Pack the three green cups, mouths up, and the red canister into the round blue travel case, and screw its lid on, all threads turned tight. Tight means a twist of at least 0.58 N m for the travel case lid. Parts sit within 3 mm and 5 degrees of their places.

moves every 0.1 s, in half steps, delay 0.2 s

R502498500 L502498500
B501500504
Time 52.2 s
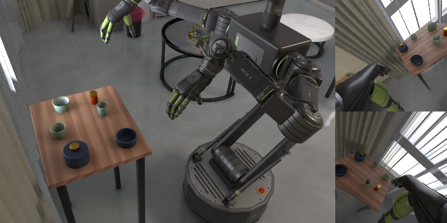C541 R455643521501600500411500455096t515488623i521606624m504606625r487607622l472604602e496635593 L517659436500600500589500546096t515512623i521394624m504394625r487393622l472396602e589632393

B502500515
B504499530
B505498543
B507498554
B508498563
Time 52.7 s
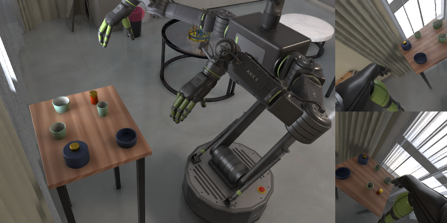C541 R454643509501600500415501447096t515488623i521606624m504606625r487607622l472604602e489635584 L522659429501600500585499553096t515512623i521394624m504394625r487393622l472396602e598632392

B509498568
B510498571
B510499571
B509499567
B508498560
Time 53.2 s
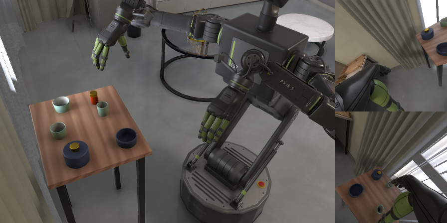C541 R457643469501600500431501427096t515488623i521606624m504606625r487607622l472604602e471635550 L543659409501600500568499574096t515512623i521394624m504394625r487393622l472396602e626632393

B506498551
B505499539
B503500525
B501500511
hold
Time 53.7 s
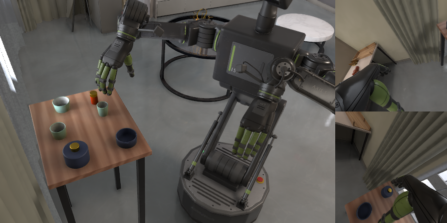C541 R465643443501600501445501416096t515488623i521606624m504606625r487607622l472604602e464635526 L560659400500600500554499584096t515512623i521394624m504394625r487393622l472396602e645632398

hold
hold
hold
R502498500
hold
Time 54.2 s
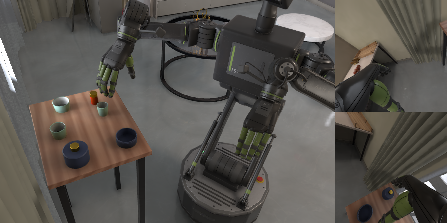C541 R465643443501600500445501416096t515488623i521606624m504606625r487607622l472604602e464635525 L561659400500600500554499584096t515512623i521394624m504394625r487393622l472396602e645632398

hold
R487498513500504500500t500504501i500496501m500495500r500495500l500497502
R466500526500508500500t500505501i500494501m500499500r500494500l500496502
R445504542500514500500t500513503i500494502m500496501r500494500l500496502
R431510553500518500500t500506500i500496500m500495500r500496500
R423516557500520500500t500504500i500496500m500496500r500495500l500496502
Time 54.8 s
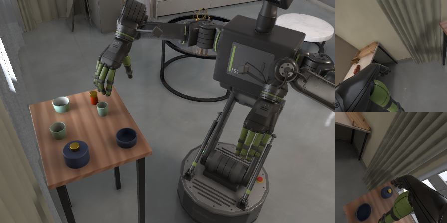C541 R460643446501600500442501419095t515492624i521600625m504604625r488601622l472601604e464636530 L561659399500600500554499584096t515512623i521394624m504394625r487393622l472396602e645632398

R419520557500522502500m500496499
R419528557500522502500i500498500m500495500l501500500
R423534557500522500500t500515501i500493501r500499500l500499501
R425538555500522500500t500501500i500499500
R427542553500520502500t500513500i500494500m500497500
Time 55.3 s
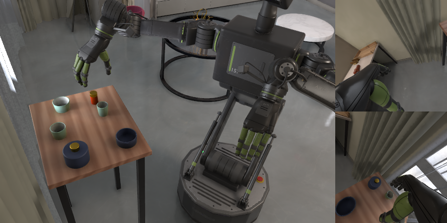C541 R438650462501600500427501432083t515498625i521595626m504596625r488596622l472598606e464640545 L561659400500600500554499584096t515512623i521394624m504394625r487393622l472396602e645632398

R429546551500520502500t500493499i500503499m500500499
R431550551500522502500m500501500
R433556550500522500500
R435560548500522500500
R437562546500522502500
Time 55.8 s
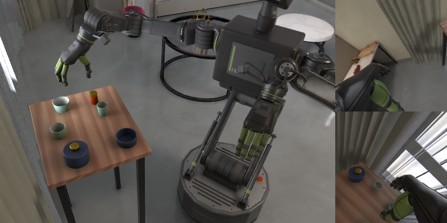C541 R416665478501600500413501450080t515500625i521594625m504595625r488596622l472596606e466643555 L561659400500600500554499584096t515512623i521394624m504394625r487393622l472396602e645632398

R441566544500520502500
R446570540500520502500
R448574539498522502500
R452576535500522502500
R460574531500520500500
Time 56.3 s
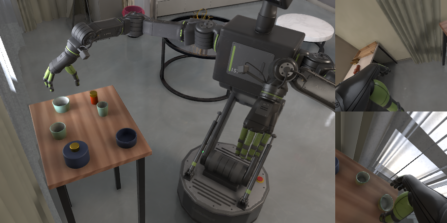C541 R399685490500600500405500468081t515499624i521595625m504596625r488596622l472596607e467647558 L561659400500600500554499584096t515512623i521394624m504394625r487393622l472396602e645632398

R473560522500514500500
R483542515500510502500
R492520506500506502500
hold
hold
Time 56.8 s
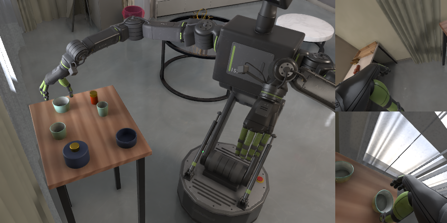C541 R391699495500600500402500480081t515499624i521595625m504596625r488596622l472596607e467650557 L561659400500600500554499584096t515512623i521394624m504394625r487393622l472396602e645632398

hold
hold
hold
R504494500
R506492500
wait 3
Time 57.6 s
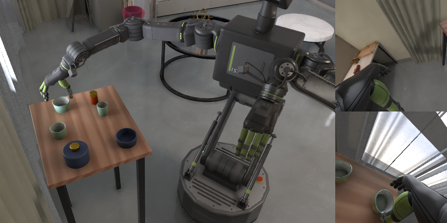C541 R392699495500600500402500481081t515499624i521595625m504596625r488596622l472596607e467650557 L561659400500600500554499584096t515512623i521394624m504394625r487393622l472396602e645632398

R506508500
R512518497
R510520497
R504516500
hold
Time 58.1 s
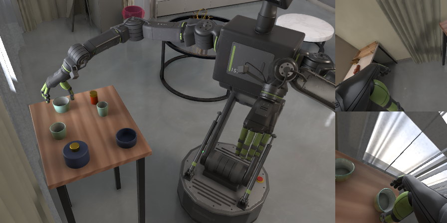C541 R393702494500600500402500481081t515499624i521595625m504596625r488596622l472596607e467651557 L561659400500600500554499584096t515512623i521394624m504394625r487393622l472396602e645632398

hold
hold
Rt500505500i500495500m500495500r500495500l500498501
hold
Rt500505500i500495500m500495500r500495500l501497501
Rt500505500i500495500m500495500r500495500l501496502
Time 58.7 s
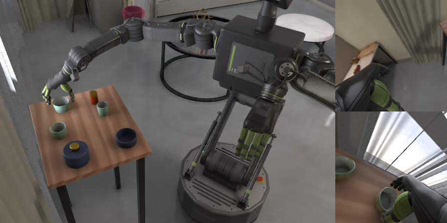C541 R393704494500600500402500481074t515503624i521591625m504592625r488592622l472595607e467651557 L561659400500600500554499584096t515512623i521394624m504394625r487393622l472396602e645632398

Rt500505500i500495500m500495500r500495500
Rt500504500i500495500m500495500r500495500l500492501
Rt500499500i500499500m500495500r500495500l500495501
Rt500504500i500498500m500499500r500495500l500494500
Rt500515499i500493500m500498499
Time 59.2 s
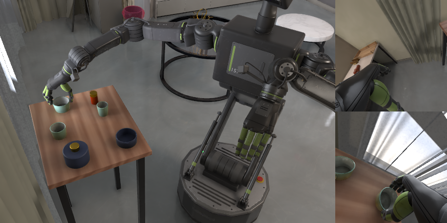C541 R393704494500600500402500481065t515505624i521586625m504585626r488584622l473586609e467651557 L561659400500600500554499584096t515512623i521394624m504394625r487393622l472396602e645632398

Rt501526497i500488499m500496499
R506488500t501527497i500486499m500493499
R512470495t502527497i499483499m500490499r500498500l500499500
R531456482m500489499r500497500l500498500
R558452466t502526496
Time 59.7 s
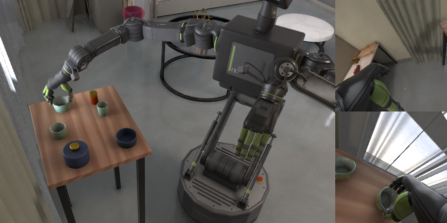C541 R394701494500600500402500481061t515510624i521586625m504587625r488581622l473582609e467650558 L561659400501600500554499584096t515512623i521394624m504394625r487393622l472396602e645632398

R575458455t501518495i500487498m500489499r500490500l500490500
R585466448t500512496i500489498m500489499r500489500l500489500
R571478457t498491504i501499501m500497501r500495500l500496500
R535488480t498489505i501501502m500498501r500495500l500496500
Ri500501502m500498501r500495500l500495500
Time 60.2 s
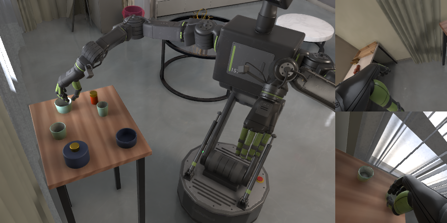C541 R413692482499600500402500481015t516537622i521564624m504569624r488570622l473573609e467649558 L561659399500600500554499584096t515512623i521394624m504394625r487393622l472396602e645632398

R502498502t500499502i500497501l500496500
Rt500502500i500496500m500496500r500495500l500495500
Rt500504500i500495500m500496500r500495500l500495500
R502496500t500505500i500494500m500496500r500495500l500495500
Ri500495500m500496500r500495500l500494500
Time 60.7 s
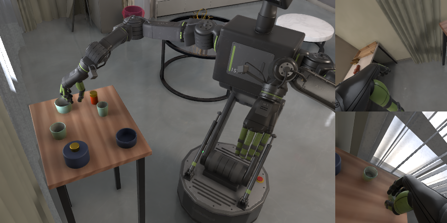C541 R413692482500600500402500481015t515533624i521561625m504565625r488563622l473566609e467649557 L561659400500600500554499584096t515512623i521394624m504394625r487393622l472396602e645632398

Rt500504500i500494500m500496500r500495500l500494500
Rt500504500i500494500m500496500r500495500l500494500
Rt500504500i500495500m500496500r500495500l500494500
Ri500498499r500497500
R493498508t500485500i500517500m500511501r500512500l500514500
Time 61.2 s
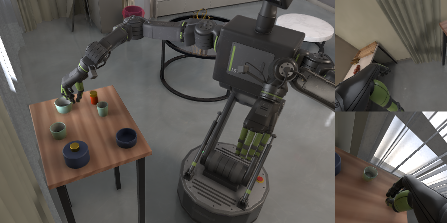C541 R413692482500600500402500481001t515539625i521552626m504558625r488555622l472556610e467649557 L561659400500600500554499584096t515512623i521394624m504394625r487393622l472396602e645632398

R475500522t500473500i501529500m500519500r500527500l500523500
R454506535t500463499i500534500m500531500r500534500l500532499
R435516548500498500500t500471499i500529499m500523500r500525500l500527497
R441524546m500518500r500516499l501517497
R458528535r500508499
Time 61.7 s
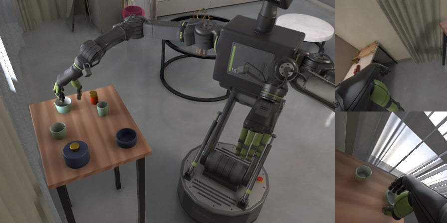C541 R403694489500600500402500480066t515505625i521587626m504587626r488587622l472588609e467649559 L561659400500600500554499584096t515512623i521394624m504394625r487393622l472396602e645632398

R477520519l500503499
R492506506
hold
hold
R504500500
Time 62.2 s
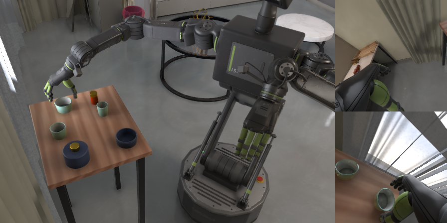C541 R396699494500600500402500480081t515498624i521595625m504595626r488595621l472596607e467650559 L561659399500600500554499584096t515512623i521394624m504394625r487393622l472396602e645632398

R500512500
R496524500
R498524498
R500518500
R502508502498500502500
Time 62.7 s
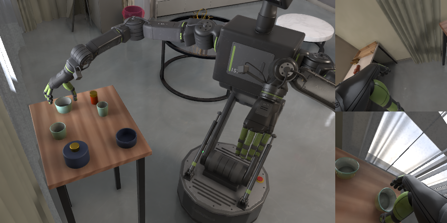C541 R395704494500600500402500480081t515498624i521595625m504595626r488595621l472596607e467651558 L561659400500600500554499584096t515512623i521394624m504394625r487393622l472396602e645632398

hold
hold
hold
Rt500507500i500494500m500496499r500494500l501496502
R502496500
Rt500507500i500494500m500495500r500494500
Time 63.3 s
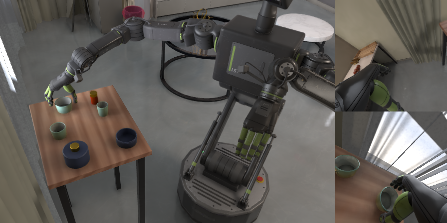C541 R395705494500600500402499480079t515500624i521594625m504594625r488594621l472595607e467651559 L561659400500600500554499584096t515512623i521394624m504394625r487393622l472396602e645632398

Rt500506500i500494500m500495500r500494500l500495501
Rt500506500i500494500m500495500r500495500l500492501
Rt500506500i500494500m500495500r500495500
Rt500501500i499500500m500495500r500495500l500494500
Rt500506500i499497500m500499500l500498500
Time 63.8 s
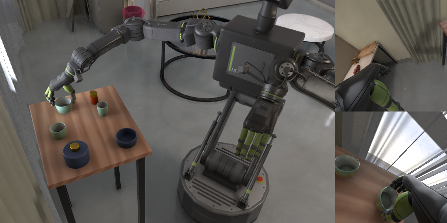C541 R395705494500600500402499480064t515507624i521586625m504587625r488584621l473585609e467651559 L561659400500600500554499584096t515512623i521394624m504394625r487393622l472396602e645632398

Rt501517499i500492500m500498500r500498500
Rt501527497i500486499m500495499
R504494500t501528496i500485499m500493499
R508478497i499483499m500491499r500499500l500499500
R517462491
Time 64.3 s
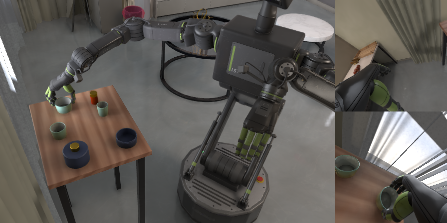C541 R396705494500600500402500480062t515510624i521586625m504587625r488581621l473583609e467651559 L561659400500600500554499584096t515512623i521394624m504394625r487393622l472396602e645632398

R541454475
R566454460r500499500
R581460453
R585468448
R587478446500498498500
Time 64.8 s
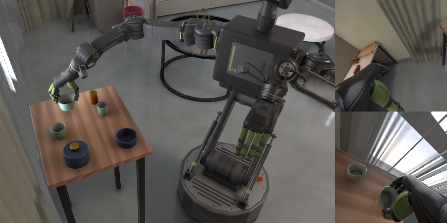C541 R406695487499600500402499480061t515510624i521587625m503586625r488580621l473582609e467649559 L561659400500600500554499584096t515512623i521394624m504394625r487393622l472396602e645632398

R589482446
R591484446
R591486444
R591490444
R589494446e492508442
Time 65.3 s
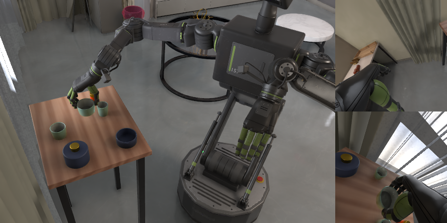C541 R430690472500600499402499479061t515510624i521587625m503586625r488580621l473582609e465651552 L561659400501600500554499584096t515512623i521394624m504394625r487393622l472396602e645632398

R591498446e494506436
R589500446
R587504448
R583508451
R566510462
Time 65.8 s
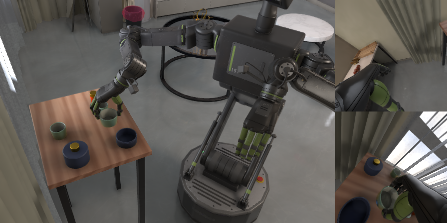C541 R456691455500600499402500479061t515510624i521587625m503586625r488580621l473582609e464654535 L561659399500600500554499584096t515512623i521394624m504394625r487393622l472396602e645632398

R545510475
R523506488
hold
hold
hold
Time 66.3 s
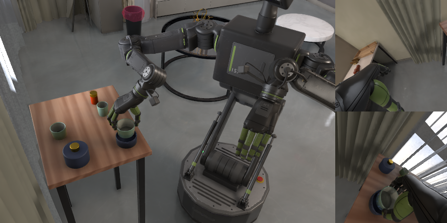C541 R466693449500600500402500479061t515510624i521587625m503586625r488580621l473582609e465657525 L561659399500600500554499584096t515512623i521394624m504394625r487393622l472396602e645632398

hold
hold
R500498502
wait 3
R502512502
R502528504
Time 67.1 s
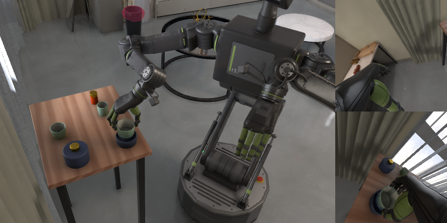C541 R466693449500600500402500479061t515510624i521587625m503586625r488580621l473582609e465657526 L561659399500600500554499584096t515512623i521394624m504394625r487393622l472396602e645632398

R502534504
R502534502498500498500
R502526500
R500514502
R502504502
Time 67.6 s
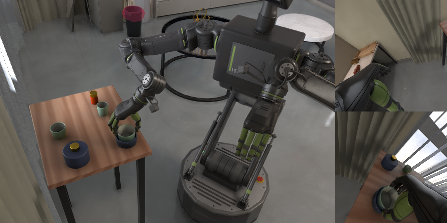C541 R466702449501600499402501479061t515510624i521587625m503586625r488580621l473582609e466660527 L561659399500600500554499584096t515512623i521394624m504394625r487393622l472396602e645632398

hold
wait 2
Rt501513499i500491500m501496500
Rt500499500i500499500m500499500
Rt500498500i500502500m500502500r500502500l500502500
R500494500t500496500i500504500m500504500r500505500l500505500
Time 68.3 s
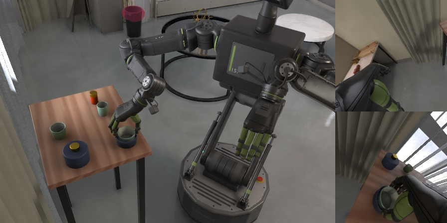C541 R466703450501600499402501479062t515509624i521587625m504587625r488580621l473582609e466661528 L561659399500600500554499584096t515512623i521394624m504394625r487393622l472396602e645632398

R498480500t500489500i500511500m500511500r500515500l500512498
R492464503t500488500i500510500m500510500r500514500l500511498
R466458504t500493500i500504500m500504500
R436462506500498502500i500499500l500503499
R416472507
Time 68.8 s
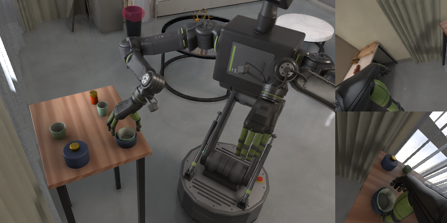C541 R463697450501600499402501479086t514497624i521598625m503597625r488595621l472595607e465658528 L561659399500600500554499584096t515512623i521394624m504394625r487393622l472396602e645632398

R408480508i500499500
R406488508500500500500t501501500
R404492508
R406496506500498502500
R404500506
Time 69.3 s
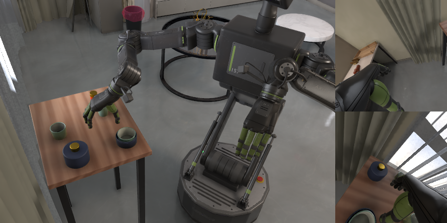C541 R437693452501600500403501478082t515498624i521595626m504596625r488596621l472596607e464654533 L561659399500600500554499584096t515512623i521394624m504394625r487393622l472396602e645632398

R406504508
R406506508500500502500
R412510506
R420512505
R438512504500500502500
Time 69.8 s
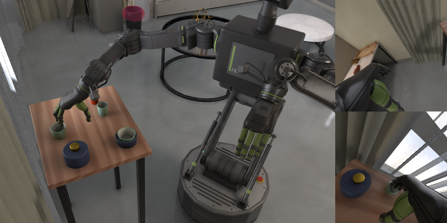C541 R413694453501600500403501477082t515498624i521595626m504596625r488596621l472596607e464653530 L561659400500600500554499584096t515512623i521394624m504394625r487393622l472396602e645632398

R458510503
R482506501
R496500500500500502500
hold
hold
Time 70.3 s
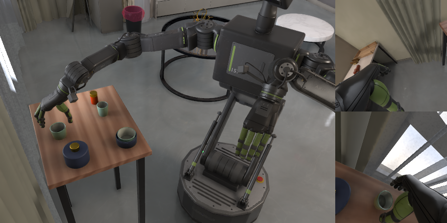C541 R400697454500600500403500477082t515498624i521595626m504596625r488596621l472596607e465653525 L561659400500600500554499584096t515512623i521394624m504394625r487393622l472396602e645632398

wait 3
R504496500
hold
hold
R502512500t500505500i500496500m500495500r500495500l500496502
R502526502
R502528502i500496500m500495500
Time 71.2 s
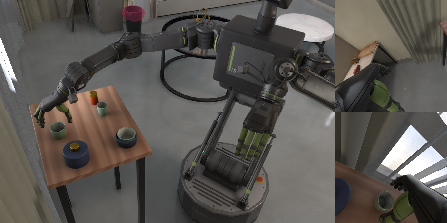C541 R400698454500600500403500477080t515499624i521595626m504595625r488595621l472595607e465654525 L561659400500600500554499584096t515512623i521394624m504394625r487393622l472396602e645632398

R502518502t500504500m500499500
R504508500t500512500i500494500m500497499
Rt499500500i500499500m500499500
Rt500497500
Rm500501500
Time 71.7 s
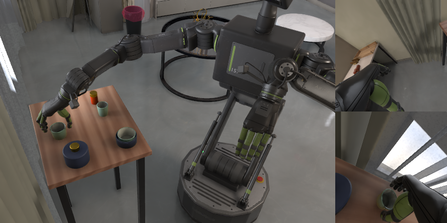C541 R400703454500600500403500477064t515510624i521588626m504589625r488591621l472592608e465656525 L561659400500600500554499584096t515512623i521394624m504394625r487393622l472396602e645632398

Rt500504500i500496500m500495500r500495500l500494501
Rt500505500l500493501
Ri500496500m500495500r500495500l500494500
Rt500504500i500496500m500495500r500495500l500495500
Rt500504500i500495500m500495500r500495500l500495500
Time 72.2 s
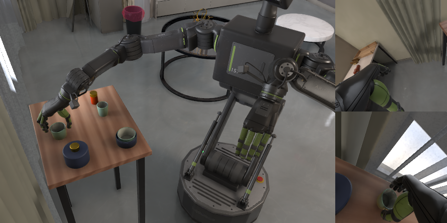C541 R400703454500600500403500477062t515509624i521586626m504585625r488587621l472586609e465656525 L561659400500600500554499584096t515512623i521394624m504394625r487393622l472396602e645632398

Rt500504500m500495500r500495500l500494500
Rt500504500i500495500m500495500r500495500l500495500
Rt500499500i500495500m501500500r500495500l500495500
Rt499500500i499500500m501500500r500495500l500499500
Rt500511499i500497499m500498499
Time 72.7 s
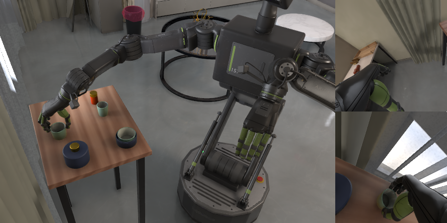C541 R400703454500600500403500477054t515511625i521580626m504580626r488578621l472577609e465656525 L561659400500600500554499584096t515512623i521394624m504394625r487393622l472396602e645632398

Rt501522497i500492499m500494499
Rt502528495i500487498m500492498
R504492502t502525495i499486498m500491498
R510478501t502526495i499484498m500489498r500497500l500498500
R524460498500498500500t502525495
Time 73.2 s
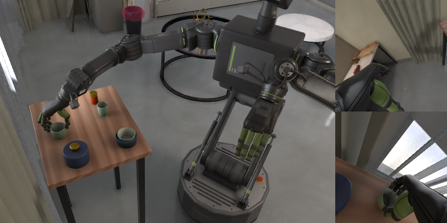C541 R400703454500600500403500477051t515515624i521580625m504581625r488575621l472577609e465656525 L561659400500600500554499584096t515512623i521394624m504394625r487393622l472396602e645632398

R554452497r500498500
R584452495500498500500
R602458493
R606466493500498500500
R608474493
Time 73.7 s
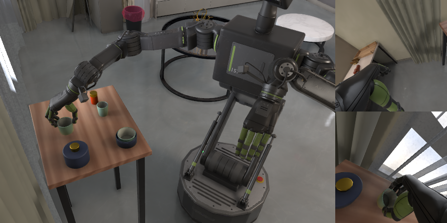C541 R414693453500600500403500475050t515514624i521580625m504580625r488573621l472575609e464653532 L561659400500600500554499584096t515512623i521394624m504394625r487393622l472396602e645632398

R612478493500498498500
R612482493500498498500
R612486491500498498500
R612494491
R606500493502498498500
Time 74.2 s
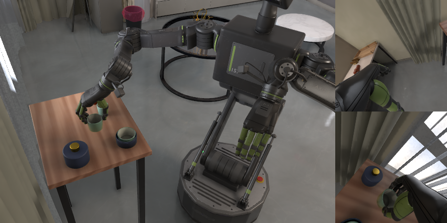C541 R444688451499600500404499474050t515514624i521579625m504580625r488573621l472575609e464652533 L561659400500600500554499584096t515512623i521394624m504394625r487393622l472396602e645632398

R586506495
R558508496500498500500
R532506498
hold
hold
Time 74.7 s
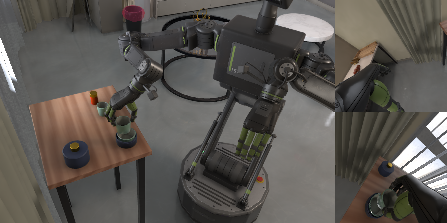C541 R465689449499600500404499472050t515514624i521579625m504580625r488573621l472575609e465654527 L561659399500600500554499584096t515512623i521394624m504394625r487393622l472396602e645632398

hold
R502514500
R502532500502500498500t501526495
R502542500
R502540500
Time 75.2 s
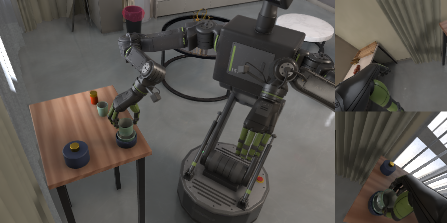C541 R466693449500600501404501472050t515514624i521579625m504580625r488573621l472575609e465656527 L561659399500600500554499584096t515512623i521394624m504394625r487393622l472396602e645632398

R502530502
R500518502
hold
R502500502
hold
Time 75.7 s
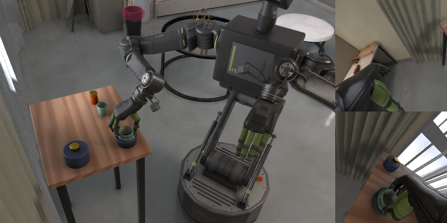C541 R466701449501600501404501472050t515514624i521579625m504580625r488573621l472575609e465659528 L561659399500600500554499584096t515512623i521394624m504394625r487393622l472396602e645632398

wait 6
Rt500513498i500492499m501495499
Rt499500500i500499500m500499500
R500496502t500498500i500502500m500502500r500502500l500502500
R500494502t500497500i500505500m500504500r500505500l500505500
R498478504t501490500i500511500m500511500r500515500l500513500
R495462510i500510500r500515500l501513500
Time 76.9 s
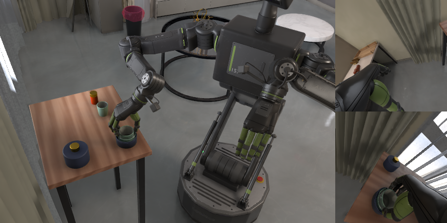C541 R466700449501600501404501472055t515512624i521581625m504581625r488574622l472576609e465658528 L561659399500600500554499584096t515512623i521394624m504394625r487393622l472396602e645632398

R476462536t500494500i500505500m500505500
R456470563r500505500
R445480578l500502499
R441492582
R441498582
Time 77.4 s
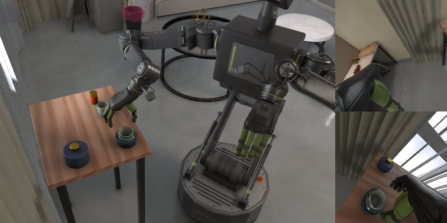C541 R459693459500600501404501472072t515503624i521590626m504590626r488590622l473590609e464653542 L561659399500600501554499584096t515512623i521394624m504394625r487393622l472396602e645632398

R441502582500500502500
R443506580
R449510573
R460512559
R472510540
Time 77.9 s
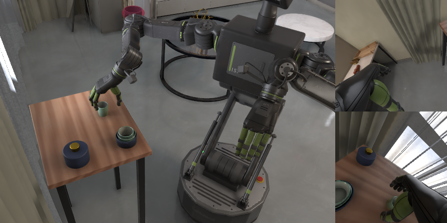C541 R441694483500600501404500472072t515503624i521590626m504590626r488590622l473592608e470646566 L561659400500600500554499584096t515512623i521394624m504394625r487393622l472396602e645632398

R487504519
R498500506
hold
hold
hold
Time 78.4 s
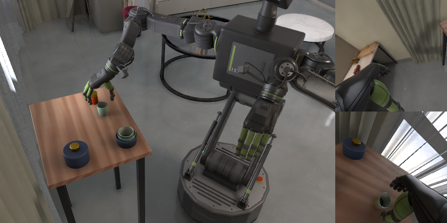C541 R437696488500600501404500472072t515503624i521590626m504590626r488590622l473592608e472645571 L561659400500600500554499584096t515512623i521394624m504394625r487393622l472396602e645632398

hold
R504512500t500505500i500496500m500495500r500495500l500495501
R504526498
R504526500i500496500m500495500r500495500
R504518500i500499500m500499500
R504510500t500510500i500495500m500497500
Rt500504500i500498500m500498500
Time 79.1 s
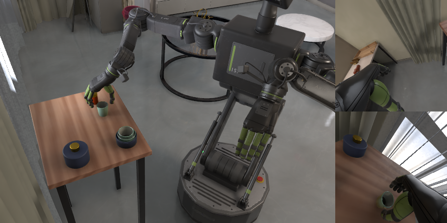C541 R437701488500600501404500472063t515508624i521586626m504585626r488585622l473587609e472645571 L561659400500600500554499584096t515512623i521394624m504394625r487393622l472396602e645632398

Rt501514499i500493500m500495499
Rt500496500i500501500m500501500
Rt500503500i500495500m500495500r500495500l500494500
Rt499503500i500495500m500495500
Rt500504500i500495500r500495500l500495500
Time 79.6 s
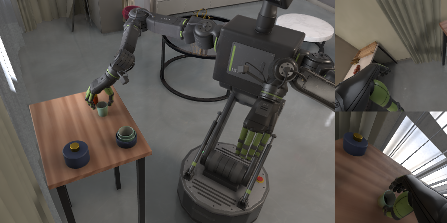C541 R437702488500600501404500472053t515514624i521582626m504582625r488584622l473585609e472646570 L561659400500600500554499584096t515512623i521394624m504394625r487393622l472396602e645632398

Rt500503500i500495500m500495500r500495500l500494500
Rt500503500i500494500m500495500r500495500l500494500
Rt500499500m500495500r500495500l500494500
Rt500505499i500498499m500500499r500493500l500495500
Rt501516497i500494498m500498499
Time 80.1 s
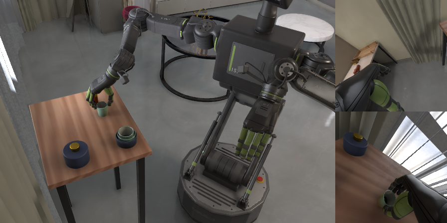C541 R437702488500600501404500472042t515517625i521574626m504574626r488575622l473575609e472646570 L561659400500600500554499584096t515512623i521394624m504394625r487393622l472396602e645632398

Rt502526494i499490498m500496499
Rt502526494i499487498m500494499
R502492500t502524494i499484497m500491498r500499500l500499500
R506478498m501490497r500498500l500498500
R511460489
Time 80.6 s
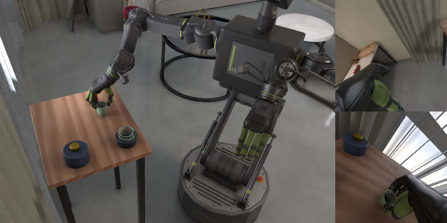C541 R437702488500600501404500472039t515522624i521576626m503576626r488570622l473572609e471645570 L561659400500600500554499584096t515512623i521394624m504394625r487393622l472396602e645632398

R528446466
R543444445
R554450430500502498500
R559460422
R563468418500500500500
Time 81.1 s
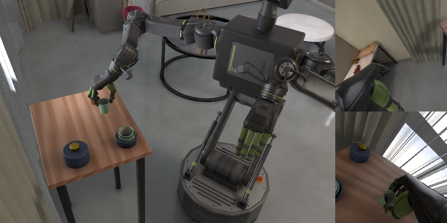C541 R445690477500600500404501472039t515521624i521575626m504575625r488568622l472570609e467648560 L561659400500600500554499584096t515512623i521394624m504394625r487393622l472396602e645632398

R563476418
R561482422
R557490426
R546498441
R533504460
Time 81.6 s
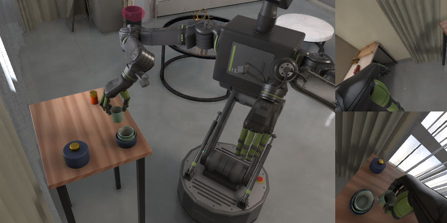C541 R461684455500600501404501473039t515521624i521575626m504575625r488568622l472570609e464654533 L561659399501600500554499584096t515512623i521394624m504394625r487393622l472396602e645632398

R519504481
hold
hold
hold
hold
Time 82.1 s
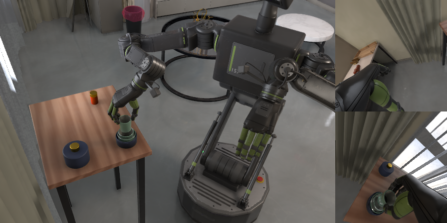C541 R466685449500600501404500473039t515521624i521575626m504575625r488568622l472570609e465655526 L561659399500600500554499584096t515512623i521394624m504394625r487393622l472396602e645632398

R502516502
R504534502
R504546502500500502500
R502546502
R502534502
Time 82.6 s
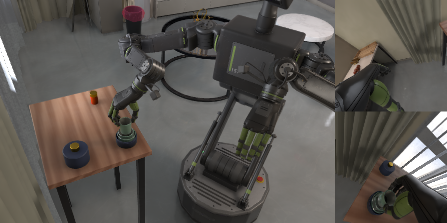C541 R466692449500600501404500472039t515521624i521575626m504575625r488568622l472570609e465657527 L561659399500600500554499584096t515512623i521394624m504394625r487393622l472396602e645632398

R502520502
R502508502
hold
hold
hold
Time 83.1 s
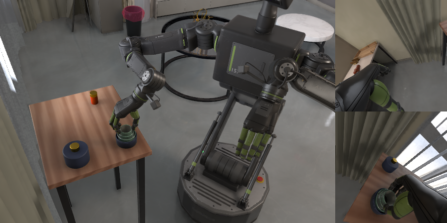C541 R466698449500600501404500472039t515521624i521575626m504575625r488568622l472570609e466659528 L561659399500600500554499584096t515512623i521394624m504394625r487393622l472396602e645632398

Rt501512498i500492499m500495499
R502496500500502502500t501500500i500499500m500499500
Rt500498500i500502500m500502500r500502500l500502500
R500494502500500500500t500496500i500504500m500504500r500505500l500505500
R498478504t500489500i500510500m500511500r500516500l500516500
R495462510r500513500l500514500
R478458533t500493500i499504500m500504500r500510500
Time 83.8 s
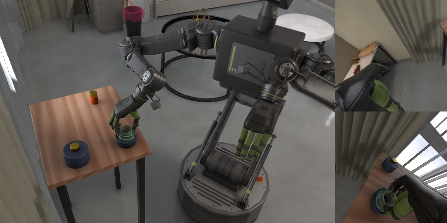C541 R466696450499600501404499473049t515516625i522580626m504580625r488574622l472577609e465659528 L561659399500600500554499584096t515512623i521394624m504394625r487393622l472396602e645632398

R460464561t500498500l500503500
R447474578498502500500
R443486582t500501500
R441494582
R441498582
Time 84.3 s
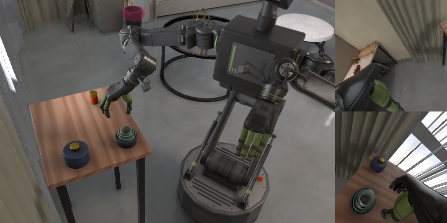C541 R453688468499600500403499474060t515509625i521584626m504585625r488584622l472587609e465652546 L561659400500600500554499584096t515512623i521394624m504394625r487393622l472396602e645632398

R441500582500502500500
R443504582
R443508584500502500500
R443510584
R445512580
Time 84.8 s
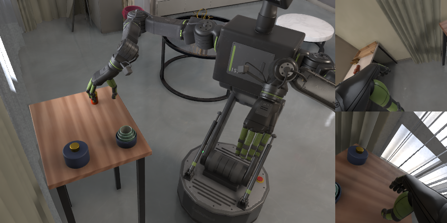C541 R438690488500600500403500475060t515510625i521584626m504584625r488584622l472587609e472644571 L561659400500600500554499584096t515512623i521394624m504394625r487393622l472396602e645632398

R449514573500502500500
R462516559
R472514540
R487506519
hold
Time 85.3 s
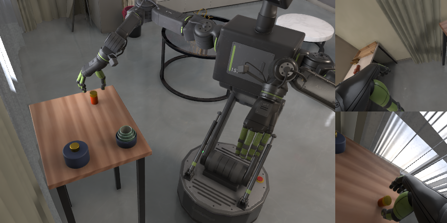C541 R425695506500600500403500476060t515510625i521584626m504584625r488584622l472587609e479638582 L561659400500600500554499584096t515512623i521394624m504394625r487393622l472396602e645632398

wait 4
R504498500
hold
R502498500
hold
hold
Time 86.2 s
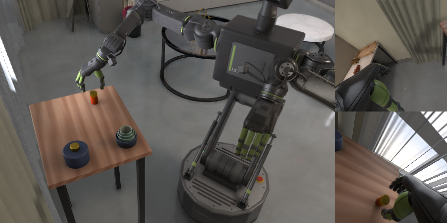C541 R425695506500600500403500476060t515510625i521584626m504584625r488584622l472587609e479637583 L561659400500600500554499584096t515512623i521394624m504394625r487393622l472396602e645632398

R504512500t500504500i500496500m500495500r500495500l500496500
R504528500
R504528500t500505500m500495500r500495500l500496500
R502520500t500504500i500495500m500496500r500497500l500496500
R502508500t500502500i500499500m500499500
Rt500510499i500494499m500497499
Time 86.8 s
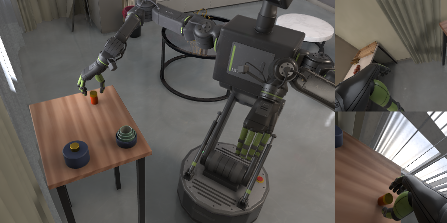C541 R425701506500600500403500476048t515515625i521579626m504578626r488578622l472581609e478638582 L561659400500600500554499584096t515512623i521394624m504394625r487393622l472396602e645632398

Rt500504499i500496499
Rt500512498i500492499m500495499
Rt500502500i500496500m500496500r500495500l500496500
Rt499502501i500496501m500496501
Rt499500501i501497501m500496501r500494500l500496500
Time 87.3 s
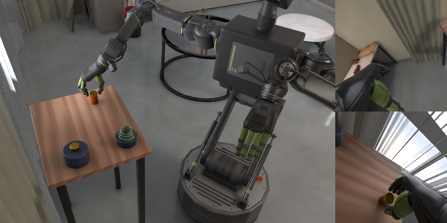C541 R425701506500600500403500476033t516525623i520571625m504574624r488577622l472579609e478638582 L561659400500600500554499584096t515512623i521394624m504394625r487393622l472396602e645632398

Rt500502500i501495500m500496500r500494500l500496500
Rt500504500i500493500m500495500r500494500l500496500
Ri500494500m500495500r500494500l500496500
Rt500498500i500499500m500495500r500494500l500495500
Rm500495500r500494500l500495500
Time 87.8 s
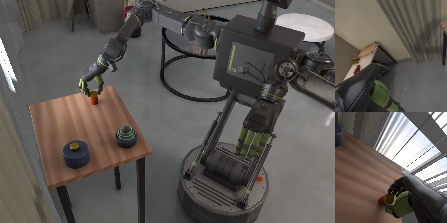C541 R425701506500600500403500476027t515525624i521566626m504567625r488567622l472572609e478638582 L561659400500600500554499584096t515512623i521394624m504394625r487393622l472396602e645632398

Rt501506499i500494499m500499500r500493500l500490500
Rt501517497i499490498m500499499
R502496500t501518496m500499499
R506480496t501519495i499489496m500496498
R511462487t502518495i499487496
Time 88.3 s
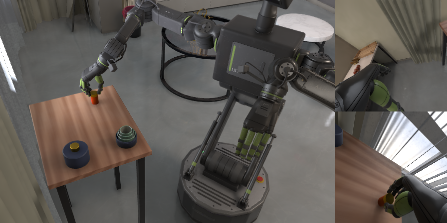C541 R425700506500600500403500476024t514527624i521565626m504566626r488558622l472561610e478638582 L561659400500600500554499584096t515512623i521394624m504394625r487393622l472396602e645632398

R526448466m501494498
R542444443t502518495
R554450428502498500500t502519495i500486496
R555458422t503522493i500485495
R557466420t503524492i499484494m500493497
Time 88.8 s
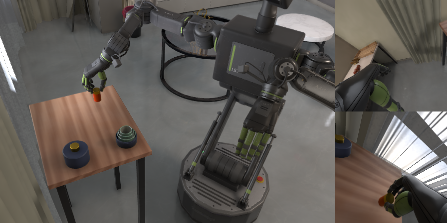C541 R435688493500600500403500475024t514527624i521565626m504566625r488558622l472561609e474641576 L561659400500600500554499584096t515512623i521394624m504394625r487393622l472396602e645632398

R561470418500498498500i499483494e465526420
R563476418t503524492e468516414
R563478418500498500500e474518407
R563484418
R563488418500498500500
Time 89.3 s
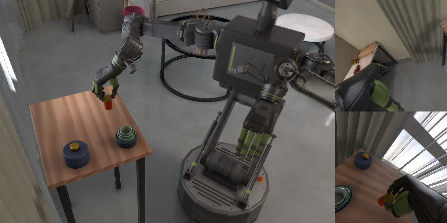C541 R451681470500600501403501474023t514527624i523565626m504566625r488558622l472561609e466648553 L561659399501600500554499584096t515512623i521394624m504394625r487393622l472396602e645632398

R561494420
R557498426500498500500
R546504441e504502430
R532508460e503492456
R517504479e501492480
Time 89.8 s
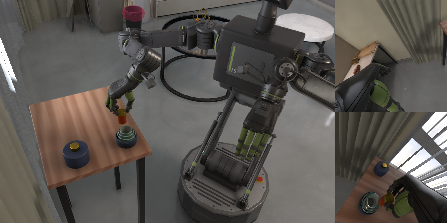C541 R464681452500600501404501473023t514527624i523565626m504566625r488558622l472561609e464652528 L561659399500600500554499584096t515512623i521394624m504394625r487393622l472396602e645632398

Re500494494
hold
hold
hold
hold
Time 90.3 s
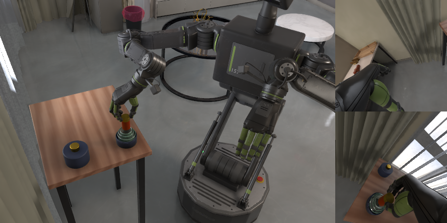C541 R466682449501600501404501473023t514527624i523565626m504566625r488558622l472561609e464650525 L561659400500600500554499584096t515512623i521394624m504394625r487393622l472396602e645632398

Rt504524492
R500498502
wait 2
R502496502
hold
R502508502
R500528504498500502500
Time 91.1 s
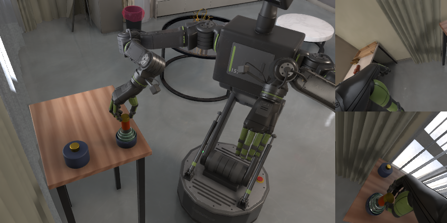C541 R466682449501600501404501473023t515527624i523565626m504566625r488558622l472561609e464650526 L561659399500600500554499584096t515512623i521394624m504394625r487393622l472396602e645632398

R500544504
R502552502498500502500
R502546502
R502530500
R502514500500500502500
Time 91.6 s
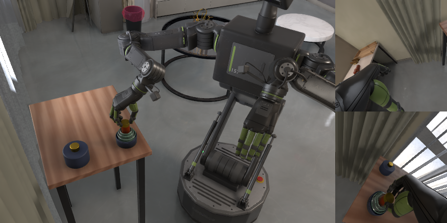C541 R466693449499600500404499473023t515527624i523565626m504566625r488558622l472561609e465655528 L561659399500600500554499584096t515512623i521394624m504394625r487393622l472396602e645632398

R502504502
hold
R502498502
Rt504524492i497482494
Rt502512497i498491498m500497499
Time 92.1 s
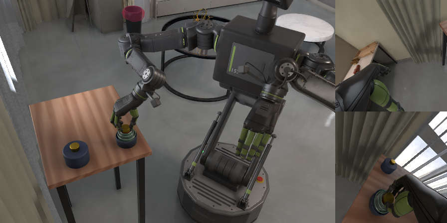C541 R466696449498600500404498473023t515527624i523565626m504566625r488558622l472561609e465655528 L561659399500600500554499584096t515512623i521394624m504394625r487393622l472396602e645632398

Rt499500500i501500500m501500500
R502496500t499498500i501502500m500502500r500502500l500502500
Rt500496500i501504500m500504500r500505500l500505500
R500486500t500491499i500511499m500511499r500516500l500514500
R498470500500496500500t500479500i500521499m500522500r500528500l499524500
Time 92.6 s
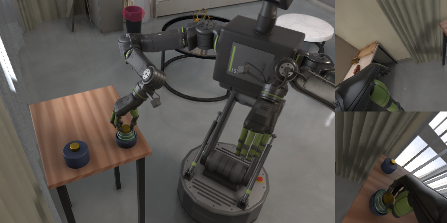C541 R466696449498600500404498473028t515525624i522568626m504568625r488560622l472563610e465655528 L561659399500600500554499584096t515512623i521394624m504394625r487393622l472396602e645632398

R479462489500490500500t500471500i499529499m500530500r500529501l500528497
R448464471500486500500t501474499i499526499m500526500r500533499l498529493
R425474461500484498500t501482498m500518500l501519493
R417486455500482498500i499507499
R415494451500482500500t500496499i499503499
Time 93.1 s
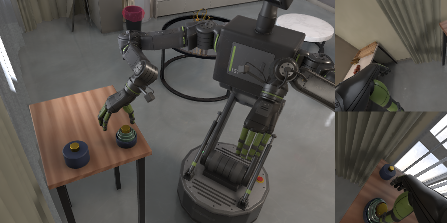C541 R453688443500600500408500462096t515490623i522603625m504605626r488605622l471603603e464652527 L561659399500600500554499584096t515512623i521394624m504394625r487393622l472396602e645632398

R413500449500482502500
R415504453498482502500
R419510455498484500500
R431512462500486500500
R448512471500488502500
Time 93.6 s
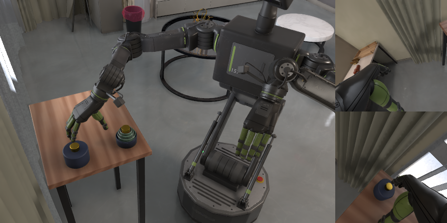C541 R432689431501600500414501448096t515488623i521605624m504606626r488607622l472604602e466651518 L561659399500600500554499584096t515512623i521394624m504394625r487393622l472396602e645632398

R469508482
R490502493498498502500
hold
hold
hold
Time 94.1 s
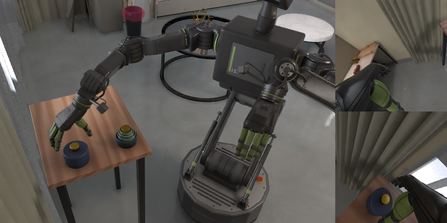C541 R424691426500600500418500443096t515488623i521606624m504606626r488607622l472604602e467651513 L561659399500600500554499584096t515512623i521394624m504394625r487393622l472396602e645632398

hold
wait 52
R502514500
R502530500
R502538500
R502538500
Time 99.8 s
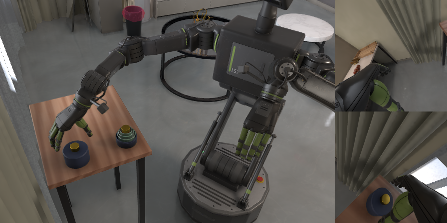C541 R424694426500600500417500444096t515488623i521606624m504606626r488607622l472604602e467653513 L561659399500600500554499584096t515512623i521394624m504394625r487393622l472396602e645632398

R502530500
R502520500
R502510502
hold
hold
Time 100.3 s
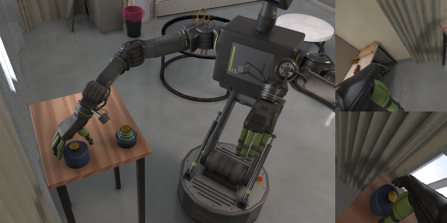C541 R424702426500600500417500444096t515488623i521606624m504606626r488607622l472604602e468656513 L561659399500600500554499584096t515512623i521394624m504394625r487393622l472396602e645632398

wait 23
Rt500510502i500492502m500495500r500495500l500497502
Rt500511502i500490502
Ri500492501r500495500l500497502
Rt500505500i500496500m500496500r500495500l500497502
Rt500499500i500502500m500496500r500495500l500496502
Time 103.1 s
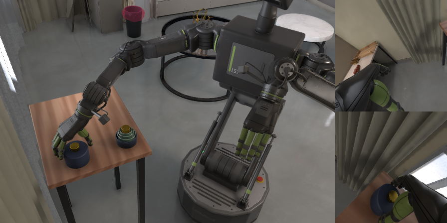C541 R424702426500600500417500444087t515497625i521597626m504602626r488602622l472601604e468656513 L561659399500600500554499584096t515512623i521394624m504394625r487393622l472396602e645632398

Rm500496500r500495500
Rm500496500r500495500l500498501
Rm500496500r500495500l500498501
Ri500501500m500496500r500495500l500497501
Rm500495500r500495500l500496501
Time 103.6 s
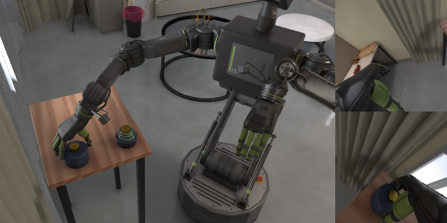C541 R424702426500600500417500444086t515496625i521599626m504596626r488595622l472597606e468656513 L561659399500600500554499584096t515512623i521394624m504394625r487393622l472396602e645632398

Rt500508501i500497501m500499500r499500500l500498501
Rt500527501i500486502m500495500r500502500
Rt502545497i500477502m500490499
Rt502547494i499476501m501484499
R502494502500498500500t502545494i499476501m501483499
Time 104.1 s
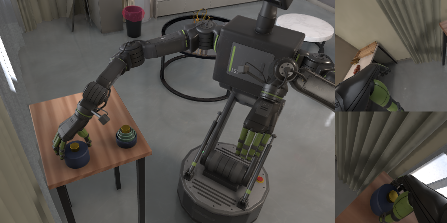C541 R424702426500600500417500444081t515501625i521596626m504596626r487592622l472594607e468656513 L561659399500600500554499584096t515512623i521394624m504394625r487393622l472396602e645632398

R506476504500492500500i499475501m501482499r500499500
R512454507500486500500t502543494
R533436518498478500500
R556430532500470500500
R573434543500466500500
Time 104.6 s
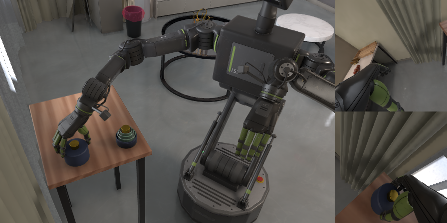C541 R426696427500600500422500437079t515502625i521597626m504596625r488592621l472594608e466653517 L561659399500600500554499584096t515512623i521394624m504394625r487393622l472396602e645632398

R583446547500464500500
R587460551500464498500
R592468552500464498500
R592478552500464500500
R589486548502466500500
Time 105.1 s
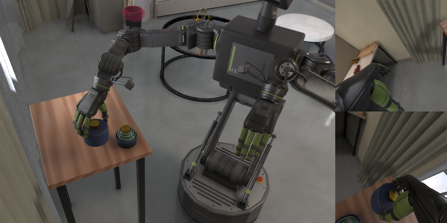C541 R447682439500600500446500416079t516502625i521597626m504596625r488592621l472594608e464649536 L561659400500600500554499584096t515512623i521394624m504394625r487393622l472396602e645632398

R573496539502474498500
R552502529500482498500
R527502514500490498500
hold
R502498500
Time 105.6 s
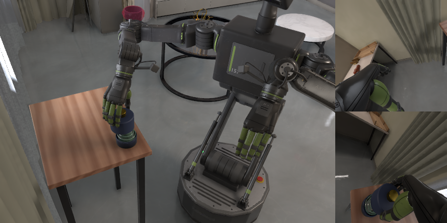C541 R465681449500600500468500405079t516502625i521597626m504596625r488592621l472594608e464649546 L561659400500600500554499584096t515512623i521394624m504394625r487393622l472396602e645632398

hold
R502500502
R504512504
R504528506
R504540504502500500500
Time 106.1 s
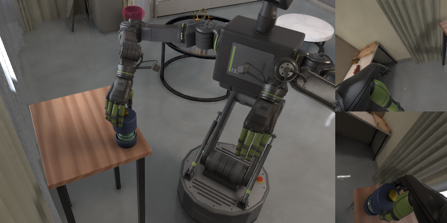C541 R466682450501600500469500405079t516502625i521597626m504596625r488592621l472594608e464649547 L561659400500600500554499584096t515512623i521394624m504394625r487393622l472396602e645632398

R504544502
R502534500
R502524502
R502516502
R502510500
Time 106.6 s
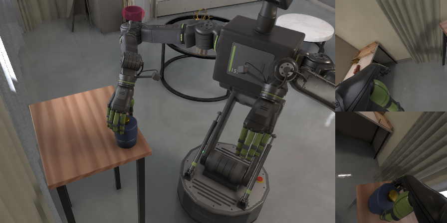C541 R466692450501600501469501405079t516502625i521597626m504596625r488592621l472594608e465652548 L561659399500600500554499584096t515512623i521394624m504394625r487393622l472396602e645632398

R502504500
hold
hold
R502504500500508500500
R502510502500516500500
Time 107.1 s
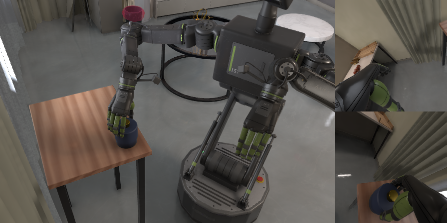C541 R466694450501600501469501405079t516502625i521596626m504596625r488592621l472594608e465652548 L561659400500600500554499584096t515512623i521394624m504394625r487393622l472396602e645632398

R502516504502526500500
R502520504502536500500
R504522504502552498500
R504524504502568498500t504543494i498475501
R504526502504586498500t503545493i499476501m500485499
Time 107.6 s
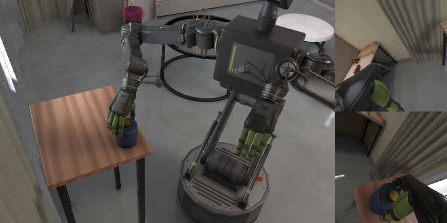C541 R466695450500600500448500415079t515502625i522596626m504596625r488592621l472594608e465653545 L561659400500600500554500584096t515512623i521394624m504394625r487393622l472396602e645632398

R504526502504600496500
R506528502504606496500e510520399
R506528500504608498500r500494500e511496397
R504528500504608498500e514470401
R504528500504606496500e516444409
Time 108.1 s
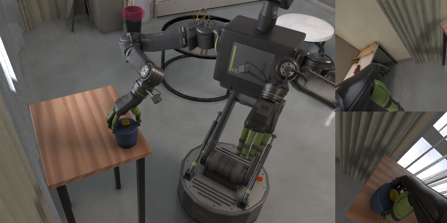C541 R467695449501600498401501485079t513504625i522598626m504598625r488593621l472594608e466655522 L561659400500600500554500584096t515512623i521394624m504394625r487393622l472396602e645632398

R504528500504606496500r500496501e521426415
R502526500504606496500e527434424 Le502500500
R500526500502608496500e530456434
R500526500500608496500r501494500e528476442
R500526500500608496500e525492452
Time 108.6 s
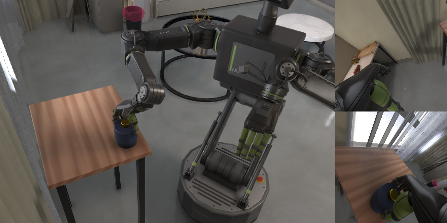C541 R466695449499600499435501576079t514504625i522599626m504598624r487592622l472594608e471638501 L561659400500600500554500584096t515512623i521394624m504394625r487393622l472396602e645632398

R500526500500606496500e520500467
R500526502498608498500e514496475
R498526502498608498500r500497500e509494487
R498526500498608498500e496512506
R498526502498608498500e482520527
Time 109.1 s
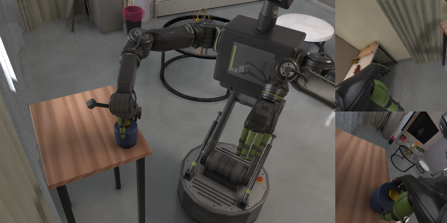C541 R465695449498600500530501595079t516504625i522598626m504598624r487591621l472594608e477633493 L561659399500600500554499584096t515512623i521394624m504394625r487393622l472396602e645632398

R498526502496608500500
R498526504498608500500
R498526504498606500500
R498526504500608500500
R498526504500610502500
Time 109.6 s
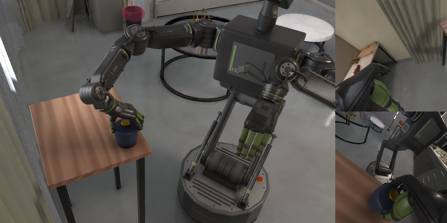C541 R465696449499600500597501526079t516504625i522598626m504598624r487591621l472594608e469634507 L561659400500600500554500584096t515512623i521394624m504394625r487393622l472396602e645632398

R498526504500608502500
R498526506500608502500
R498526506500604502500
R498526506500588500500
R500524504500572500500
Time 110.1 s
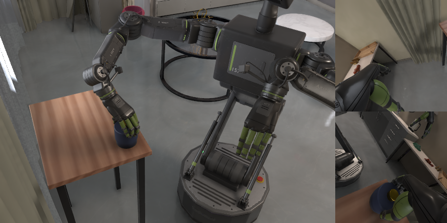C541 R465696450499600501566501425079t516504625i522598626m504598624r487591621l472594608e464632535 L561659400500600500554500584096t515512623i521394624m504394625r487393622l472396602e645632398

R500522504502554500500
R498520502502540500500t502544493r501499500e501502520
R498516502502530500500e501506514
R500510500502522500500e501506510
R500506500502514500500r500497500e500504504
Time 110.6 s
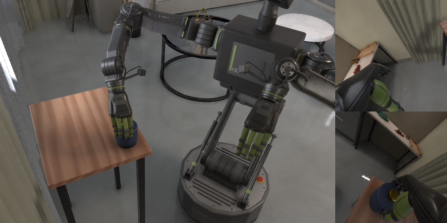C541 R466696450500600501527501404079t517503625i522598626m504597624r487591622l472594608e465630545 L561659400500600500554500584096t515512623i521394624m504394625r487393622l472396602e645632398

R500502500500508500500
R498502498500504500500
Rr500499500
R500502500
hold
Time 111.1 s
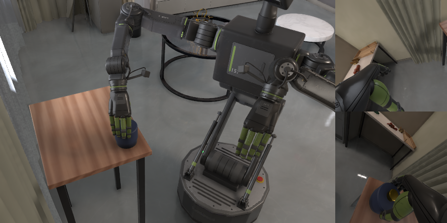C541 R466696450500600501518501402079t518503625i522598626m504597625r487591622l472594608e465631545 L561659400500600500554499584096t515512623i521394624m504394625r487393622l472396602e645632398

R500498500
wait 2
Rt499544493r501499500
R502496502
hold
Rr501497500
hold
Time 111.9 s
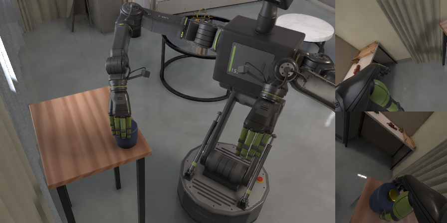C541 R466696450500600501518501402079t516504625i522598626m504597625r487591622l472594608e465631546 L561659399500600500554499584096t515512623i521394624m504394625r487393622l472396602e645632398

R502498500t500542494i499476501m500485500
R500500500t500520500i499489502m500493501r500499500
R500502500t500499500i500501500m500501500r500501500
R500502500t500498500i500503500m500502500r500503500l500502499
R500502500502498500500t500497501i500504500m500504500r500505500l500504498
Rt499490499i499505499m500509500r500514500l500511495
R502498502500498500500t499487497i499505498m500507500r500512500
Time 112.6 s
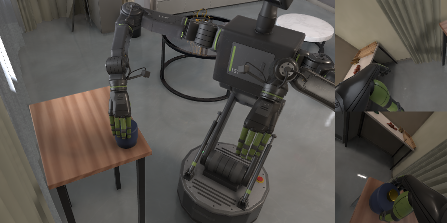C541 R466696450500600502518502402086t517499625i522602626m504600625r487594622l472594607e465631545 L561659399500600500554499584096t515512623i521394624m504394625r487393622l472396602e645632398

R502492502500496500500t499490497r500509500
R502482502500494500500t499496499i499503499
R502474500500484500500
R500470500500472500500i500502499
R502476500500456500500
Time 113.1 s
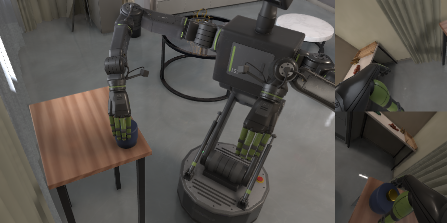C541 R465694450500600502523502403096t515487623i521605625m504607625r487607622l472603603e465631545 L561659400500600500554499584096t515512623i521394624m504394625r487393622l472396602e645632398

R502486500500440500500
R502492500500422500500
R502494500500404500500
R502496498500396502500
R504496498500392502500
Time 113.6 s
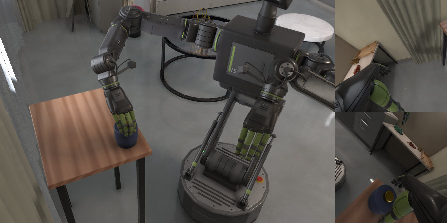C541 R465690450500600502571501430096t515488623i521606624m504607625r487607622l472603603e464633532 L561659400500600500554499584096t515512623i521394624m504394625r487393622l472396602e645632398

R504494498502392502500e523500388
R502494498502394502500
R504496500502394502500
R504496500500394502500
R502496500500392502500e536482432
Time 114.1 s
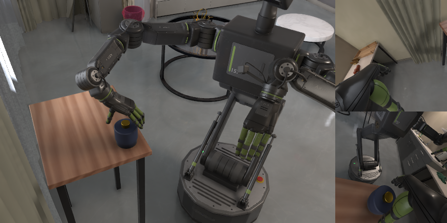C541 R465689449499600500594501533096t515488623i521606624m504607625r487607622l472603603e470634505 L561659399500600500554499584096t515512623i521394624m504394625r487393622l472396602e645632398

R502496500502392504500e535466448
R502496502502394504500
R502496502500394502500e515468485
R500498502500392502500
R502496502500392502500
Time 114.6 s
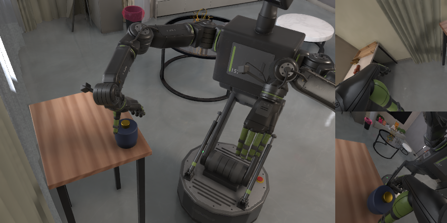C541 R466689449500600499521501598096t515488623i521606624m504607625r487607622l472603603e477627495 L561659399500600500554499584096t515512623i521394624m504394625r487393622l472396602e645632398

R502498502500392500500
R502498502500394500500
R502498502500394502500
R502496504502396502500
R502496504502396500500e480482565
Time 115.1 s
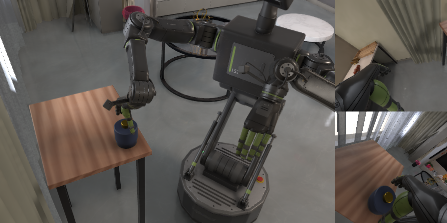C541 R466689449501600498427502569096t515488623i521606624m504607625r487607622l472603603e474620504 L561659399500600501554499584096t515512623i521394624m504394625r487393622l472396602e645632398

R500498504500394500500
R500498504500394500500
R500498504502394500500
R500498504500396500500
R500498504500396500500
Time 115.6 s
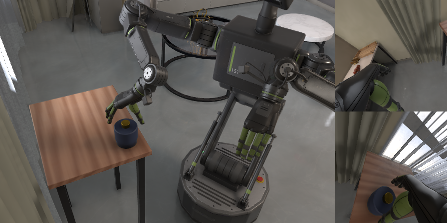C541 R466688450502600501403502474096t515488623i521606624m504607625r487607622l472603603e468619526 L561659399500600500554499584096t515512623i521394624m504394625r487393622l472396602e645632398

R498498504500404500500
R498496502500418500500
R498496502500436500500
R498498502500454500500
R500498502500472500500
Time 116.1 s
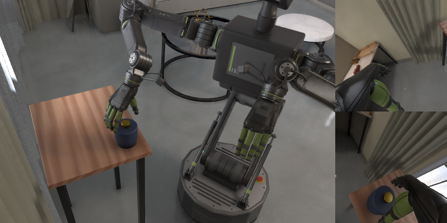C541 R466688450501600502454502411096t515488623i521606624m504607625r487607622l472603603e466627546 L561659400500600500554499584096t515512623i521394624m504394625r487393622l472396602e645632398

hold
R502498500
hold
hold
hold
R504516500498500500500
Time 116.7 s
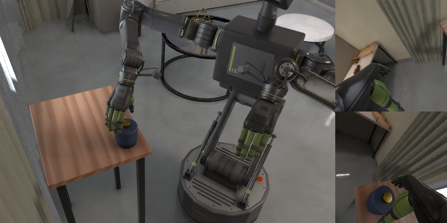C541 R466688450501600502465502406096t515488623i521606624m504607625r487607622l472603603e466628547 L561659399500600500554499584096t515512623i521394624m504394625r487393622l472396602e645632398

R504532498
R504532498
R502522500
R502512502
hold
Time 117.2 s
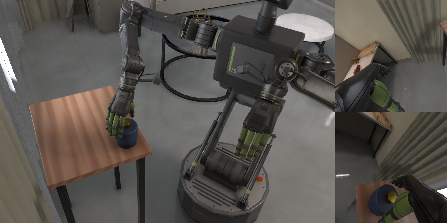C541 R466696450501600501465501406096t515488623i521606624m504607625r487607622l472603603e465630546 L561659399500600500554499584096t515512623i521394624m504394625r487393622l472396602e645632398

hold
Rt500505501i500492501m500494500r500495500l500496502
R502498500i500490501
Rt500508501m500494500l500495502
Rt500506500i500493500m500494500r500496500l500495502
Rt500505500i500493500m500494500r500496500l500495502
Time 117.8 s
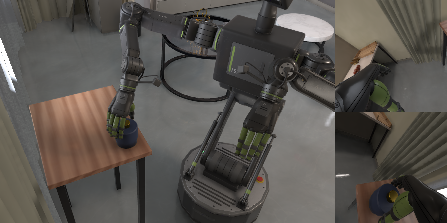C541 R466696450501600501465501406091t515493624i521597625m504601625r487602622l473597606e465630546 L561659400500600500554499584096t515512623i521394624m504394625r487393622l472396602e645632398

Ri500498500m500494500r500496500l499494502
Rt500499500m500494500r500496500l499495501
Ri500499501m500494500r500496500l499497500
Rt500506501i500494501m500499500r500490500l499504499
Rt500508501
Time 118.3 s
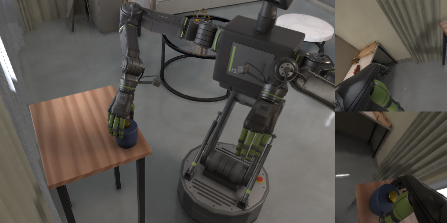C541 R466696449501600501465501406084t515496624i521595625m504594625r487596622l473584611e465630546 L561659399500600500554499584096t515512623i521394624m504394625r487393622l472396602e645632398

hold
Rt500506501m500498501
hold
Rm500497500
hold
Rt500509501i499492501m500496500
R502498502498500500500t501524501i499484501m500493500
R502500502498502500500t502541496i499476499m500488499
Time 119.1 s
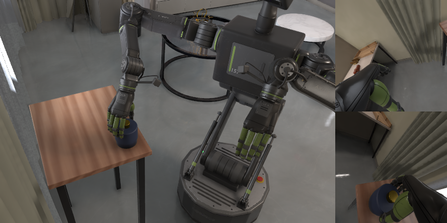C541 R466696449501600501465501406081t515498625i521594625m504594625r487588622l472589609e465630546 L561659399500600500554499584096t515512623i521394624m504394625r487393622l472396602e645632398

R502504502500506502500t503550493i499471499m500486499
R502510502500510502500m500485499r500494500
R502514502500520500500i499470499
R502520504500534498500
R504522504500552500500r501494499
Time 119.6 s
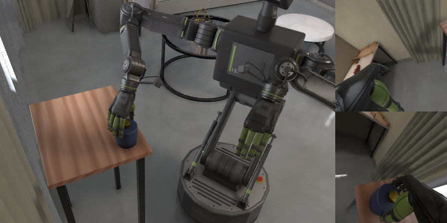C541 R466696450500600500458500409079t514500625i521594625m504594625r487587622l472589609e465630545 L561659400500600500554500584096t515512623i521394624m504394625r487393622l472396602e645632398

R504524502500570500500t504549492i499471499m501487499
R506524502500588498500e501490422
R506524502500600498500r501496500e506486403
R506524500500602498500r501493500e511494395
R506524500500594498500e514502405
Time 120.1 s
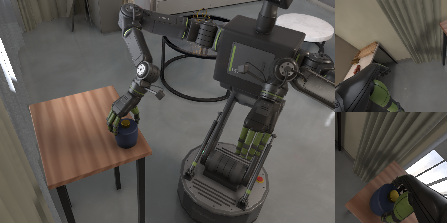C541 R466696449500600499409500458079t512501624i521595625m504595625r487588621l472589609e465627530 L561659400500600500554500584096t515512623i521394624m504394625r487393622l472396602e645632398

R506524500502576498500e515506421
R506524500502560498500
R506524500502552498500
R506524500502550498500
R506524498500552498500
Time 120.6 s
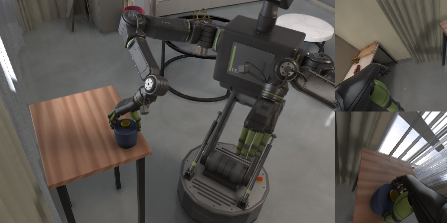C541 R466696449500600499403500525079t511502624i521595625m504596625r487589621l472589609e469627512 L561659400500600500554500584096t515512623i521394624m504394625r487393622l472396602e645632398

R506524498500552498500
R506522498500550498500
R506524496500550496500e516506463
R506524496500550496500e518498465
R506522496500550498500r501493500e516506467
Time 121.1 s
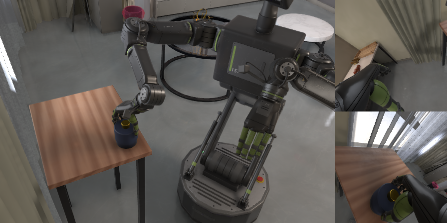C541 R466696449499600499429500571079t513503625i521596625m504596625r487589621l472589609e472628503 L561659400500600500554500584096t515512623i521394624m504394625r487393622l472396602e645632398

R504524496500550498500e516504469
R504524496498550496500e514506471
R504522496498550496500e511514477
R502522496498552498500
R502524496498552498500
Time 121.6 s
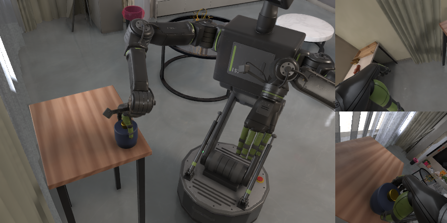C541 R466696449499600500465500594079t514503625i521597625m504596625r487589621l472589609e476627496 L561659400500600500554500584096t515512623i521394624m504394625r487393622l472396602e645632398

R502524496498550498500
R502524496498550498500
R502524496498548498500
R502524496496536498500
R502522498498524498500
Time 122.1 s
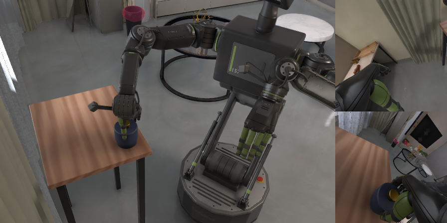C541 R466697449499600501512499599079t515503625i521597625m504596625r488589621l472589609e477632492 L561659400500600500554500584096t515512623i521394624m504394625r487393622l472396602e645632398

R502522498498520498500
R502524496498518500500
R500522498498516500500
R500522498498516500500
R500524498498518500500
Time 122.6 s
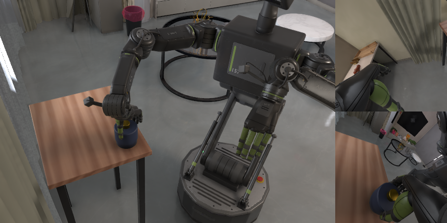C541 R466697449499600501532499595079t516502625i521596625m504596625r488588621l472589609e477633492 L561659400500600500554500584096t515512623i521394624m504394625r487393622l472396602e645632398

R500524498498518500500
R500522498498516500500
R500522498498518500500
R500524498496518500500
R500524498496520500500
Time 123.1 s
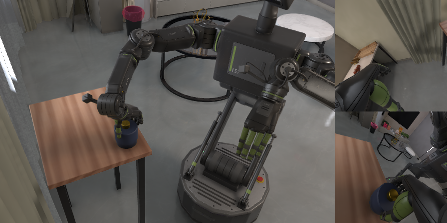C541 R466697449499600501547500588079t516502625i521596625m504596625r488588621l472589609e477635492 L561659400500600500554500584096t515512623i521394624m504394625r487393622l472396602e645632398

R500522498498532500500
R500522498498542500500
R500524500498536500500
R500522500498524500500
R500522500498518502500
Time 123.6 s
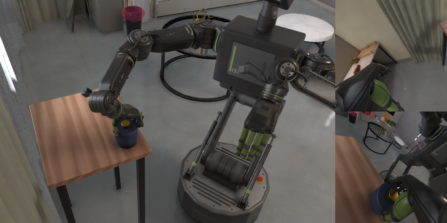C541 R466697449500600501570499572079t516502625i521596625m504595624r488588621l472589609e475636495 L561659400500600500554500584096t515512623i521394624m504394625r487393622l472396602e645632398

R500522500498518502500
R500522500498518502500
R500522500498520502500
R498522500498532502500
R498522500498544502500
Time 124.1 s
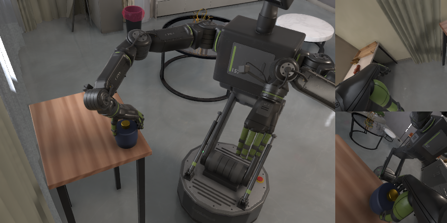C541 R465697449500600501581500558079t516502625i521596625m504595624r488588621l472589609e474637497 L561659400500600500554500584096t515512623i521394624m504394625r487393622l472396602e645632398

R498522502498550502500
R498522502498552502500e480500539
R498522502498552502500
R498522502500550502500
R500522502500538502500
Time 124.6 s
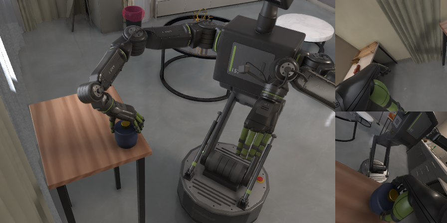C541 R465697449501600500599499515079t516502625i521596625m504595624r488588621l472589609e469636506 L561659400500600500554500584096t515512623i521394624m504394625r487393622l472396602e645632398

R500522502500524502500
R500522500500518502500
R500500500500496500500
hold
R500502498
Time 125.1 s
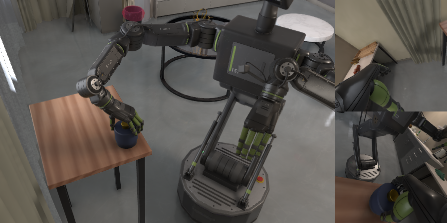C541 R465696449501600500600499502079t515502625i521596625m504595625r487588621l472589609e468636511 L561659400500600500554500584096t515512623i521394624m504394625r487393622l472396602e645632398

hold
hold
R500504500
R500508500500502504500t500547492
R500516500
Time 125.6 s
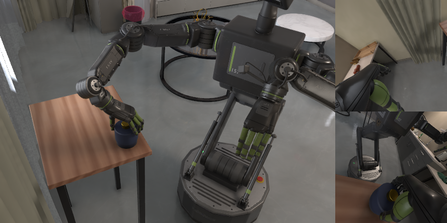C541 R465697449501600500600499504079t516502625i521596625m504595625r488588621l472589609e468636510 L561659400500600500554499584096t515512623i521394624m504394625r487393622l472396602e645632398

R498526500498504504500
R496534500498506504500t502547492
R494538500500508504500
R492540501502512504500
R492540499502516504500
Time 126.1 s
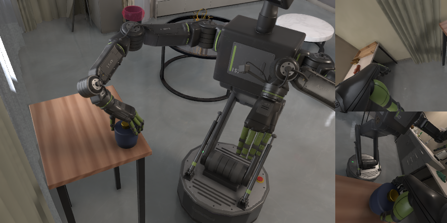C541 R466697449500600499600500500079t514502625i522595625m505595625r488588621l472589609e467636512 L562659400500600500554500584096t515512623i521394624m504394625r487393622l472396602e645632398

R492538501502520504500
R492538501502524504500
R492540501504524504500
R492540501504524504500
R492538501502526504500
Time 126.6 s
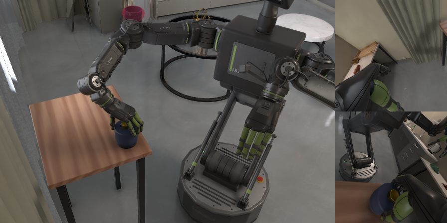C541 R466697450501600499599499485079t513502624i522595625m505595624r488588621l472589609e466636516 L562659400500600500554500584096t515512623i521394624m504394625r487393622l472396602e645632398

R492538501502526504500
R492540501502524504500
R492540499504520504500
R492540501504514502500
R492540501504510502500
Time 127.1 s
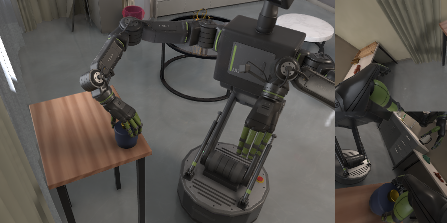C541 R466697450500600499594499467079t511501624i523595625m505595624r488588621l472589609e465636522 L562659400500600500554500584096t515512623i521394624m504394625r487393622l472396602e645632398

hold
hold
R490542501504506504500
R490542501504508504500
R490544501504510504500
R488546501504514502500
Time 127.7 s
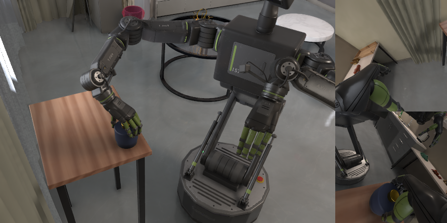C541 R466697450500600499594499465079t511501624i523595625m505595624r488589621l472589609e465636523 L562659400500600500554500584096t515512623i521394624m504394625r487393622l472396602e645632398

R488546501504518502500
R490546501504520504500
R488546501504522502500
R488544501504522502500
R488544501504520502500
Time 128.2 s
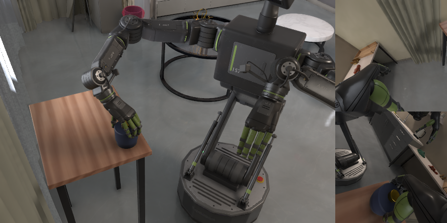C541 R466698450500600499590499456078t506502624i525594625m506595624r488589621l472589609e464636526 L562659400500600500554500584096t515512623i521394624m504394625r487393622l472396602e645632398

R488544499504516502500t512547494
R488542499504514502500
hold
hold
R486540499504498502500
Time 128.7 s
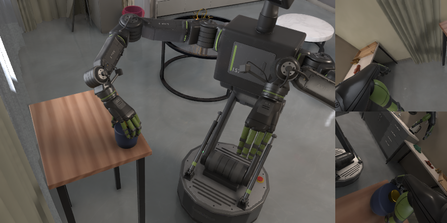C541 R466698450500600499586499449077t501502623i526594625m507596624r488589621l472589609e464636528 L562659400500600500554500584096t515512623i521394624m504394625r487393622l472396602e645632398

R488536499504486502500
R490528499504486502500
R492520499504488502500
R494512498502492502500
R498506498502496502500t508547493r501495500
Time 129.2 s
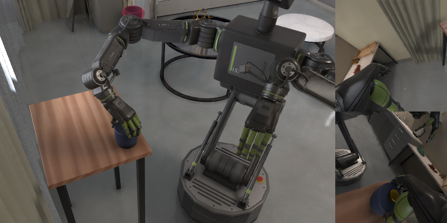C541 R466697450500600500592500460078t509502624i524595625m505595625r487587621l472589609e465636524 L561659400500600500554500584096t515512623i521394624m504394625r487393622l472396602e645632398

R498506500500498500500
R498506500r501497500
hold
hold
R500498502500500500500
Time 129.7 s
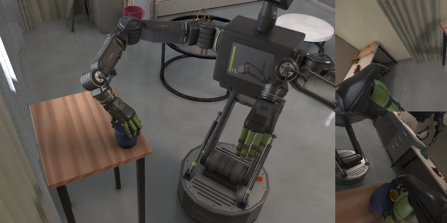C541 R466697449499600500593501463078t512502624i523595625m505595625r487587622l472589609e465636523 L561659399500600500554499584096t515512623i521394624m504394625r487393622l472396602e645632398

Rt504547493i497470499r501496500
hold
hold
R502498502500500500500
hold
Rt503547492
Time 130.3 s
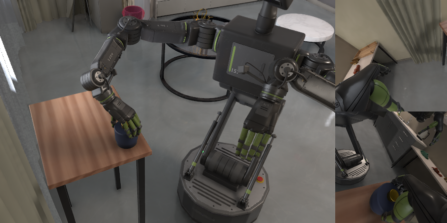C541 R466697449499600501593501463078t512502624i523595625m504595625r486587622l472589609e465635523 L561659399500600500554499584096t515512623i521394624m504394625r487393622l472396602e645632398

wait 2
R500502502t501524499i499485501m500492500r501498500
R498506500498500500500t501500500i500500501m500499500r500499500
Rt500498500i500502500m500502500r500502500l500502499
Rt500496500i500504500m500504500r500505500l500504499
Rt501490499i499509499m500510500r500517500l500509497
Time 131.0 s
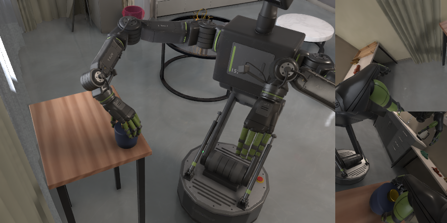C541 R465697449499600500593501463083t512500624i524598625m504597625r486588622l472589609e465636523 L561659400500600500554500584096t515512623i521394624m504394625r487393622l472396602e645632398

R500500502500498502500t502488498i498509498m500511500r501520499l499514494
R502490502t503491499i498505499m500506500r501513499l500511495
R504478502i498500500l500507496
R502462500i499500500r501500500l500503498
R502446500t501501500
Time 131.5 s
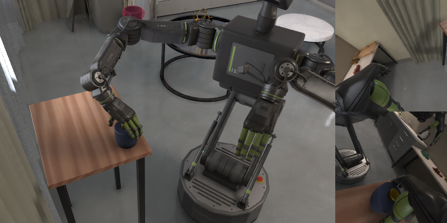C541 R465696450499600500593501464096t514487623i521606624m504607625r487607621l472602603e465635523 L561659399500600500554499584096t515512623i521394624m504394625r487393622l472396602e645632398

R504426500
R504414502
R504420502
R504434502
R502454502
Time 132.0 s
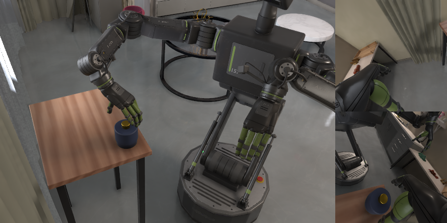C541 R465676449499600500593501464096t515488623i521606624m504607625r487607621l472601604e466628524 L561659400500600500554499584096t515512623i521394624m504394625r487393622l472396602e645632398

R502470500
R502484500
hold
hold
hold
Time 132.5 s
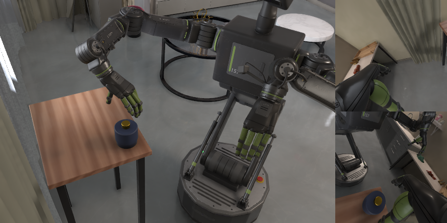C541 R465671449499600500593501464096t515488623i521606624m504607625r487607621l472601604e466626524 L561659399500600500554499584096t515512623i521394624m504394625r487393622l472396602e645632398

hold
hold
R504500500
hold
hold
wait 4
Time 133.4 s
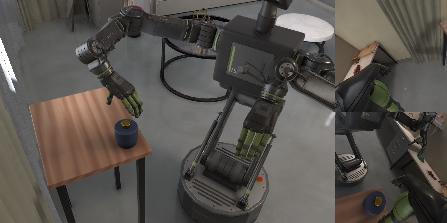C541 R466671449499600500593501464096t515488623i521606624m504607625r487607621l472602604e466626523 L561659399500600500554499584096t515512623i521394624m504394625r487393622l472396602e645632398

hold
hold
hold
hold
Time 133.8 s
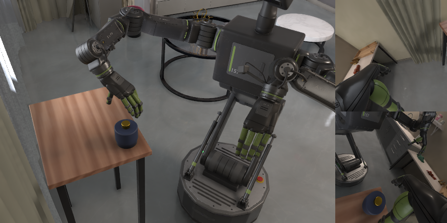C541 R466671449499600500593501464096t515488623i521606624m504607625r487607621l472602604e466626523 L561659399500600500554499584096t515512623i521394624m504394625r487393622l472396602e645632398

hold
hold
hold
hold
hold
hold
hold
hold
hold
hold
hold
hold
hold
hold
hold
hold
Rl500502499
done
